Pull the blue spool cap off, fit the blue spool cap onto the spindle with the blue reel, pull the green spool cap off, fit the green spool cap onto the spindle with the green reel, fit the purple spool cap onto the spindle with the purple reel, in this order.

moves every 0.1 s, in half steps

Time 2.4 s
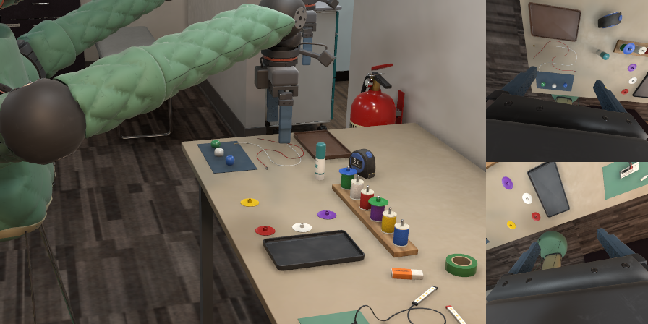C522 R513624583500600500515500401110e424587494 L534627734500600500515500401110e436588814

R496496503 L496498503500500500494
L503502490500502498500
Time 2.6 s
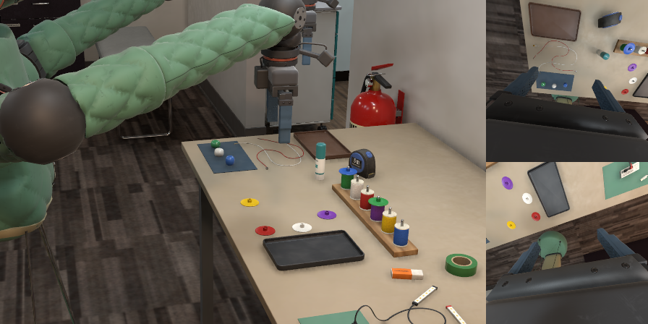C522 R513624583500600500515500401110e424587494 L534627734500600500515500401104e436588814

L514510468499504496490
R498498500 L524518444499510494500
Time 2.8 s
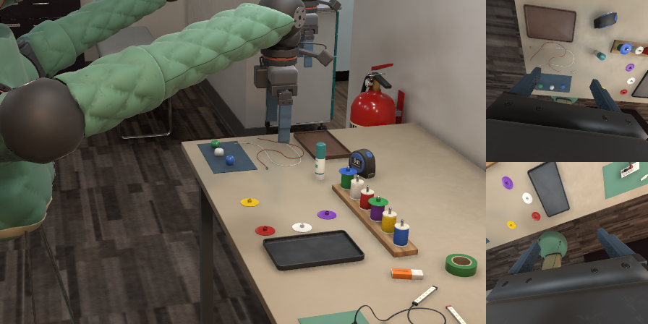C522 R512624583500600500515500401110e424587494 L536629729502600500513500401095e438589812

L534526426499514492490e553512446
L539532418499516490500e556514439
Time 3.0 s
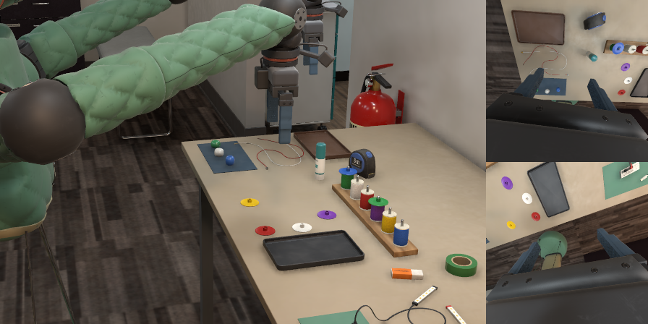C522 R513624583500600500515500401110e424588494 L541632721504600500507499400085e443589807

L538536414499518490490e557518435
L538540414499520490500e557522433
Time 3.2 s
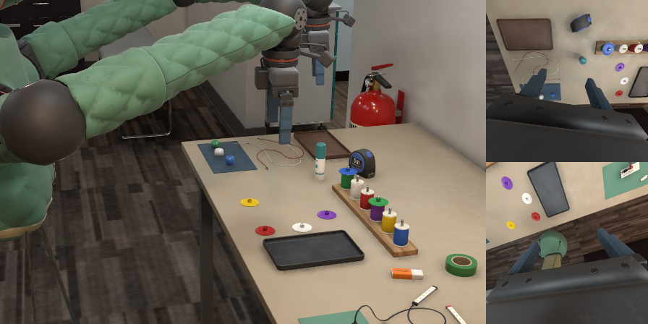C522 R513624583500600500515500401110e424588494 L545637711507600499500499400075e448591801

L538538416498518488490
L537542418498518488500
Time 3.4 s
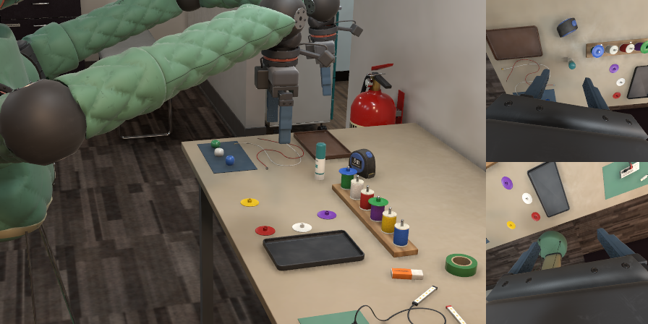C522 R513624583500600500515500401110e424587494 L550641702511599498493499400065e453592795

L537548420498518488490
L537554420498518488500e549536434
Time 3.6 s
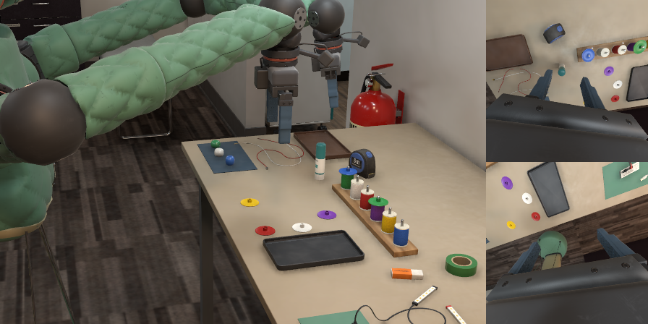C522 R513624583500600500515500401110e424587494 L554647693515599497486499401055e457596790

L535560422498520488491e547540435
L533564431498520488500e542544441
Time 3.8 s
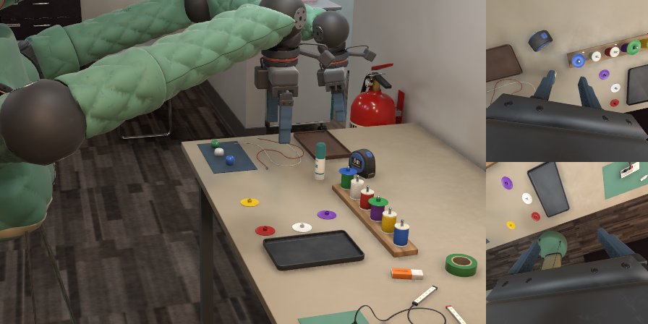C522 R513624583500600500515500401110e424587494 L558654685518598495479499402046e462598784

L526568442499518490494e535548451
L518564457499514490500e529546462
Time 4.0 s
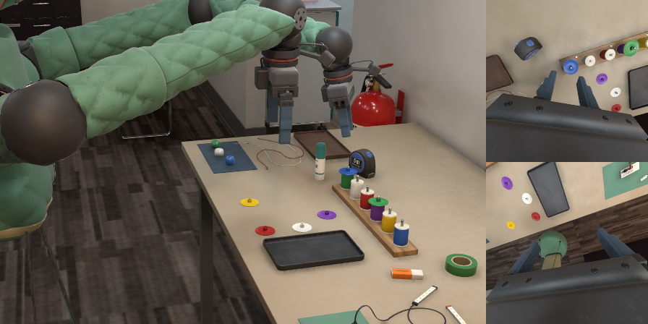C522 R513624583500600500515500401110e424587494 L561661679521598494473500404040e465602779

L512564470499512492497e522548473
L506550485499510494500e516538482
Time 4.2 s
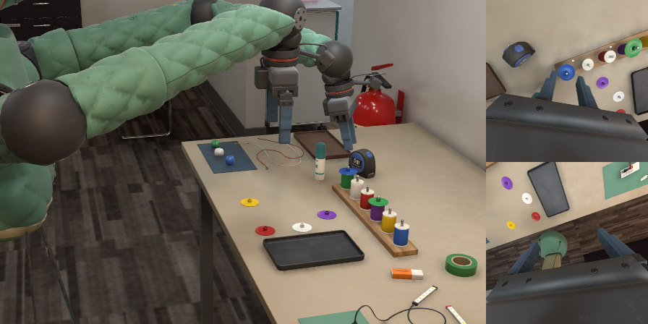C522 R513624583500600500515500401110e424587494 L562668676523597492469500405037e466606777

L501538494499506496500
L500524500
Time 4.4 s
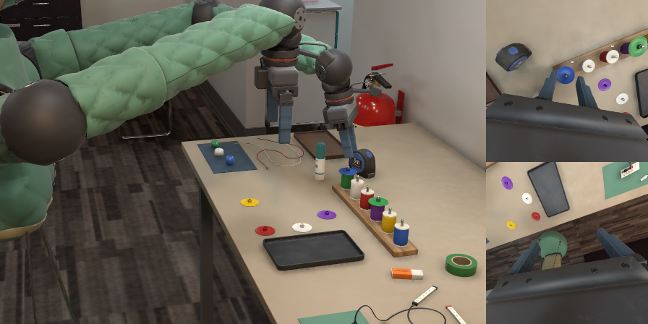C522 R513624583500600500515500401110e424587494 L563672675524597492467500406037e467608777

L498516500
L496508501
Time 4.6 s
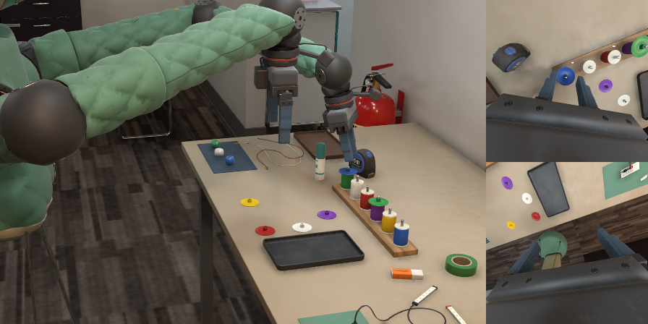C522 R513624583500600500515500401110e424587494 L563674675524597492467500405037e467610777

L496504501500500500497
L496502503500500500497
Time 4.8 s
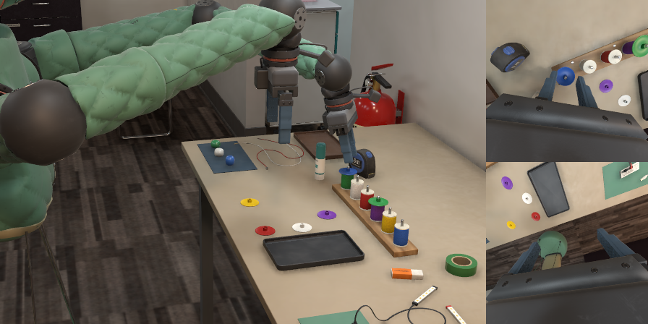C522 R513624583500600500515500401110e424587494 L562675675524597492467500405036e467610777

hold
L498496502498500498493
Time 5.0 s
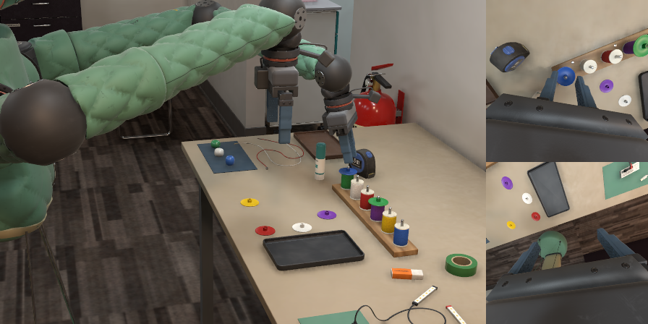C522 R513624583500600500515500401110e424587494 L562675675524597492467500405027e467610777

hold
L498496502500500500500
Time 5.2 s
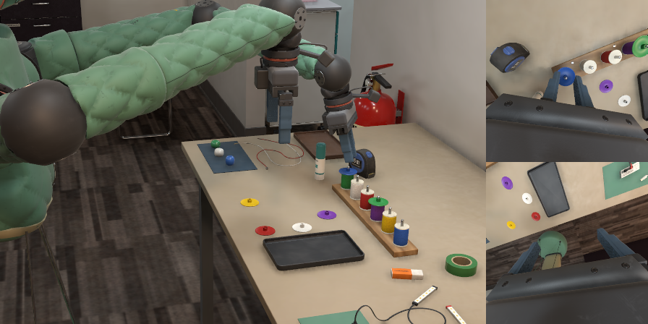C522 R513624583500600500515500401110e424587494 L562675675525596491467500405027e467611778

hold
hold
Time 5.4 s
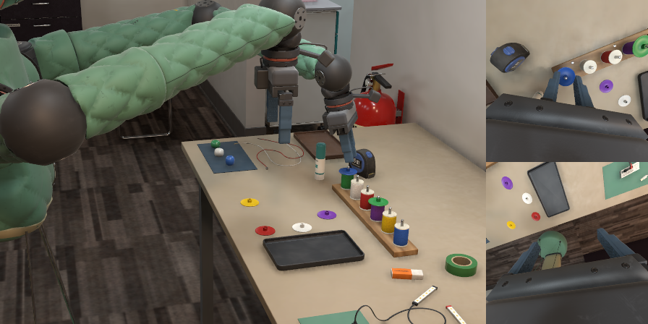C522 R513624583500600500515500401110e424587494 L563675675524597492467500405027e467610777

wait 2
L496496503
L494494503
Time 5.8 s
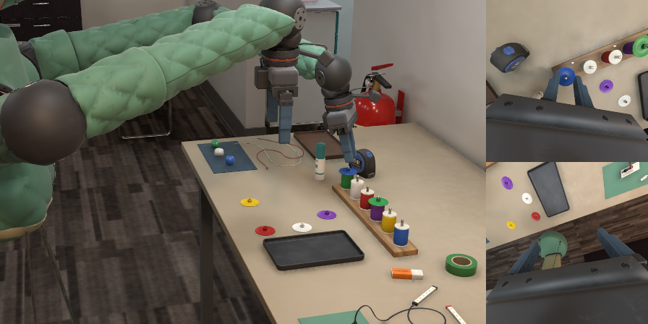C522 R513624583500600500515500401110e424587494 L563675675524597492467500405027e467610777

L494494503
hold
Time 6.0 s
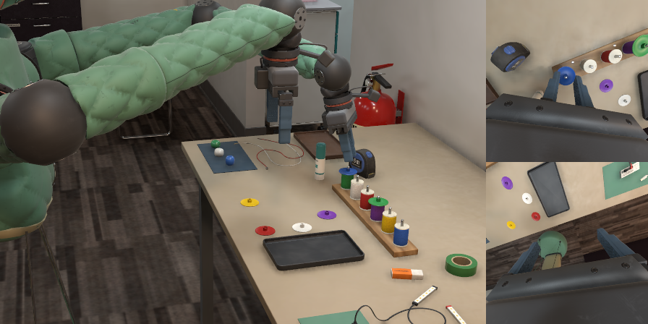C522 R513624583500600500515500401110e424587494 L562674676525597492467500405027e467610778

hold
L498510502
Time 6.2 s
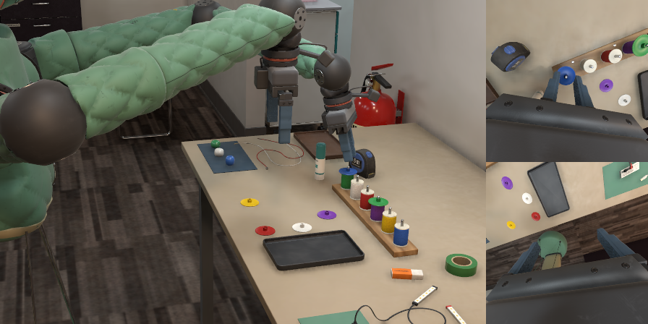C522 R513624583500600500515500401110e424587494 L562674676525597492467500405027e467610778

L498524502
L498526500
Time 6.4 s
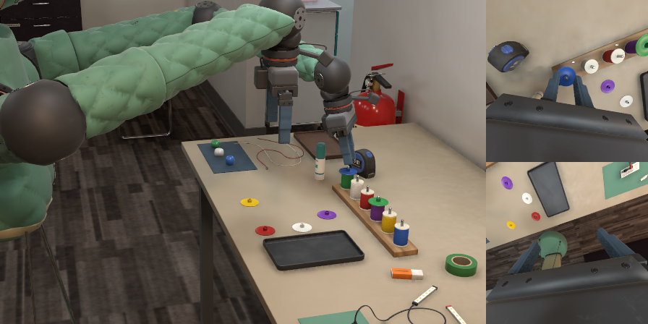C522 R513624583500600500515500401110e424587494 L562677676524597492467500405027e467612778

L498520500
L496514501
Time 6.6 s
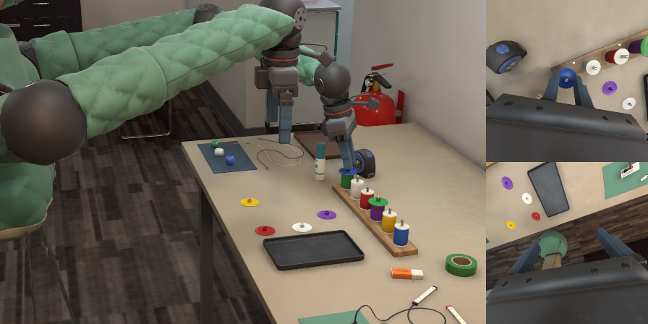C522 R513624583500600500515500401110e424587494 L562680676524597492467500405027e468613778

L496508503
L496502503
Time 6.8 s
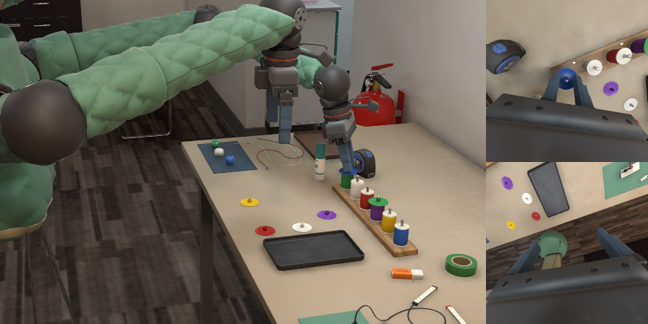C522 R513624583500600500515500401110e424587494 L562681676524597492467500405027e468614778

hold
L498498500500500500473
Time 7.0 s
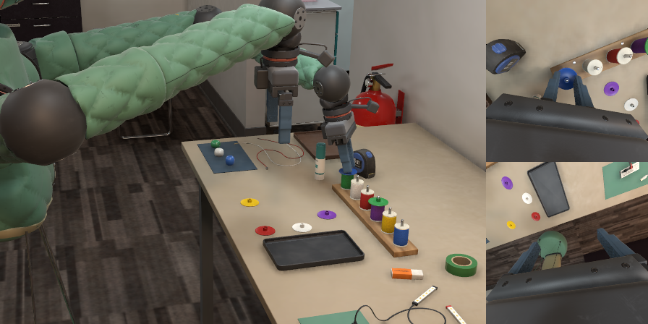C522 R513624583500600500515500401110e424587494 L562681676524597492467500405027e468614778

Le508502483
hold
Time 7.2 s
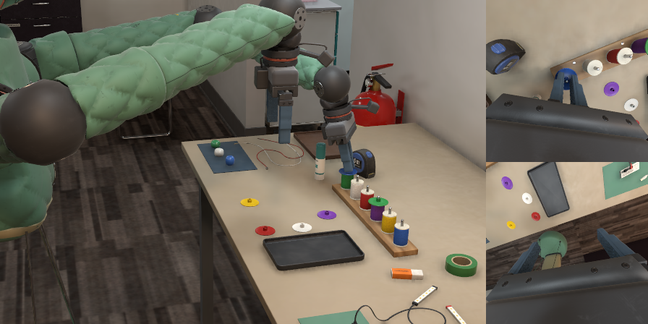C522 R513624583500600500515500401110e424587494 L562682675524597492467500405009e468614778

hold
hold
hold
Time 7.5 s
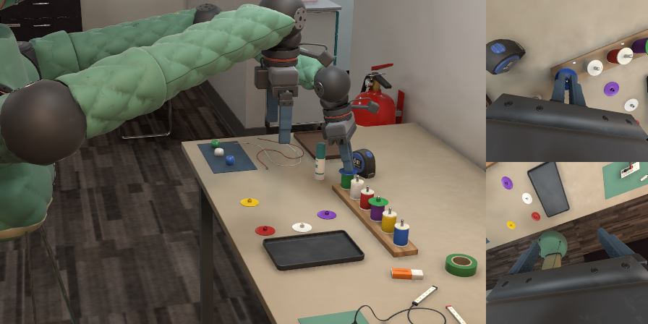C522 R513624583500600500515500401110e424587494 L562682675524597492467500405009e468613777

L498488502
L496480503
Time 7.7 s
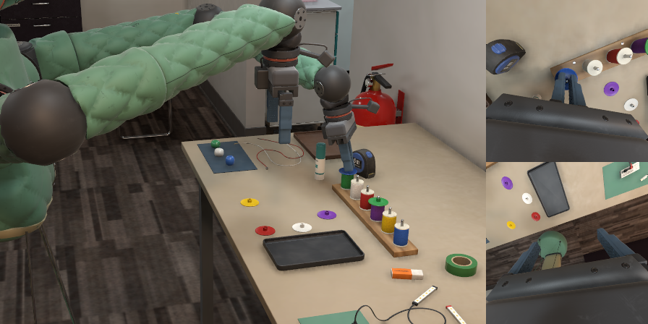C522 R513624583500600500515500401110e424587494 L562681675524597492467500406009e468613777

L496470503
L496466503
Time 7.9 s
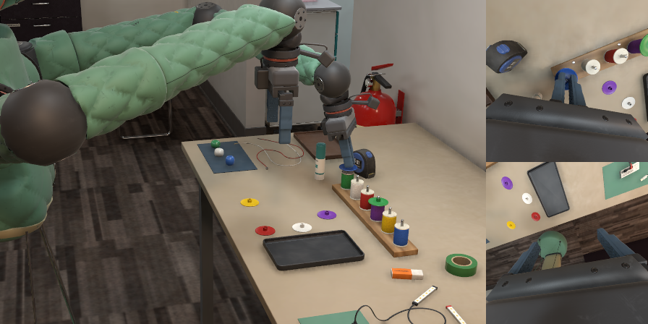C522 R513624583500600500515500401110e424587494 L562678676524597492467500405009e467612778

L496468503
L498472502
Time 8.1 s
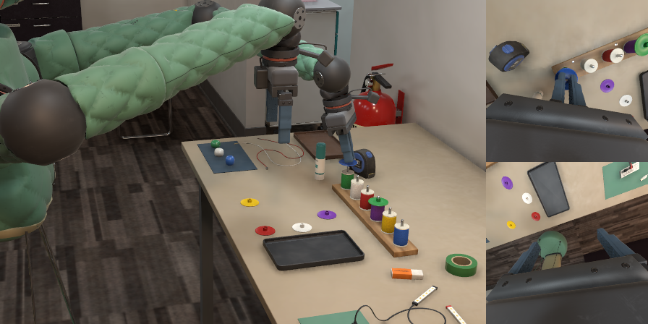C522 R512624583500600500515500401110e424587494 L562675676524597492467500406009e467611778

hold
L498494500
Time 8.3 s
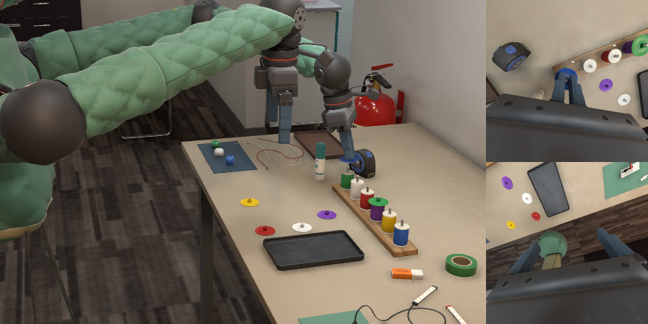C522 R513624583500600500515500401110e424587494 L562674676524597492467500405009e467610778

hold
hold
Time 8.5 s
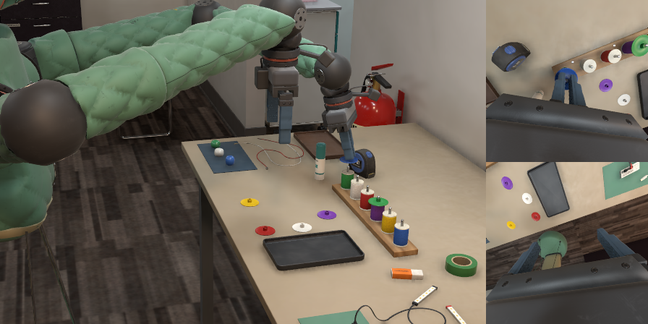C522 R513624583500600500515500401110e424587494 L562674675524597492467500405009e467610778

L503490481
L510484458
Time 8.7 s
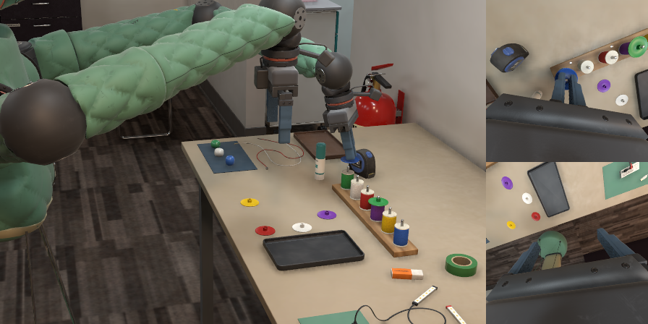C522 R512624583500600500515500401110e424587494 L563673673524597491467500406009e468610776

L514484431e531500419
L520488416e533506406
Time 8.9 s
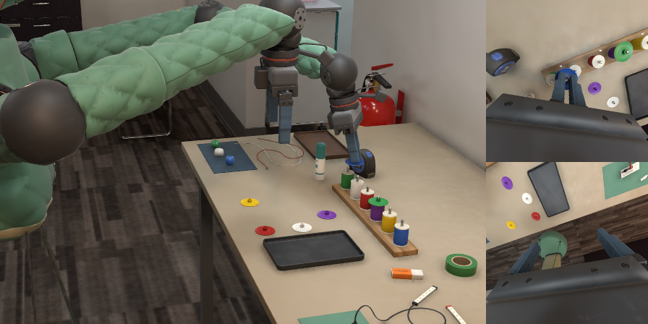C522 R513624583500600500515500401110e424587494 L565672665524597492467500405009e470609769

L523490408e534512396
L525494404500500500500e532516386
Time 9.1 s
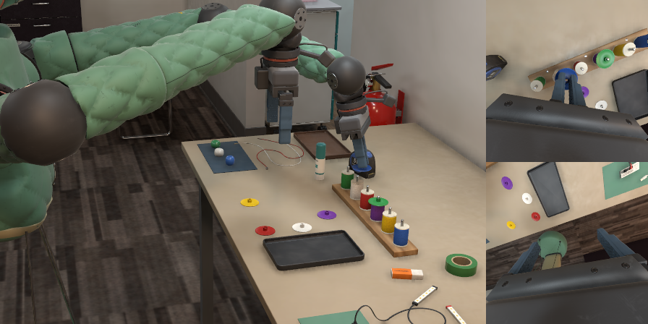C522 R513624583500600500515500401110e424587494 L568671654524597492467500405009e473609760

L523494406e530520383
L522496402e525522377
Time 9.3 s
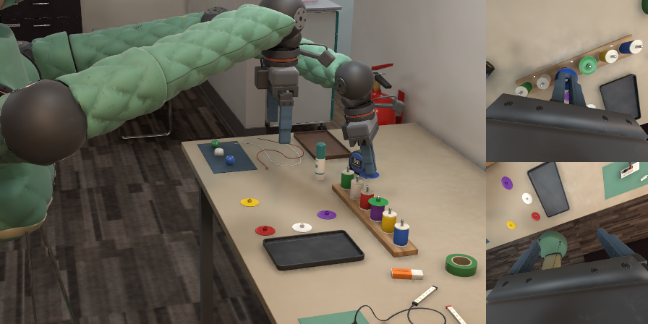C522 R513624583500600500515500401110e425587494 L571671644523597492467500405009e476610749

L523498404e521526376
L523498404500500500500e514526371
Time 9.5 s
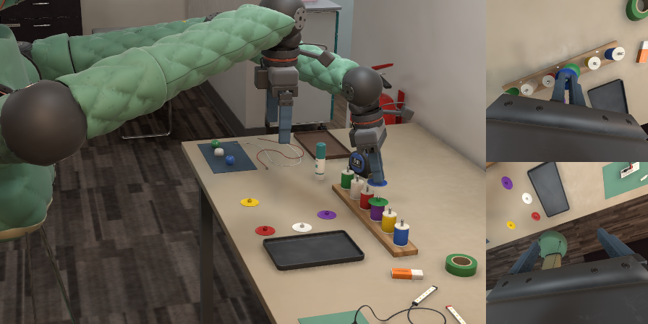C522 R513624583500600500515500401110e425587494 L574671633523597492467500405009e478611737

L520498414e509528378
R497496505 L517500423e505530382
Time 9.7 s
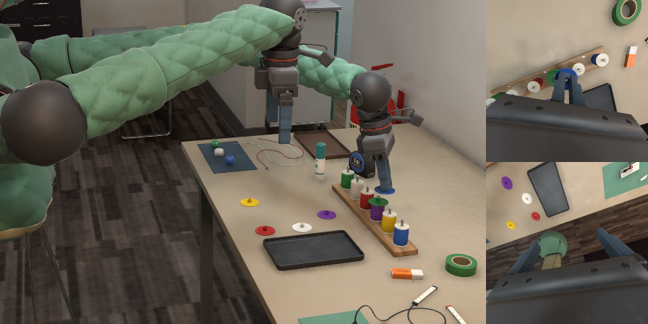C522 R513624583500600500515500401110e425587494 L576672624522597492467500405009e478612726

L513502437e500528399
L511504452e497530411
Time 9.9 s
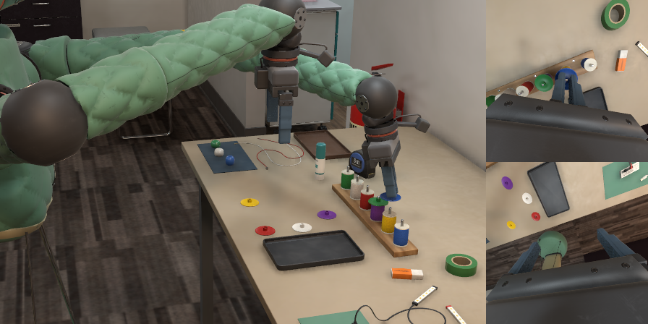C522 R513624583500600500515500401110e425587494 L578672617523597492467500405009e478614717

L507504467e497526426
L503502477
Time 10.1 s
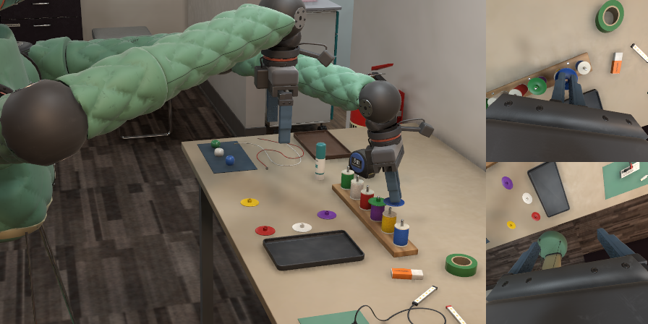C522 R513624583500600500515500401110e425587494 L579673614523597492467500405009e478615712

L500500488
L499502492
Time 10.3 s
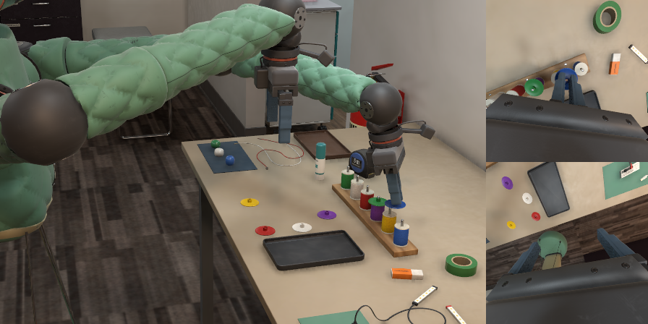C522 R513624583500600500515500401110e425587494 L579674612523597492467500405009e478615710

hold
L498500500
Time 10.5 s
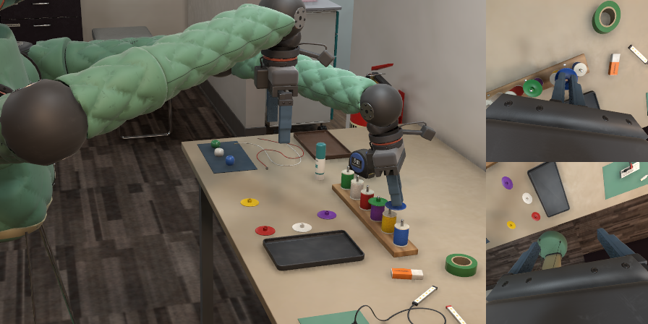C522 R513624583500600500515500401110e425587494 L579674612523597492467500405009e478616709

hold
hold
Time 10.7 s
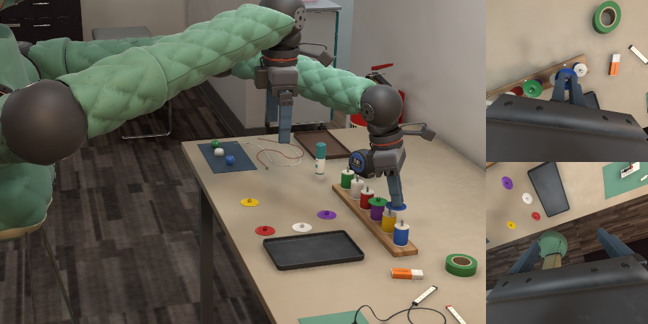C522 R513624583500600500515500401110e425587494 L579674612523597492467500405009e478616709

hold
L500498488
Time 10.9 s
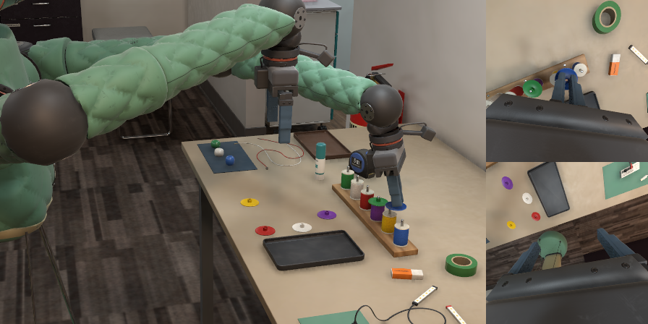C522 R513624583500600500515500401110e425587494 L579674612523597492467500405009e478616709

L504500473
L505502465
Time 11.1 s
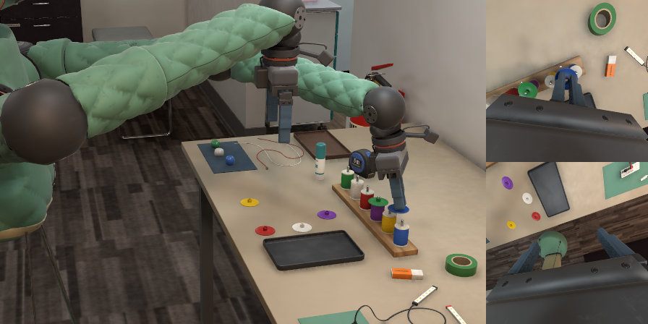C522 R513624583500600500515500401110e425587494 L580675608523597492467500406009e477617704

R498498500 L505504467
L503506477
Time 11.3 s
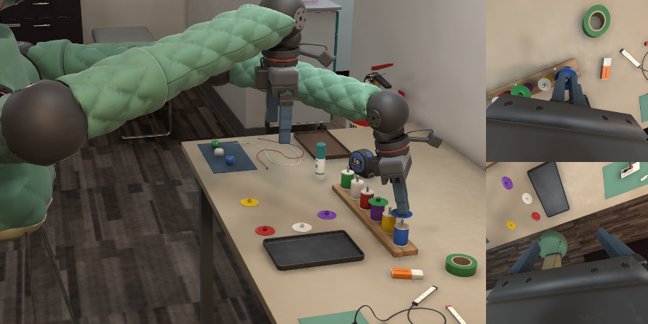C522 R513624583500600500515500401110e425587494 L581676604523597492467500405009e477619699

L500508488
L498506498
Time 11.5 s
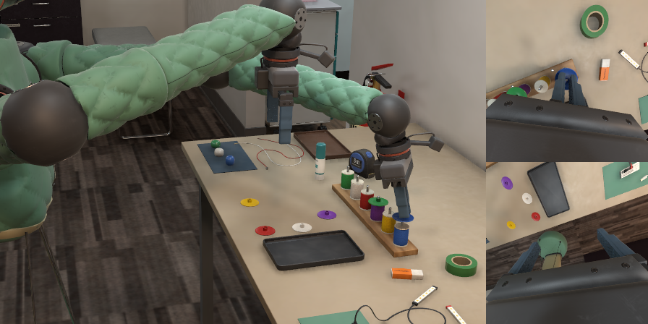C522 R513624583500600500515500401110e425587494 L582677603523597492467500405009e476620696

L496506503
L496504503
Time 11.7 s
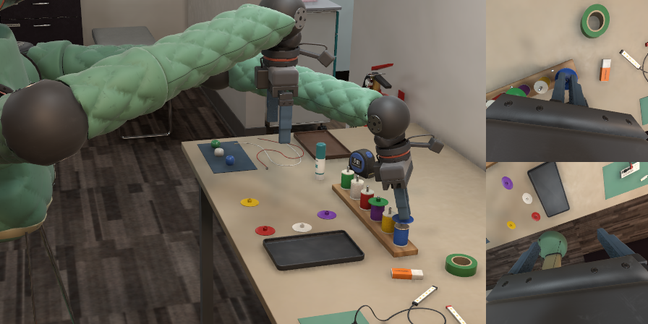C522 R513624583500600500515500401110e425587494 L582678603523597492467500405009e476620696

L496502501
L496500503
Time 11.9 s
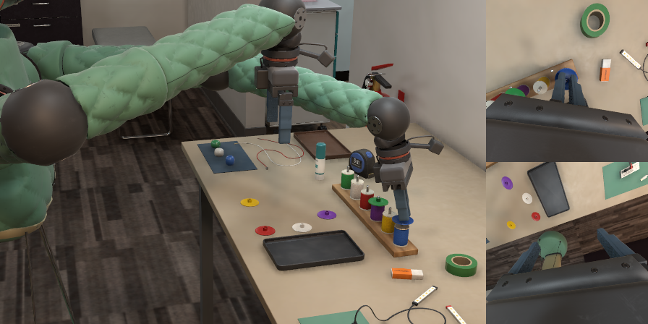C522 R513624583500600500515500401110e425587494 L582678603523597492467500405009e476621696

hold
L496498503
hold
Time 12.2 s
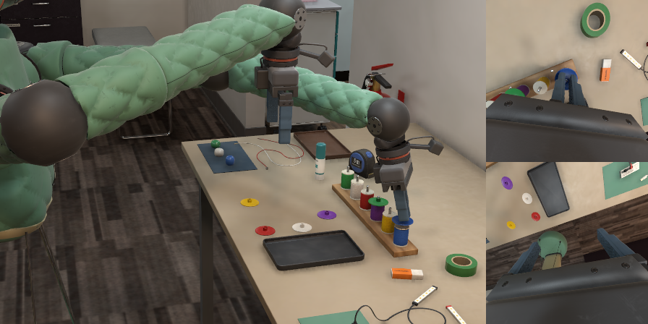C522 R513624583500600500515500401110e425587494 L581679603523597492467500405009e476621696

hold
L496500503
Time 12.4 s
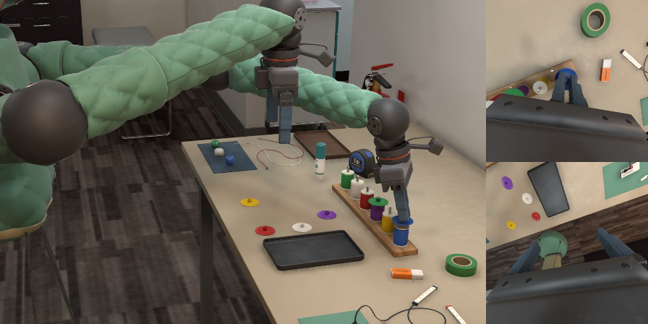C522 R513624583500600500515500401110e425587494 L581679603523597492467500405009e476621696

L496504503
L496506503
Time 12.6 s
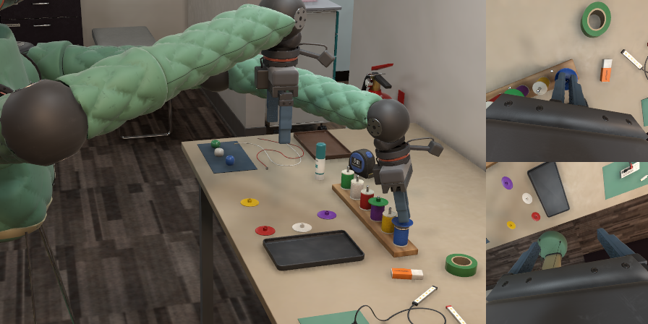C522 R513624583500600500515500401110e425587494 L581679603523597492467500405009e476621696

L496506503
L496508503
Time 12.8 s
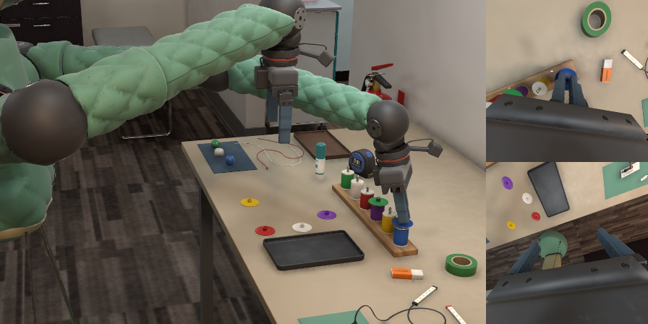C522 R513624583500600500515500401110e425587494 L581680603523597492467500405009e476622696

L496510503
L496512503
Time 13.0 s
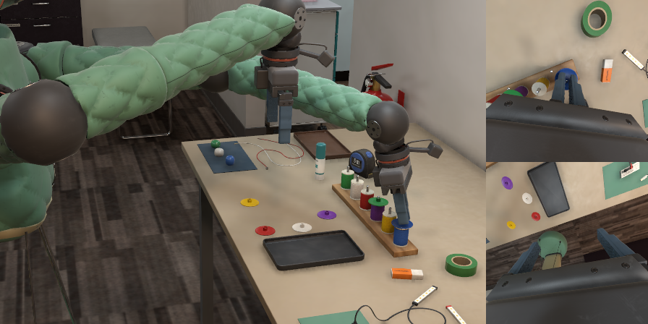C522 R513624583500600500515500401110e425587494 L581681603523597492467500405009e476622696

L496514503
hold
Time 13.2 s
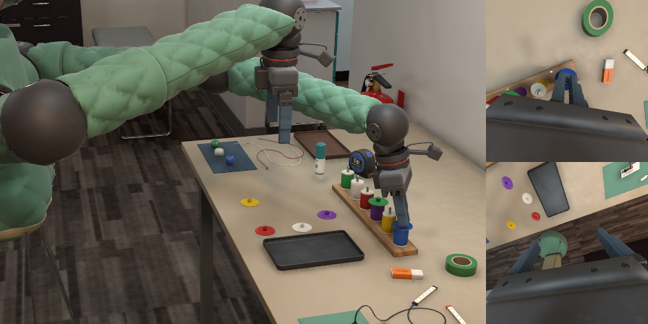C522 R513624583500600500515500401110e425587494 L581682603523597492467500405009e476623696

hold
L496498503
L496494503
hold
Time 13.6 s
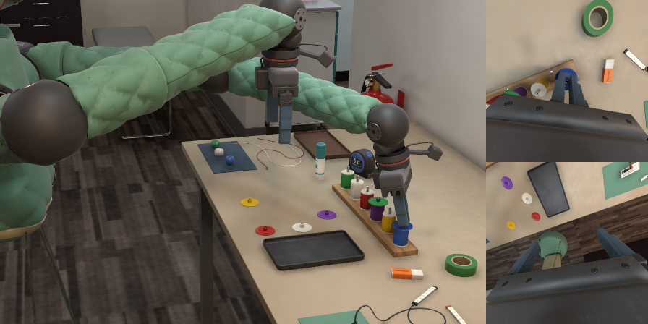C522 R513624583500600500515500401110e425587494 L581682603523597492467500405009e476623696

L496492503
hold
hold
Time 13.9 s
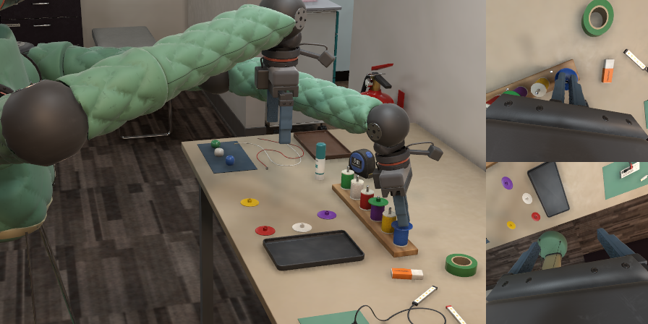C522 R513624583500600500515500401110e425587494 L581682603523597492467500405009e476623696

L496498503
L496502503
L496504503
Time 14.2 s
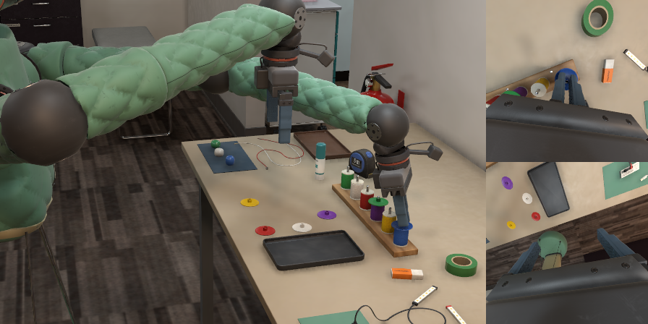C522 R513624583500600500515500401110e425587494 L581682603523597492467500405009e477623696

L496504503500500500510
L496500503
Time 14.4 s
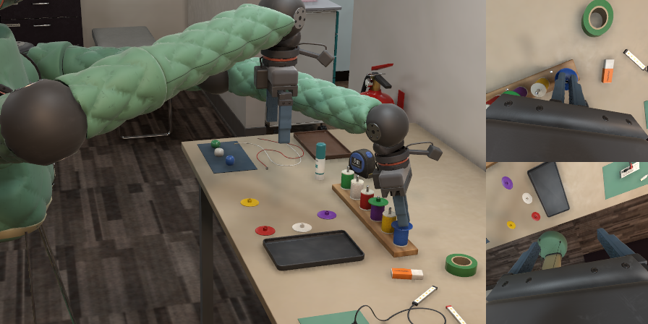C522 R512624583500600500515500401110e425587494 L581682603523597492467500405009e477623696

L496496503500500502518e490512461
Le490510461
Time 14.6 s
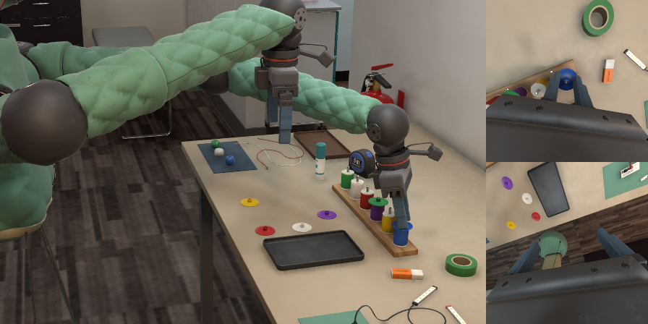C522 R513624583500600500515500401110e425587494 L582682603523597492467500405027e476623696

hold
hold
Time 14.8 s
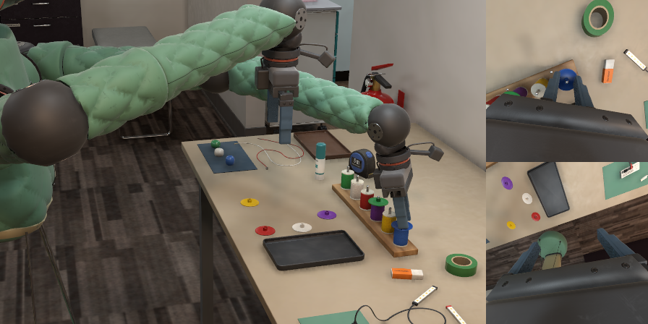C522 R513624583500600500515500401110e425587494 L582682603522597492467500405027e476622696

hold
hold
hold
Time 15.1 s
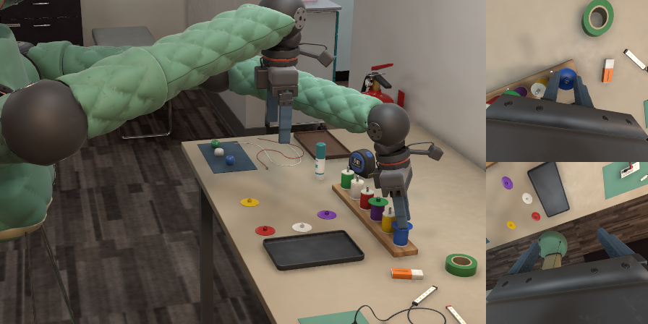C522 R513624583500600500515500401110e425587494 L582682603523597492467500405027e476622696

L496478503
L493462509500500498500
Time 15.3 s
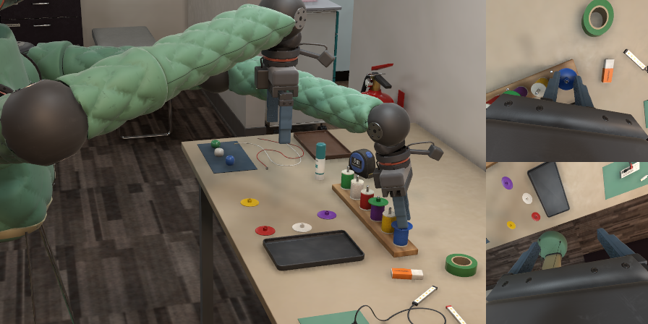C522 R513624583500600500515500401110e425587494 L582681603522597492467500405027e476622696

L487454534
L482460561
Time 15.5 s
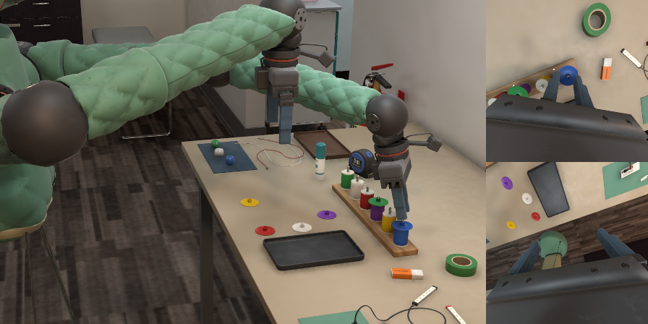C522 R513624583500600500515500401110e425587494 L581676606523597492467500405027e477619701

L479472580e507488576
L476486588500500498500e506488586
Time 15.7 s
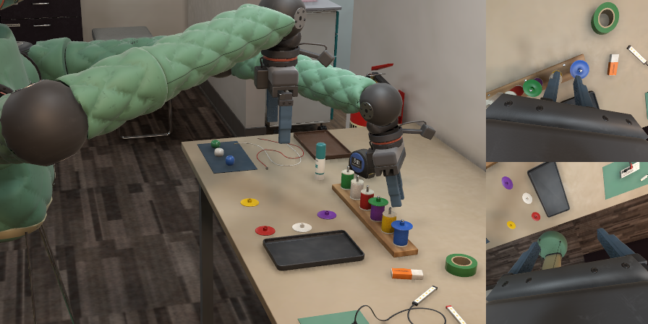C522 R513624583500600500515500401110e425587494 L579673614524597492467500405027e478615712

R498496502 L475498582e503496578
L478506572
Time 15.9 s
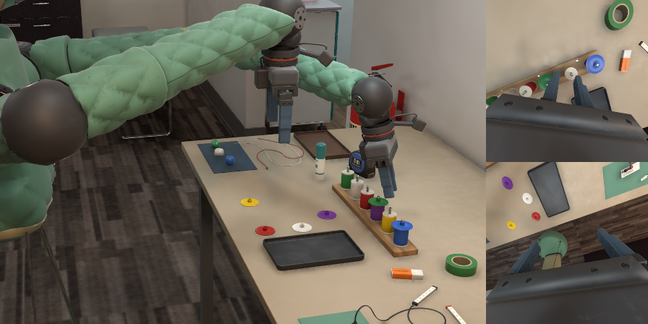C522 R513624583500600500515500401110e425587494 L576673623525597492467501405027e478613723

L482518559
R496498501 L486526542498500500500
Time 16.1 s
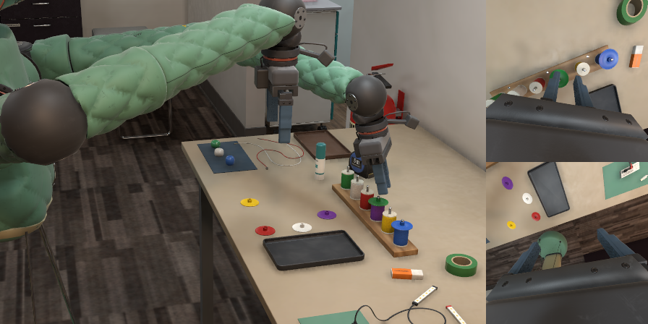C522 R513624583500600500515500401110e425587494 L575675629525597492467501405027e478613731

L491528523
L495524509
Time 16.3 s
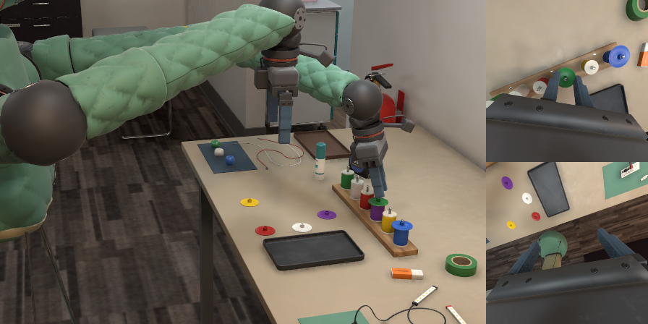C522 R513624583500600500515500401110e425587494 L574678632525596491467500405027e478615735

L498516502
L498510502
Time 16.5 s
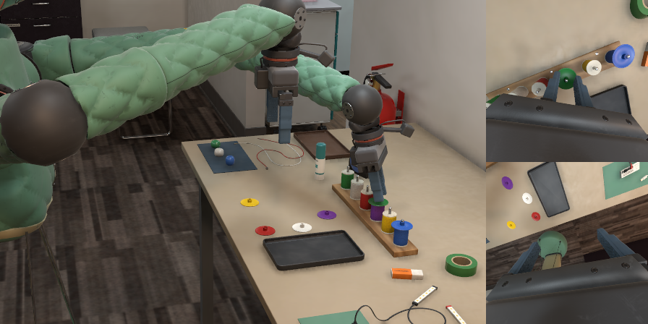C522 R513624583500600500515500401110e425587494 L574681632525597491468500405027e479617735

hold
L496500503
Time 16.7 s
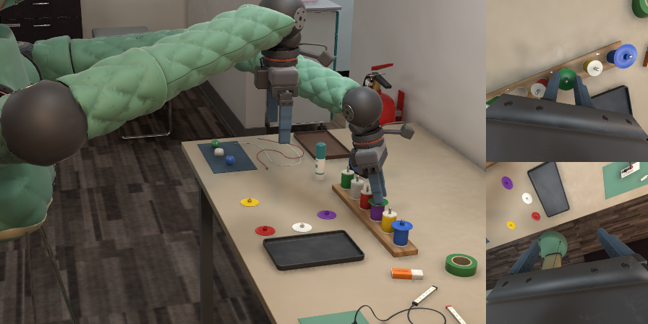C522 R513624583500600500515500401110e425587494 L574681632525597491467500405027e479617735

R498496502 L496496503500500500473
R498496502
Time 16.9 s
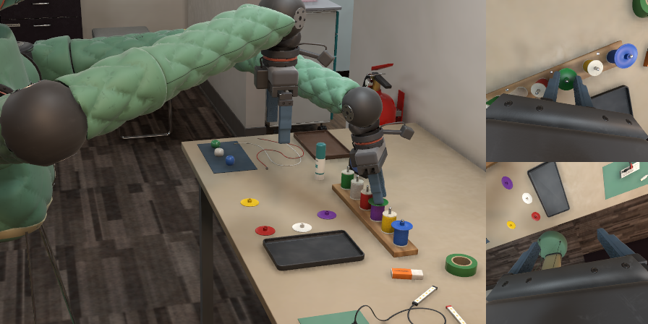C522 R513624583500600500515500401110e425587494 L574682632525597491467500405024e479617735

hold
L498498502
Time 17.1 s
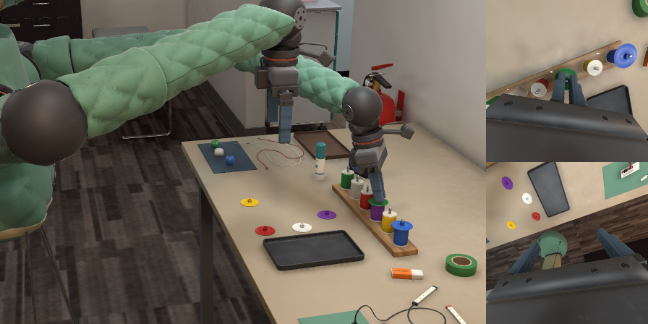C522 R513624583500600500515500401110e425587494 L574681632524597491467500405009e479617735

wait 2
L498490502
L498482502e501502480
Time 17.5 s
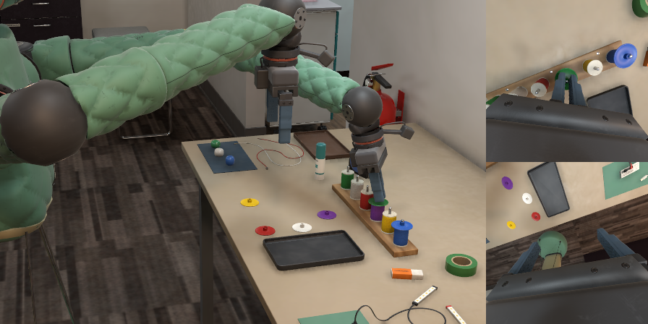C522 R513624583500600500515500401110e425587494 L574681632524597491467500405009e479617735

L498472502e501492478
L498464502e501496480
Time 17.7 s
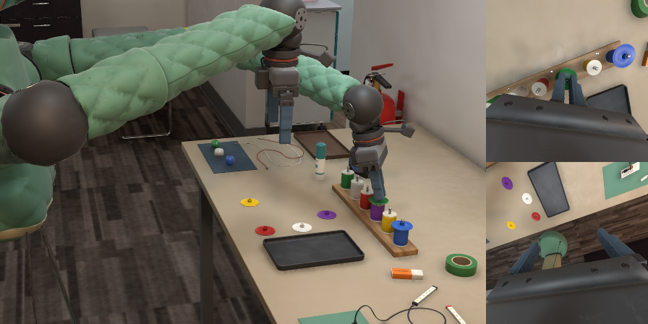C522 R513624583500600500515500401110e425587494 L574680632524597491467500405009e478615734

L498462502e501498480
L496472503
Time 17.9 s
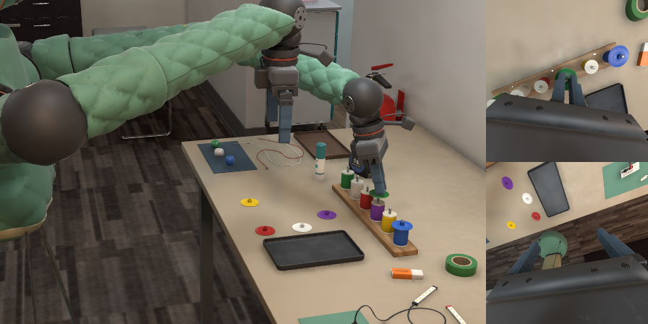C522 R513624583500600500515500401110e425587494 L574676632525597491467500405009e478613735

L496482501
hold
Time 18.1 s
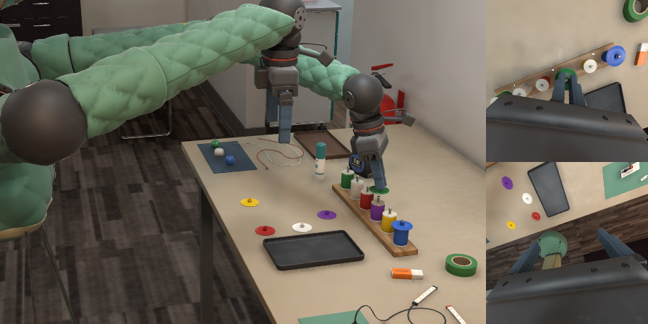C522 R513624583500600500515500401110e425587494 L574674632525597491467500405009e478612734

hold
hold
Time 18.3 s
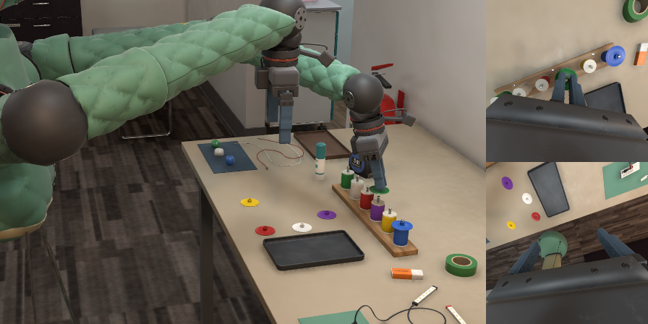C522 R513624583500600500515500401110e425587494 L574674632524597491467500405009e478612734

L491488523
L486480546
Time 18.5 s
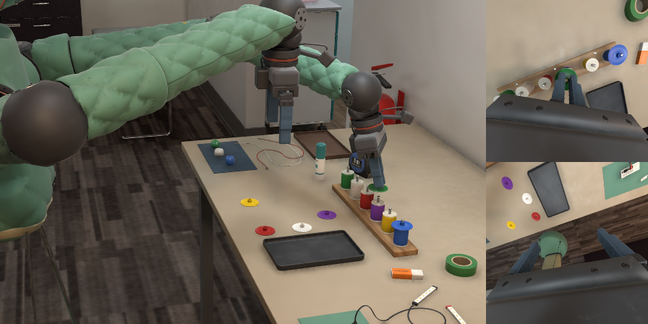C522 R513624583500600500515500401110e425587494 L573673635525597492468500405009e478612736

L480480572500500498500
L474486587e488494570
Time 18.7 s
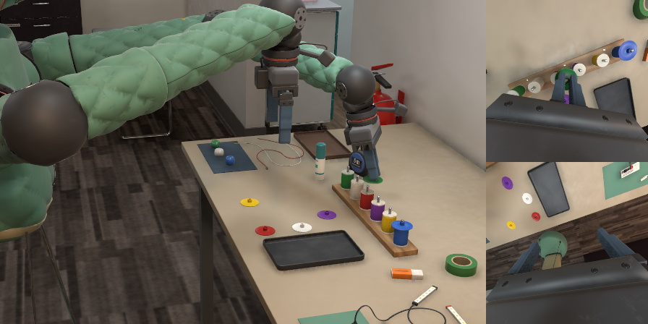C522 R513624583500600500515500401110e425587494 L571671643526596492468500405009e477611744

L473490595500500498500e485496577
L473492595e483504577
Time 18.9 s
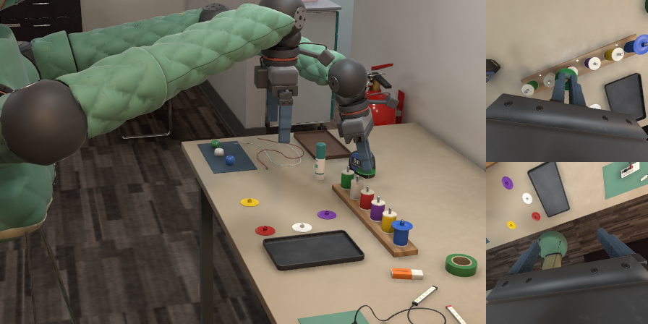C522 R513624583500600500515500401110e425587494 L568671653527596491468501405009e474609755

L473500593500500500500e482508573
L474500587e481510567
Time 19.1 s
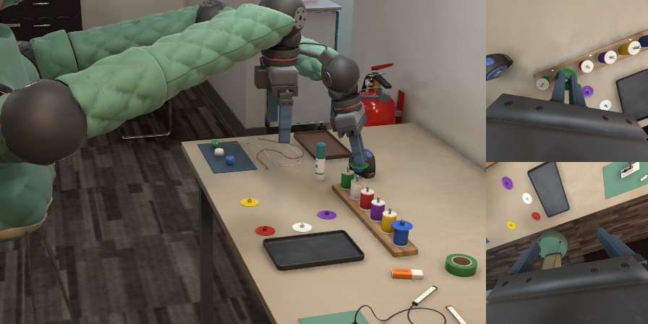C522 R513624583500600500515500401110e425587494 L566671663527596491467501405009e472608764

L478502574500500500500e484514555
L483502563500500498500e486508542
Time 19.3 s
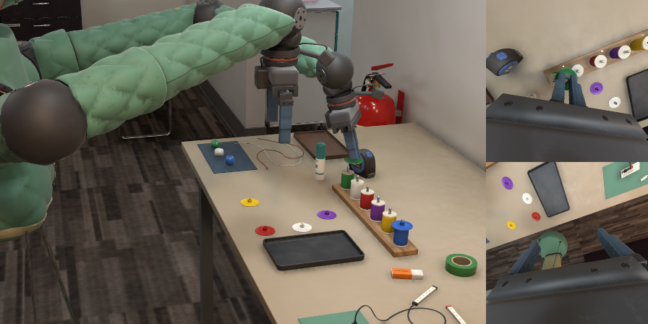C522 R513624583500600500515500401110e425587494 L564671670527596491467500405009e469608772

L486506544e492510525
L488504530e498514512
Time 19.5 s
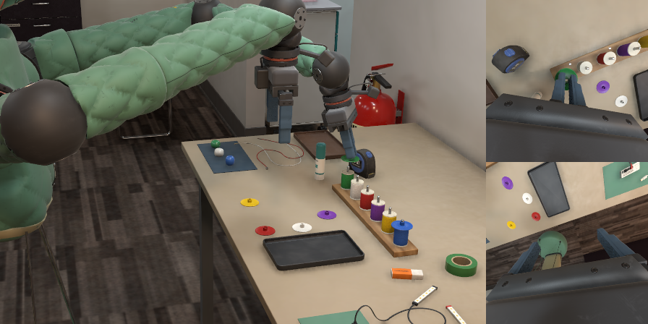C522 R513624583500600500515500401110e425587494 L562672675528596491467501405009e467608777

L492506513
L497508505
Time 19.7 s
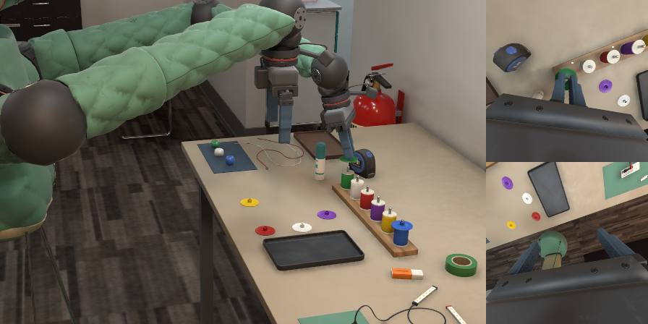C522 R513624583500600500515500401110e425588494 L562673675528596491467501405009e466609778

hold
hold
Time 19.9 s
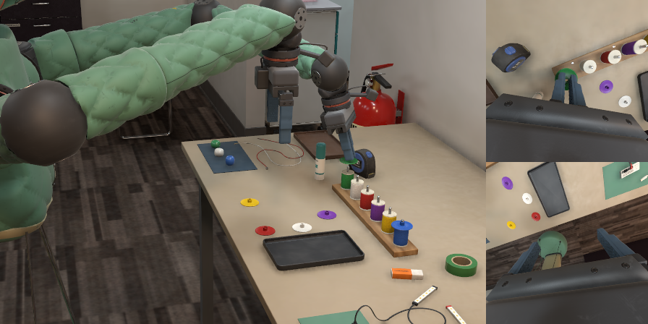C522 R513624583500600500515500401110e425588494 L562674675528596491467501405009e467609778

hold
L498506502
L498516502
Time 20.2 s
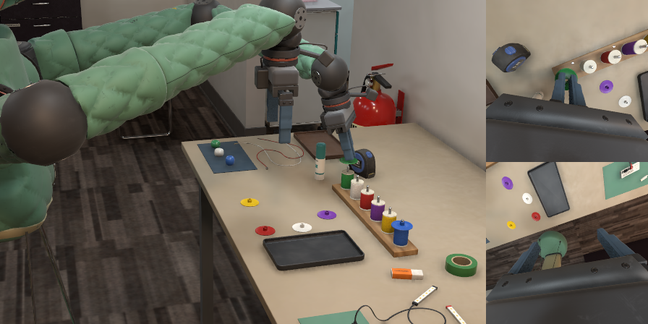C522 R513624583500600500515500401110e425588494 L562675676528596491467501405009e467610779

L498516502
L498512502
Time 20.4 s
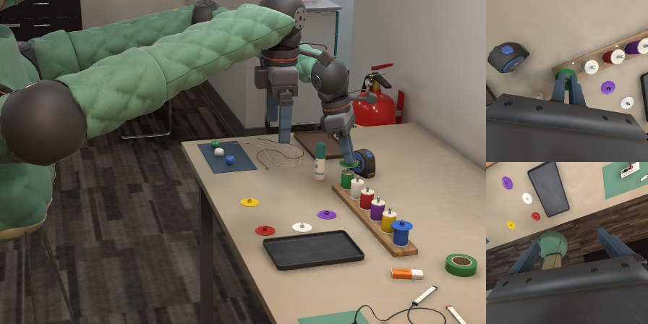C522 R513624583500600500515500401110e425588494 L562677676527596491467501405009e467611779

L496506501
L496504501
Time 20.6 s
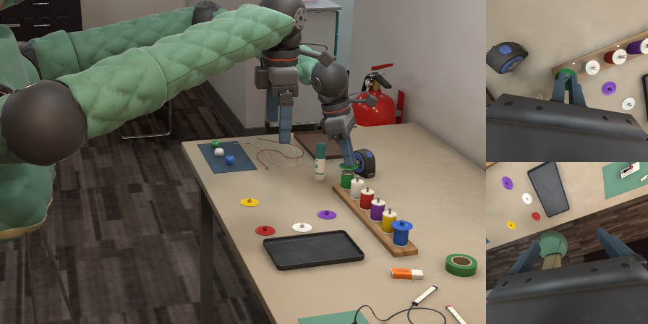C522 R513624583500600500515500401110e425588494 L562678676527596491467501405009e467612779

hold
hold
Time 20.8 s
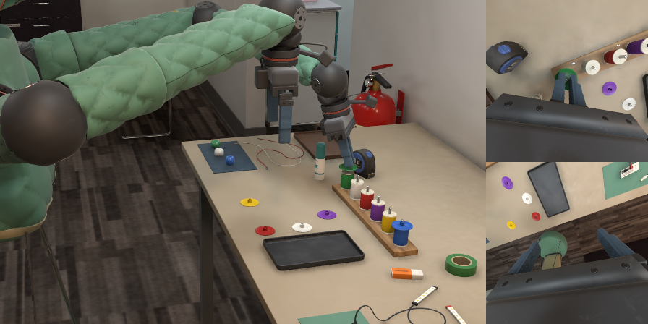C522 R513624583500600500515500401110e425588494 L562679675528596491467501405009e467612779

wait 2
L498500502
L498504502
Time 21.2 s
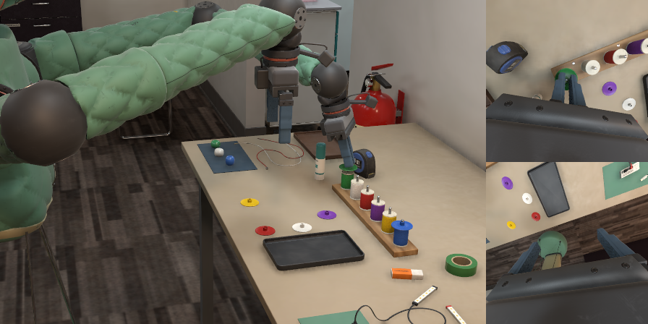C522 R513624583500600500515500401110e425588494 L562679675528596491467501405009e467612779

L496506503
L498508502
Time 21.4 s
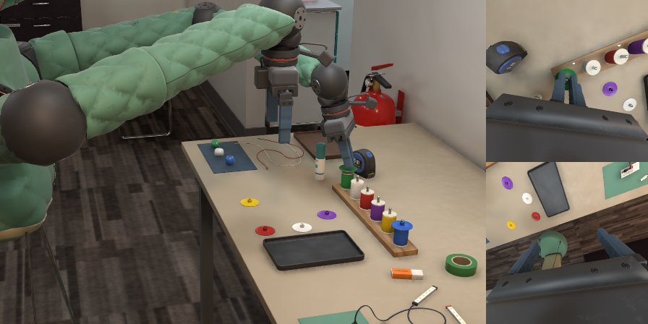C522 R513624583500600500515500401110e425588494 L562679676528596491467501405009e467612779

L498510502
L498510502
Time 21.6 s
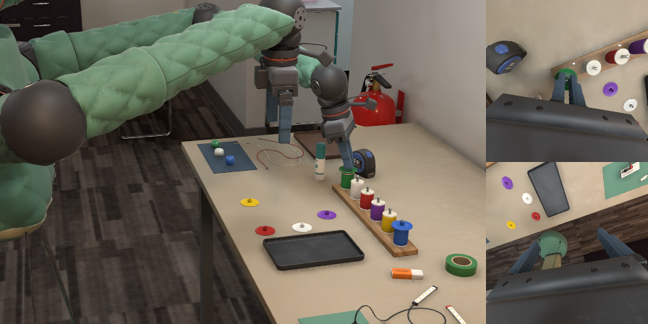C522 R513624583500600500515500401110e425588494 L562680675528596491467501405009e467613779

L498512502
L498514502
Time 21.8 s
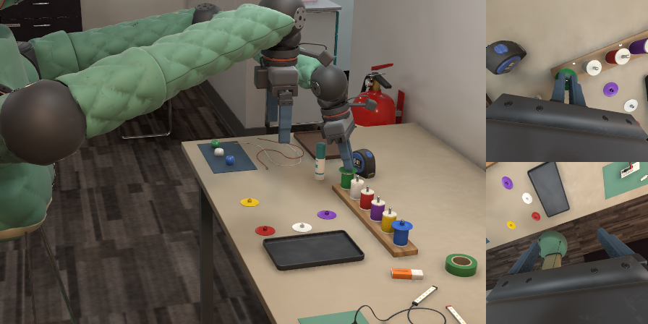C522 R513624583500600500515500401110e425588494 L562681675528596491467501405009e467613779

hold
hold
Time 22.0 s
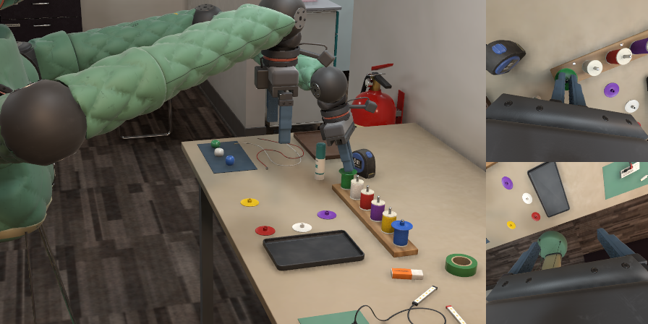C522 R513624583500600500515500401110e425588494 L562681675528596491467501405009e467614779

hold
L496500503
L496494503
hold
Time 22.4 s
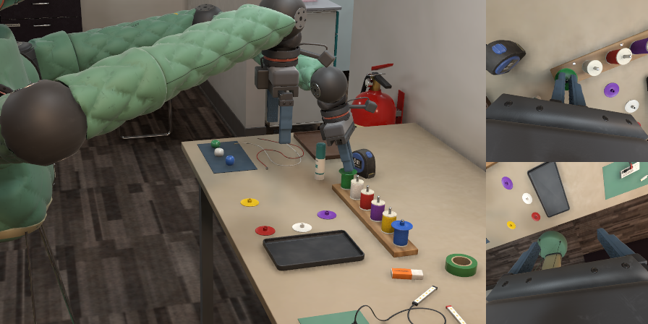C522 R513624583500600500515500401110e425588494 L562681675528596491467501405009e467614779

hold
hold
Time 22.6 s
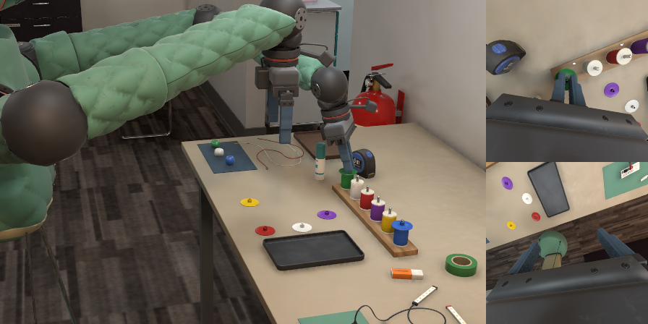C522 R513624583500600500515500401110e425588494 L562681675528596491467501405009e467614779

L496494503500500500510
L496496503500500500518
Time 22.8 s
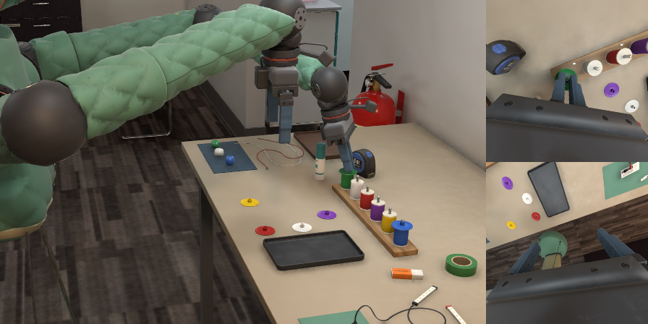C522 R513624583500600500515500401110e425588494 L562681675528596491467501405009e467614779

hold
hold
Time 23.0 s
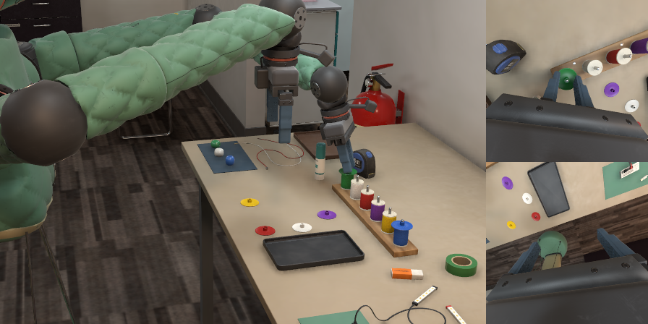C522 R513624583500600500515500401110e425588494 L562681676528596491467501405027e467614779

hold
hold
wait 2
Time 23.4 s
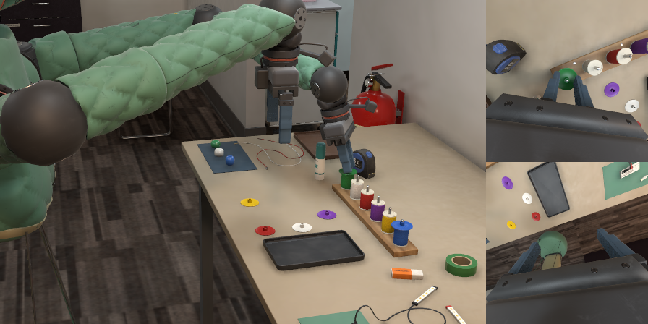C522 R513624583500600500515500401110e425588494 L562681676527596491467501405027e467614779

L495476495e507492481
L490456485
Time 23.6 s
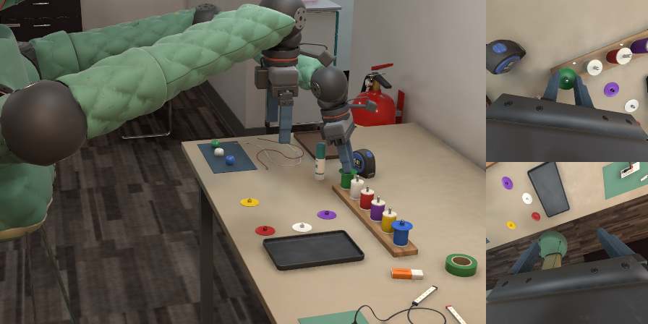C522 R513624583500600500515500401110e425588494 L562680675527596491467501405027e467612778

L478454459500500502500
L464468430
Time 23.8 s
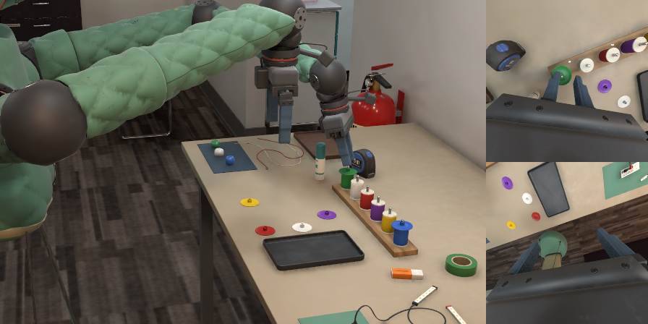C522 R513624583500600500515500401110e424588494 L560675672527596491467500405027e468610776

L455486411e523498438
L455504413500500502500e523500436
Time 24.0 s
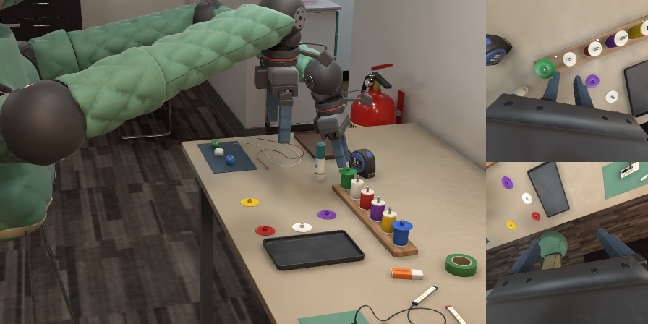C522 R513624583500600500515500401110e425588494 L556674662526596491467501405027e469608771

L458520417e523510436
L461530427
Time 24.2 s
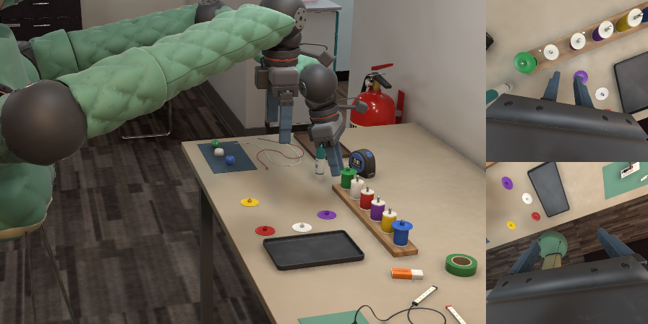C522 R513624583500600500515500401110e425587494 L551676653526596492467501405027e471608765

L470540446500500502500
L481542466
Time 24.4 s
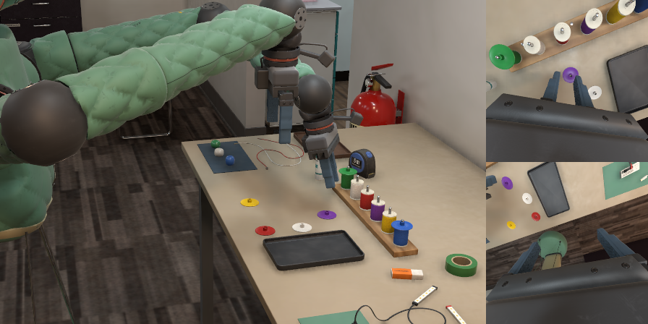C522 R513624583500600500515500401110e425587494 L548680646525596492467501405027e473610761

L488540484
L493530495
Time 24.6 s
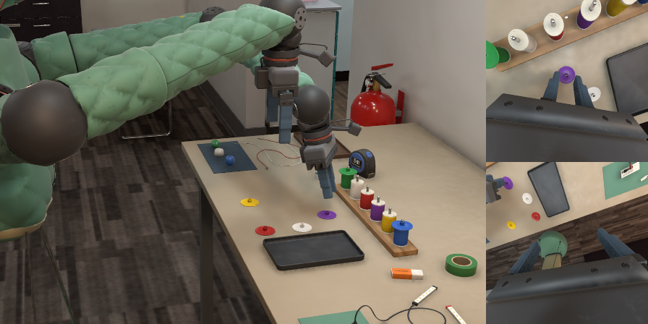C522 R513624583500600500515500401110e425587494 L547685644525597492467500405027e474612759

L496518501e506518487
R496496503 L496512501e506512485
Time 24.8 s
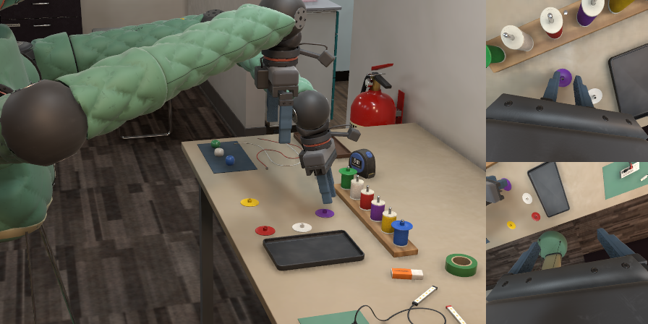C522 R513624583500600500515500401110e425587494 L547688644525597492467500405027e474613759

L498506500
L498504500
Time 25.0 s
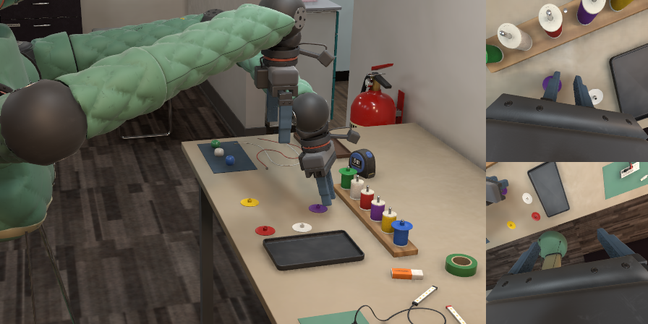C522 R513624583500600500515500401110e425587494 L547689644525597492467500405027e474613759

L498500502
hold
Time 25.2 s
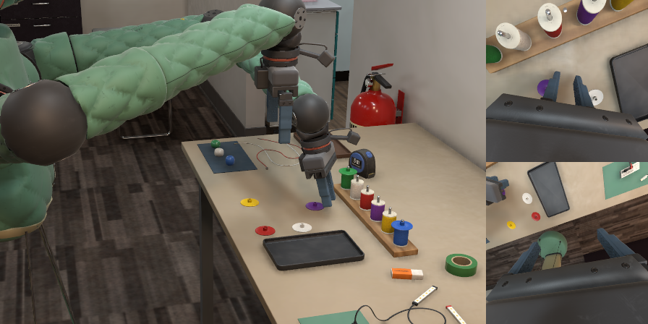C522 R513624583500600500515500401110e425587494 L547689644525597492467500405027e474614759

hold
hold
L489496520
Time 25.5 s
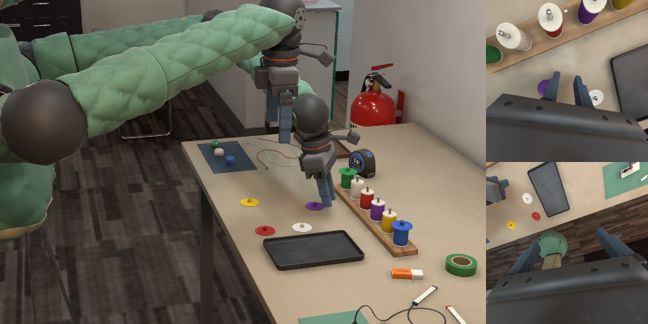C522 R513624583500600500515500401110e425587494 L547689644525597492467500405027e474614759

L479498539
L473504552
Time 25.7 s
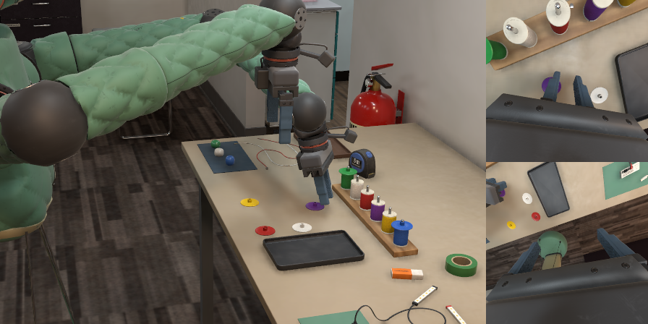C522 R513624583500600500515500401110e425587494 L545689648525597492468501405027e473614763

L471510551
L479518537e493516525
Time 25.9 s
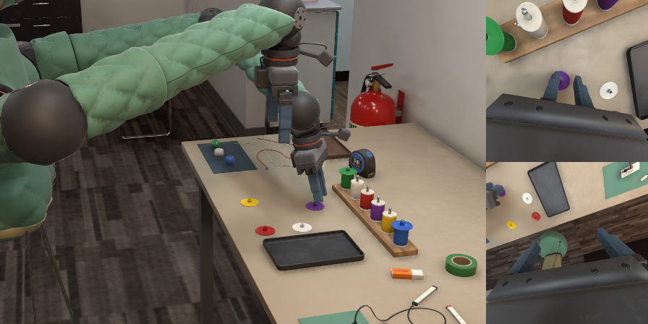C522 R513624583500600500515500401110e425587494 L542691653525596492467500405027e471614769

L490524518e501516504
L497522505
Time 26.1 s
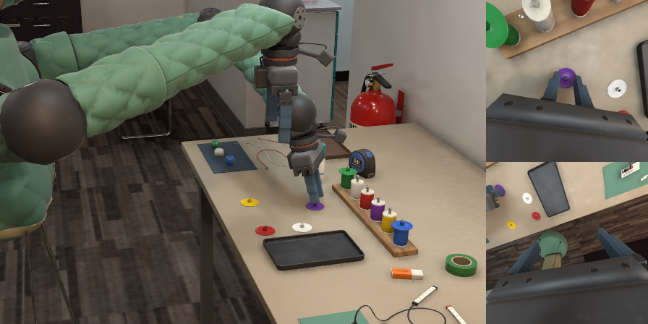C522 R513624583500600500515500401110e425587494 L541694655525597492467500405027e471615771

L498514500
hold
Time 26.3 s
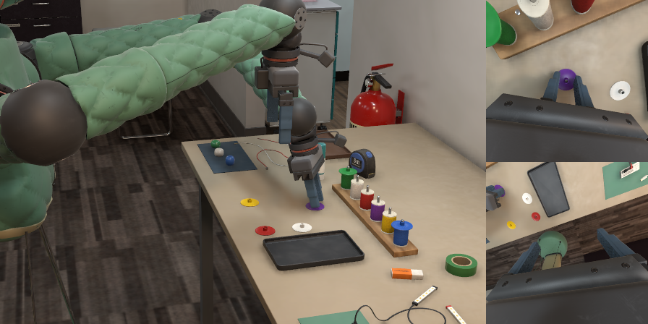C522 R513624583500600500515500401110e425587494 L541696655525597492467500405027e471616770

L496498503
L496496503498500500473
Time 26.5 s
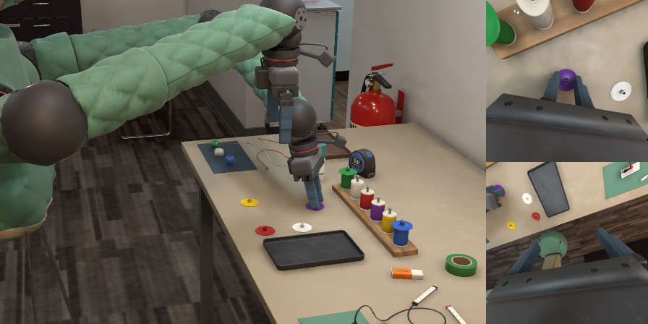C522 R513624583500600500515500401110e425587494 L541696655525597492467500405027e471616771

hold
L498496502500500500500
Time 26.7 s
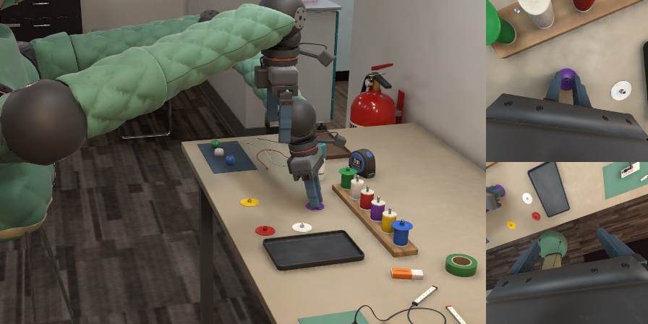C522 R513624583500600500515500401110e425587494 L541696655524597491468500405011e471616771

hold
hold
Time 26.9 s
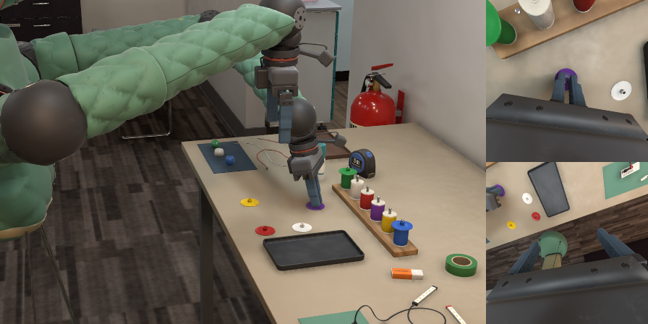C522 R513624583500600500515500401110e425587494 L541696655524597492467500405009e471616771

hold
hold
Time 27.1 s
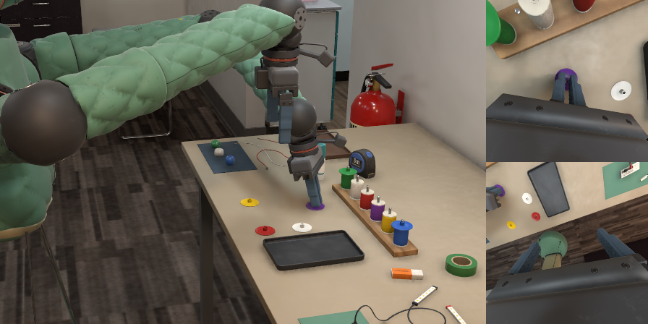C522 R513624583500600500515500401110e425587494 L541696655524597492467500405009e471616771

L498474500
L502450498
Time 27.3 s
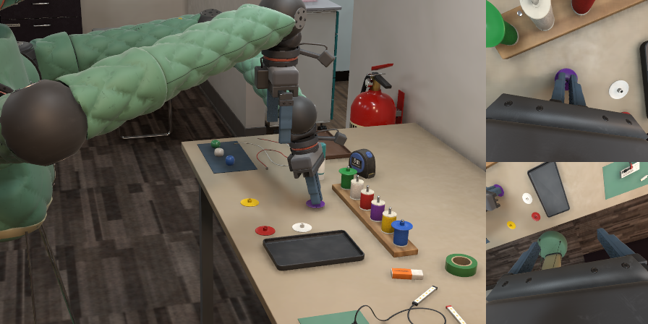C522 R513624583500600500515500401110e425587494 L541693655524597491467500405009e471616771

L513432490e505478477
L526424482e509474462
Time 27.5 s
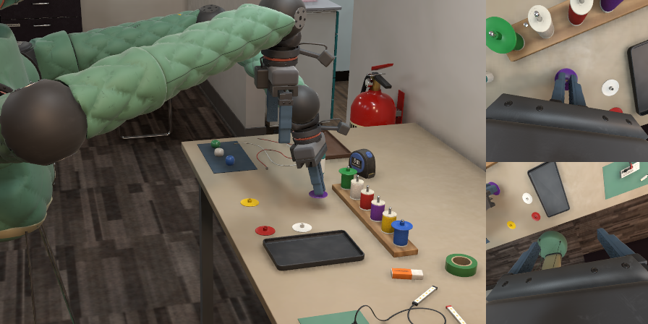C522 R513624583500600500515500401110e425587494 L543686654524597492467500405009e471612770

L544426467e516480441
L559436457
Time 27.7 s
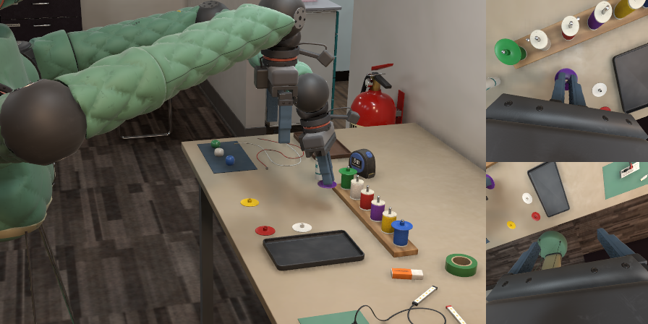C522 R513624583500600500515500401110e425587494 L549678650524597492467500405009e472609765

L570454452
L574464449
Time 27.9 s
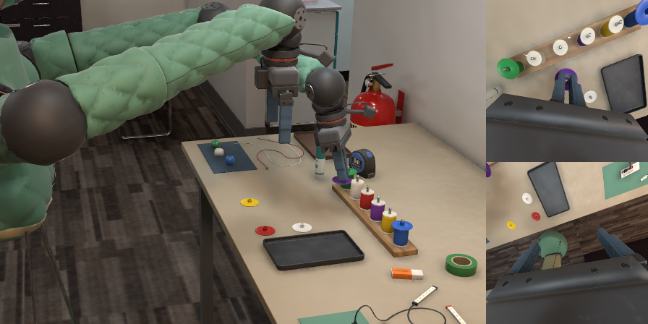C522 R513624583500600500515500401110e425587494 L557674644524597492467500405009e474608757

R496496503 L568478452
L563486457e519516406
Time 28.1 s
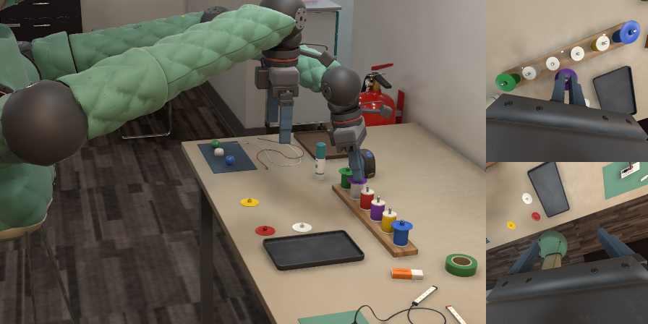C522 R513624583500600500515500401110e425587494 L564672639523597492468500405009e476609749

L553492464
L544494469
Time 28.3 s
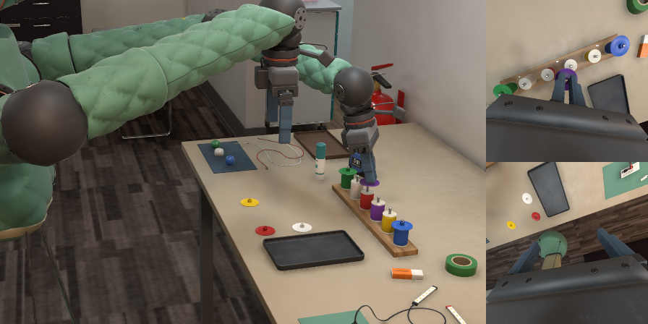C522 R513624583500600500515500401110e425587494 L570672635524597492467500405009e477610741

L529504480
L518506487
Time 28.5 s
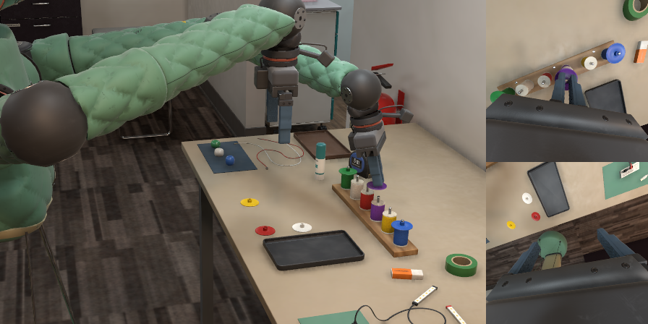C522 R513624583500600500515500401110e425587494 L573673633524597492467500405009e478611736

L509508495
L502508500
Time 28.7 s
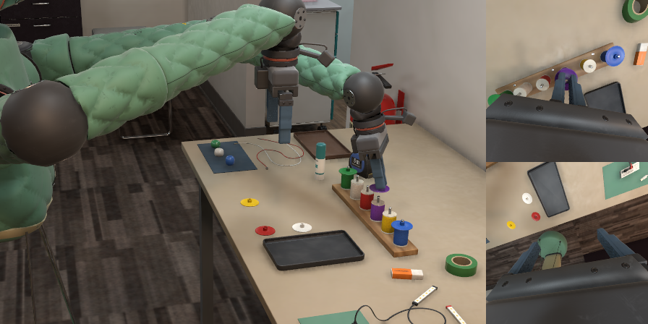C522 R513624583500600500515500401110e425587494 L574674632524597492467500405009e478612734

hold
hold
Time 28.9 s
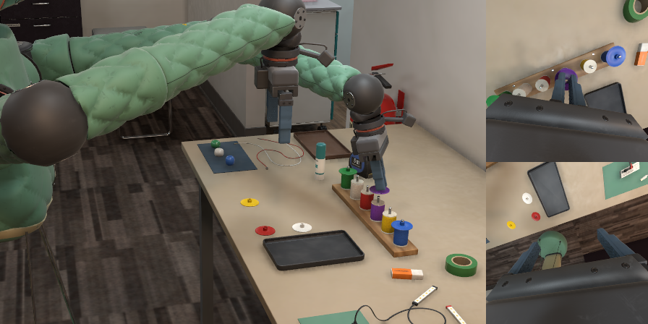C522 R513624583500600500515500401110e425587494 L574674632524597492467500405009e478613734

hold
L496506501498500500500
L496516501
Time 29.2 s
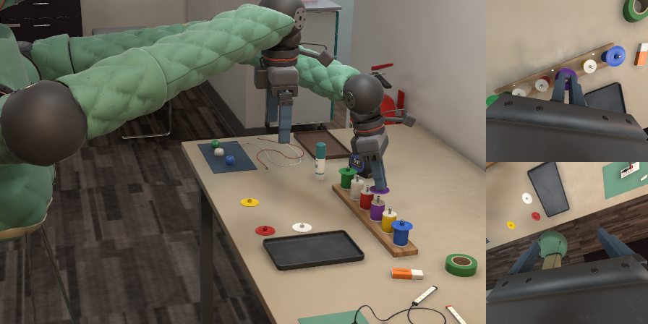C522 R513624583500600500515500401110e425587494 L574675632524597491467500405009e478613734

L498518502
L498510502
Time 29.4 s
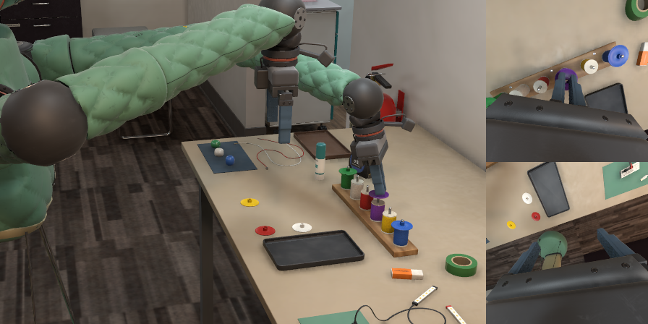C522 R513624583500600500515500401110e425587494 L574677632524597491467499405009e478615735

L496506503
L496502503
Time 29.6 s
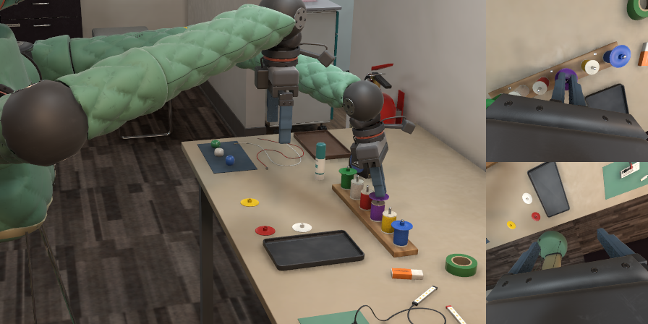C522 R513624583500600500515500401110e425587494 L574678632524597491467499405009e478616735

hold
hold
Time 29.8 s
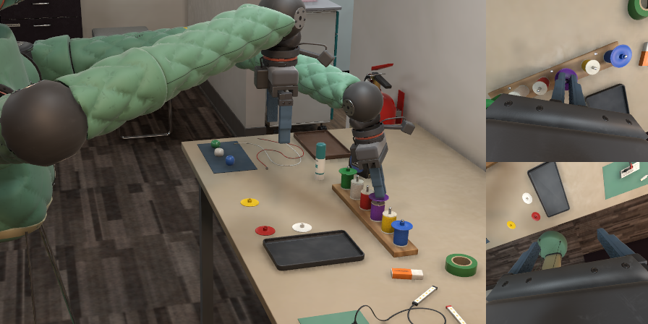C522 R513624583500600500515500401110e425587494 L574679632524597491467499405009e478616735

hold
L496502503
L496506503
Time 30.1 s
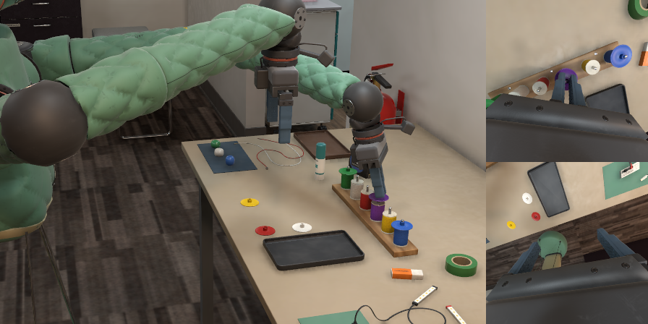C522 R513624583500600500515500401110e425587494 L574679632524597491467499405009e478616735

L498506502
L498506502
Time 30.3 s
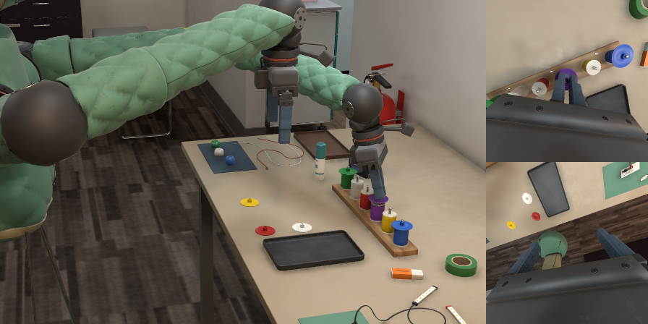C522 R513624583500600500515500401110e425587494 L574680632524597491467499405009e479616735

L498508502
L498512502
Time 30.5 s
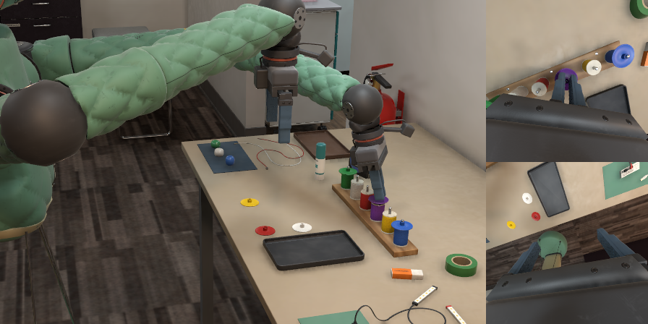C522 R512624583500600500515500401110e425587494 L574680632524597491467499405009e479617735

L498512502
L498514502
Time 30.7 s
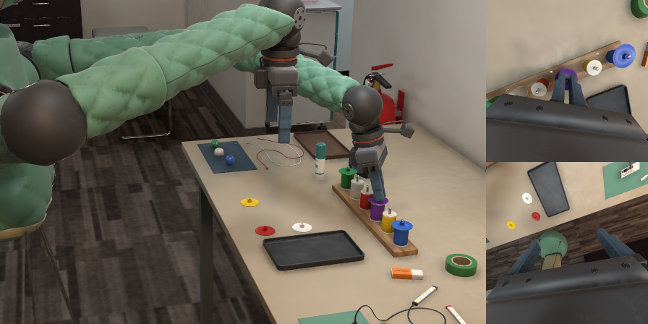C522 R512624583500600500515500401110e425587494 L574681632524597491467499405009e479617735

Le501514482
hold
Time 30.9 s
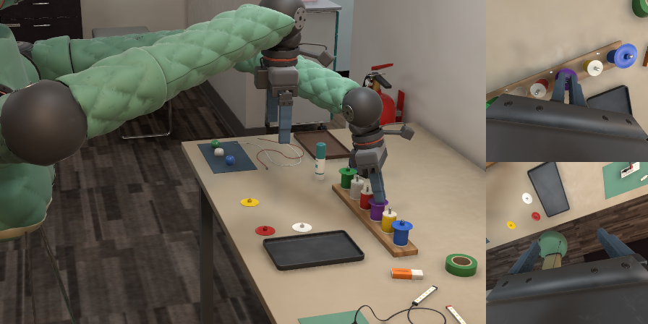C522 R513624583500600500515500401110e425587494 L574682632524597491467499405009e479617735

hold
hold
L498500502
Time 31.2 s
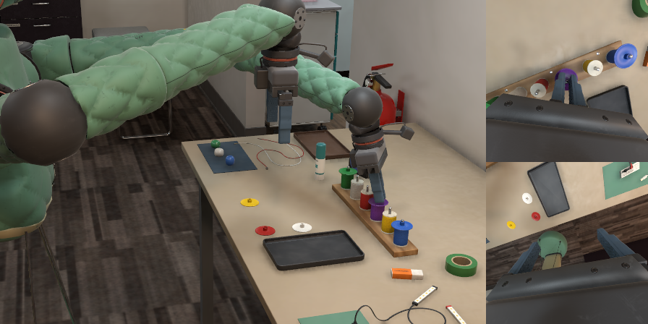C522 R513624583500600500515500401110e425587494 L574682632524597491467499405009e479617735

L498494502
hold
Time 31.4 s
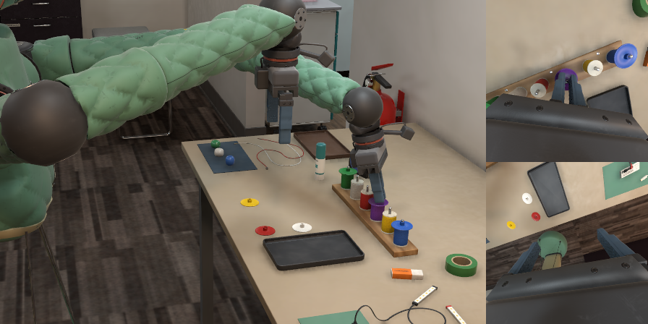C522 R513624583500600500515500401110e425587494 L574682632524597491467499405009e479617735

hold
hold
L498494502498500498518
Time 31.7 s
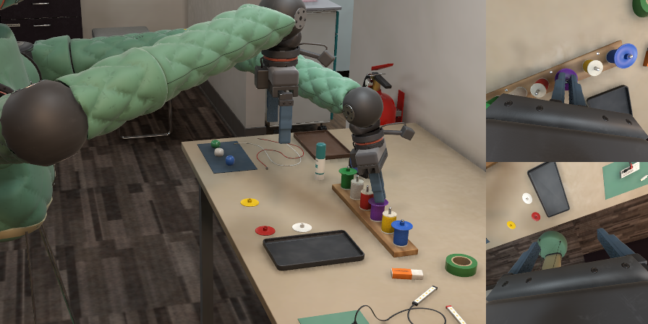C522 R513624583500600500515500401110e425587494 L574682632524597491467499405009e479617735

hold
L498480502
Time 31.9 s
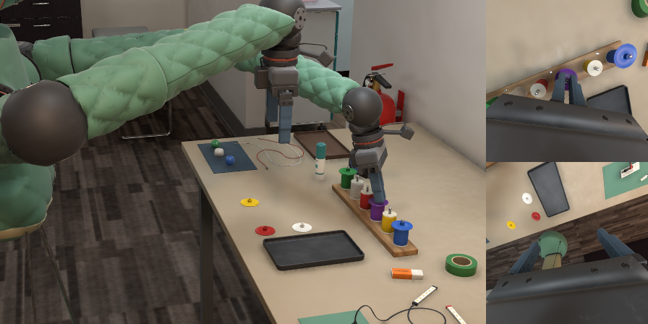C522 R513624583500600500515500401110e425587494 L574682632524596490467498405017e479617735

L496462501
L492440503
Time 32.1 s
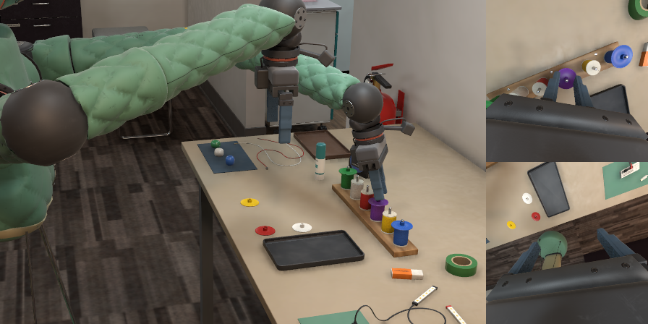C522 R513624583500600500515500401110e425587494 L574678632524596490467498405027e478615735

L489422506e496470486
L479410511
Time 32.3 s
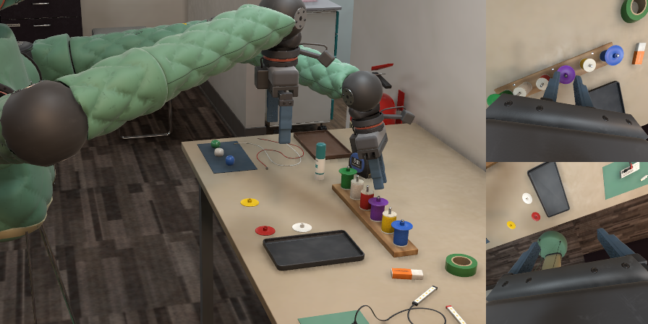C522 R513624583500600500515500401110e425587494 L573670633525596490467498405027e478611736

L468416515
L462430520
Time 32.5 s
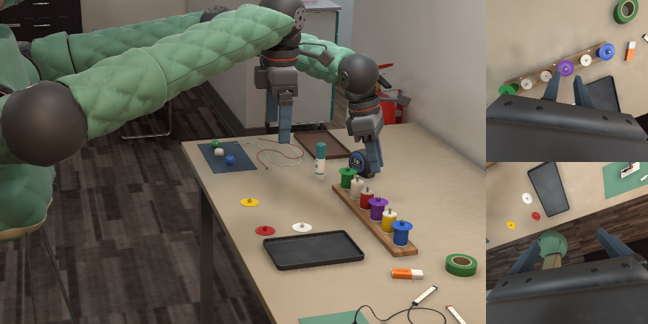C522 R512624583500600500515500401110e425587494 L570662634525596490467499405027e476606739

L465442521e494476513
L466458517
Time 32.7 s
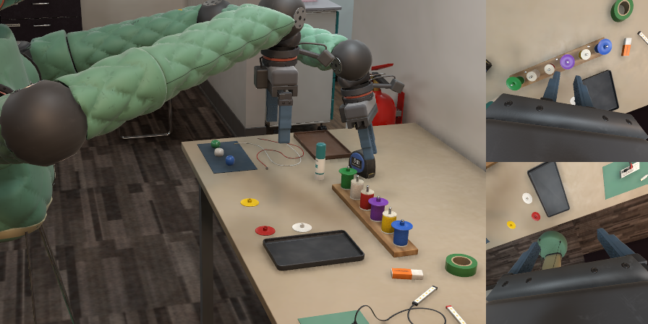C522 R512624583500600500515500401110e425587494 L566656636525596490467498406027e475602743

L472470514
L481482509
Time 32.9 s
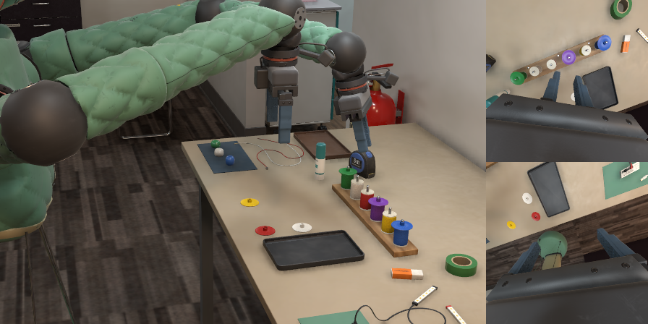C522 R513624583500600500515500401110e425587494 L563652637525596490467499405027e474600746

hold
hold
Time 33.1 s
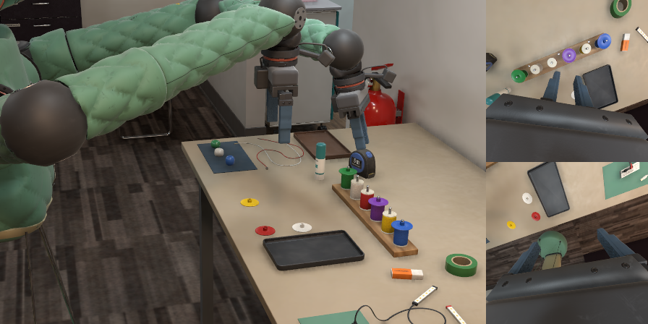C522 R513624583500600500515500401110e425587494 L563652638525596490467499406027e474600746

hold
hold
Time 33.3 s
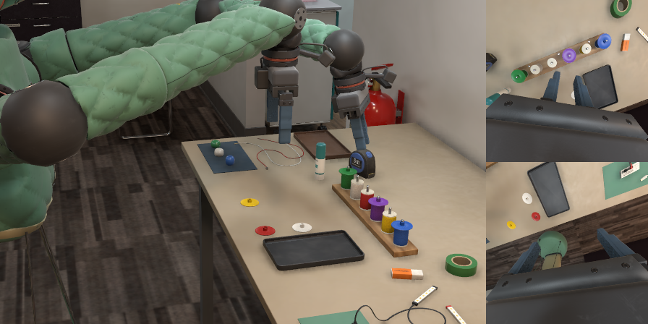C522 R513624583500600500515500401110e425587494 L563652638524596490467498405027e474600746

hold
hold
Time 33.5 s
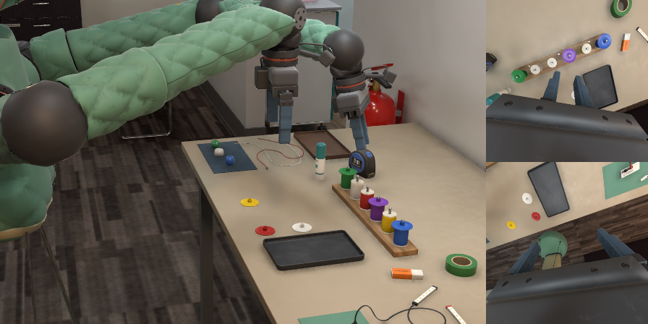C522 R513624583500600500515500401110e425587494 L563652638524596490467498405027e474600746

hold
hold
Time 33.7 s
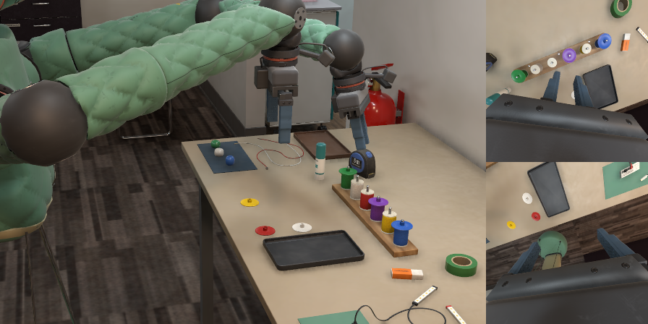C522 R513624583500600500515500401110e425587494 L563652638524596490467498405027e474600746

hold
hold
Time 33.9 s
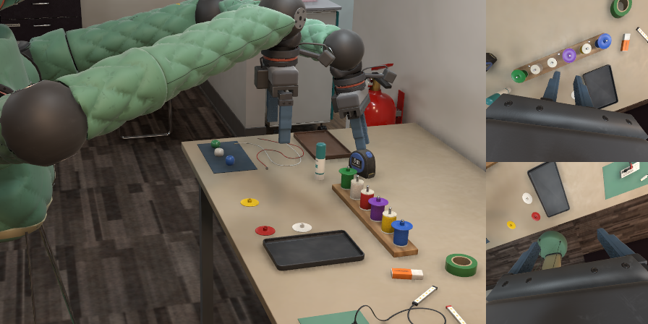C522 R513624583500600500515500401110e425587494 L563652638524596490467498405027e474600746

done
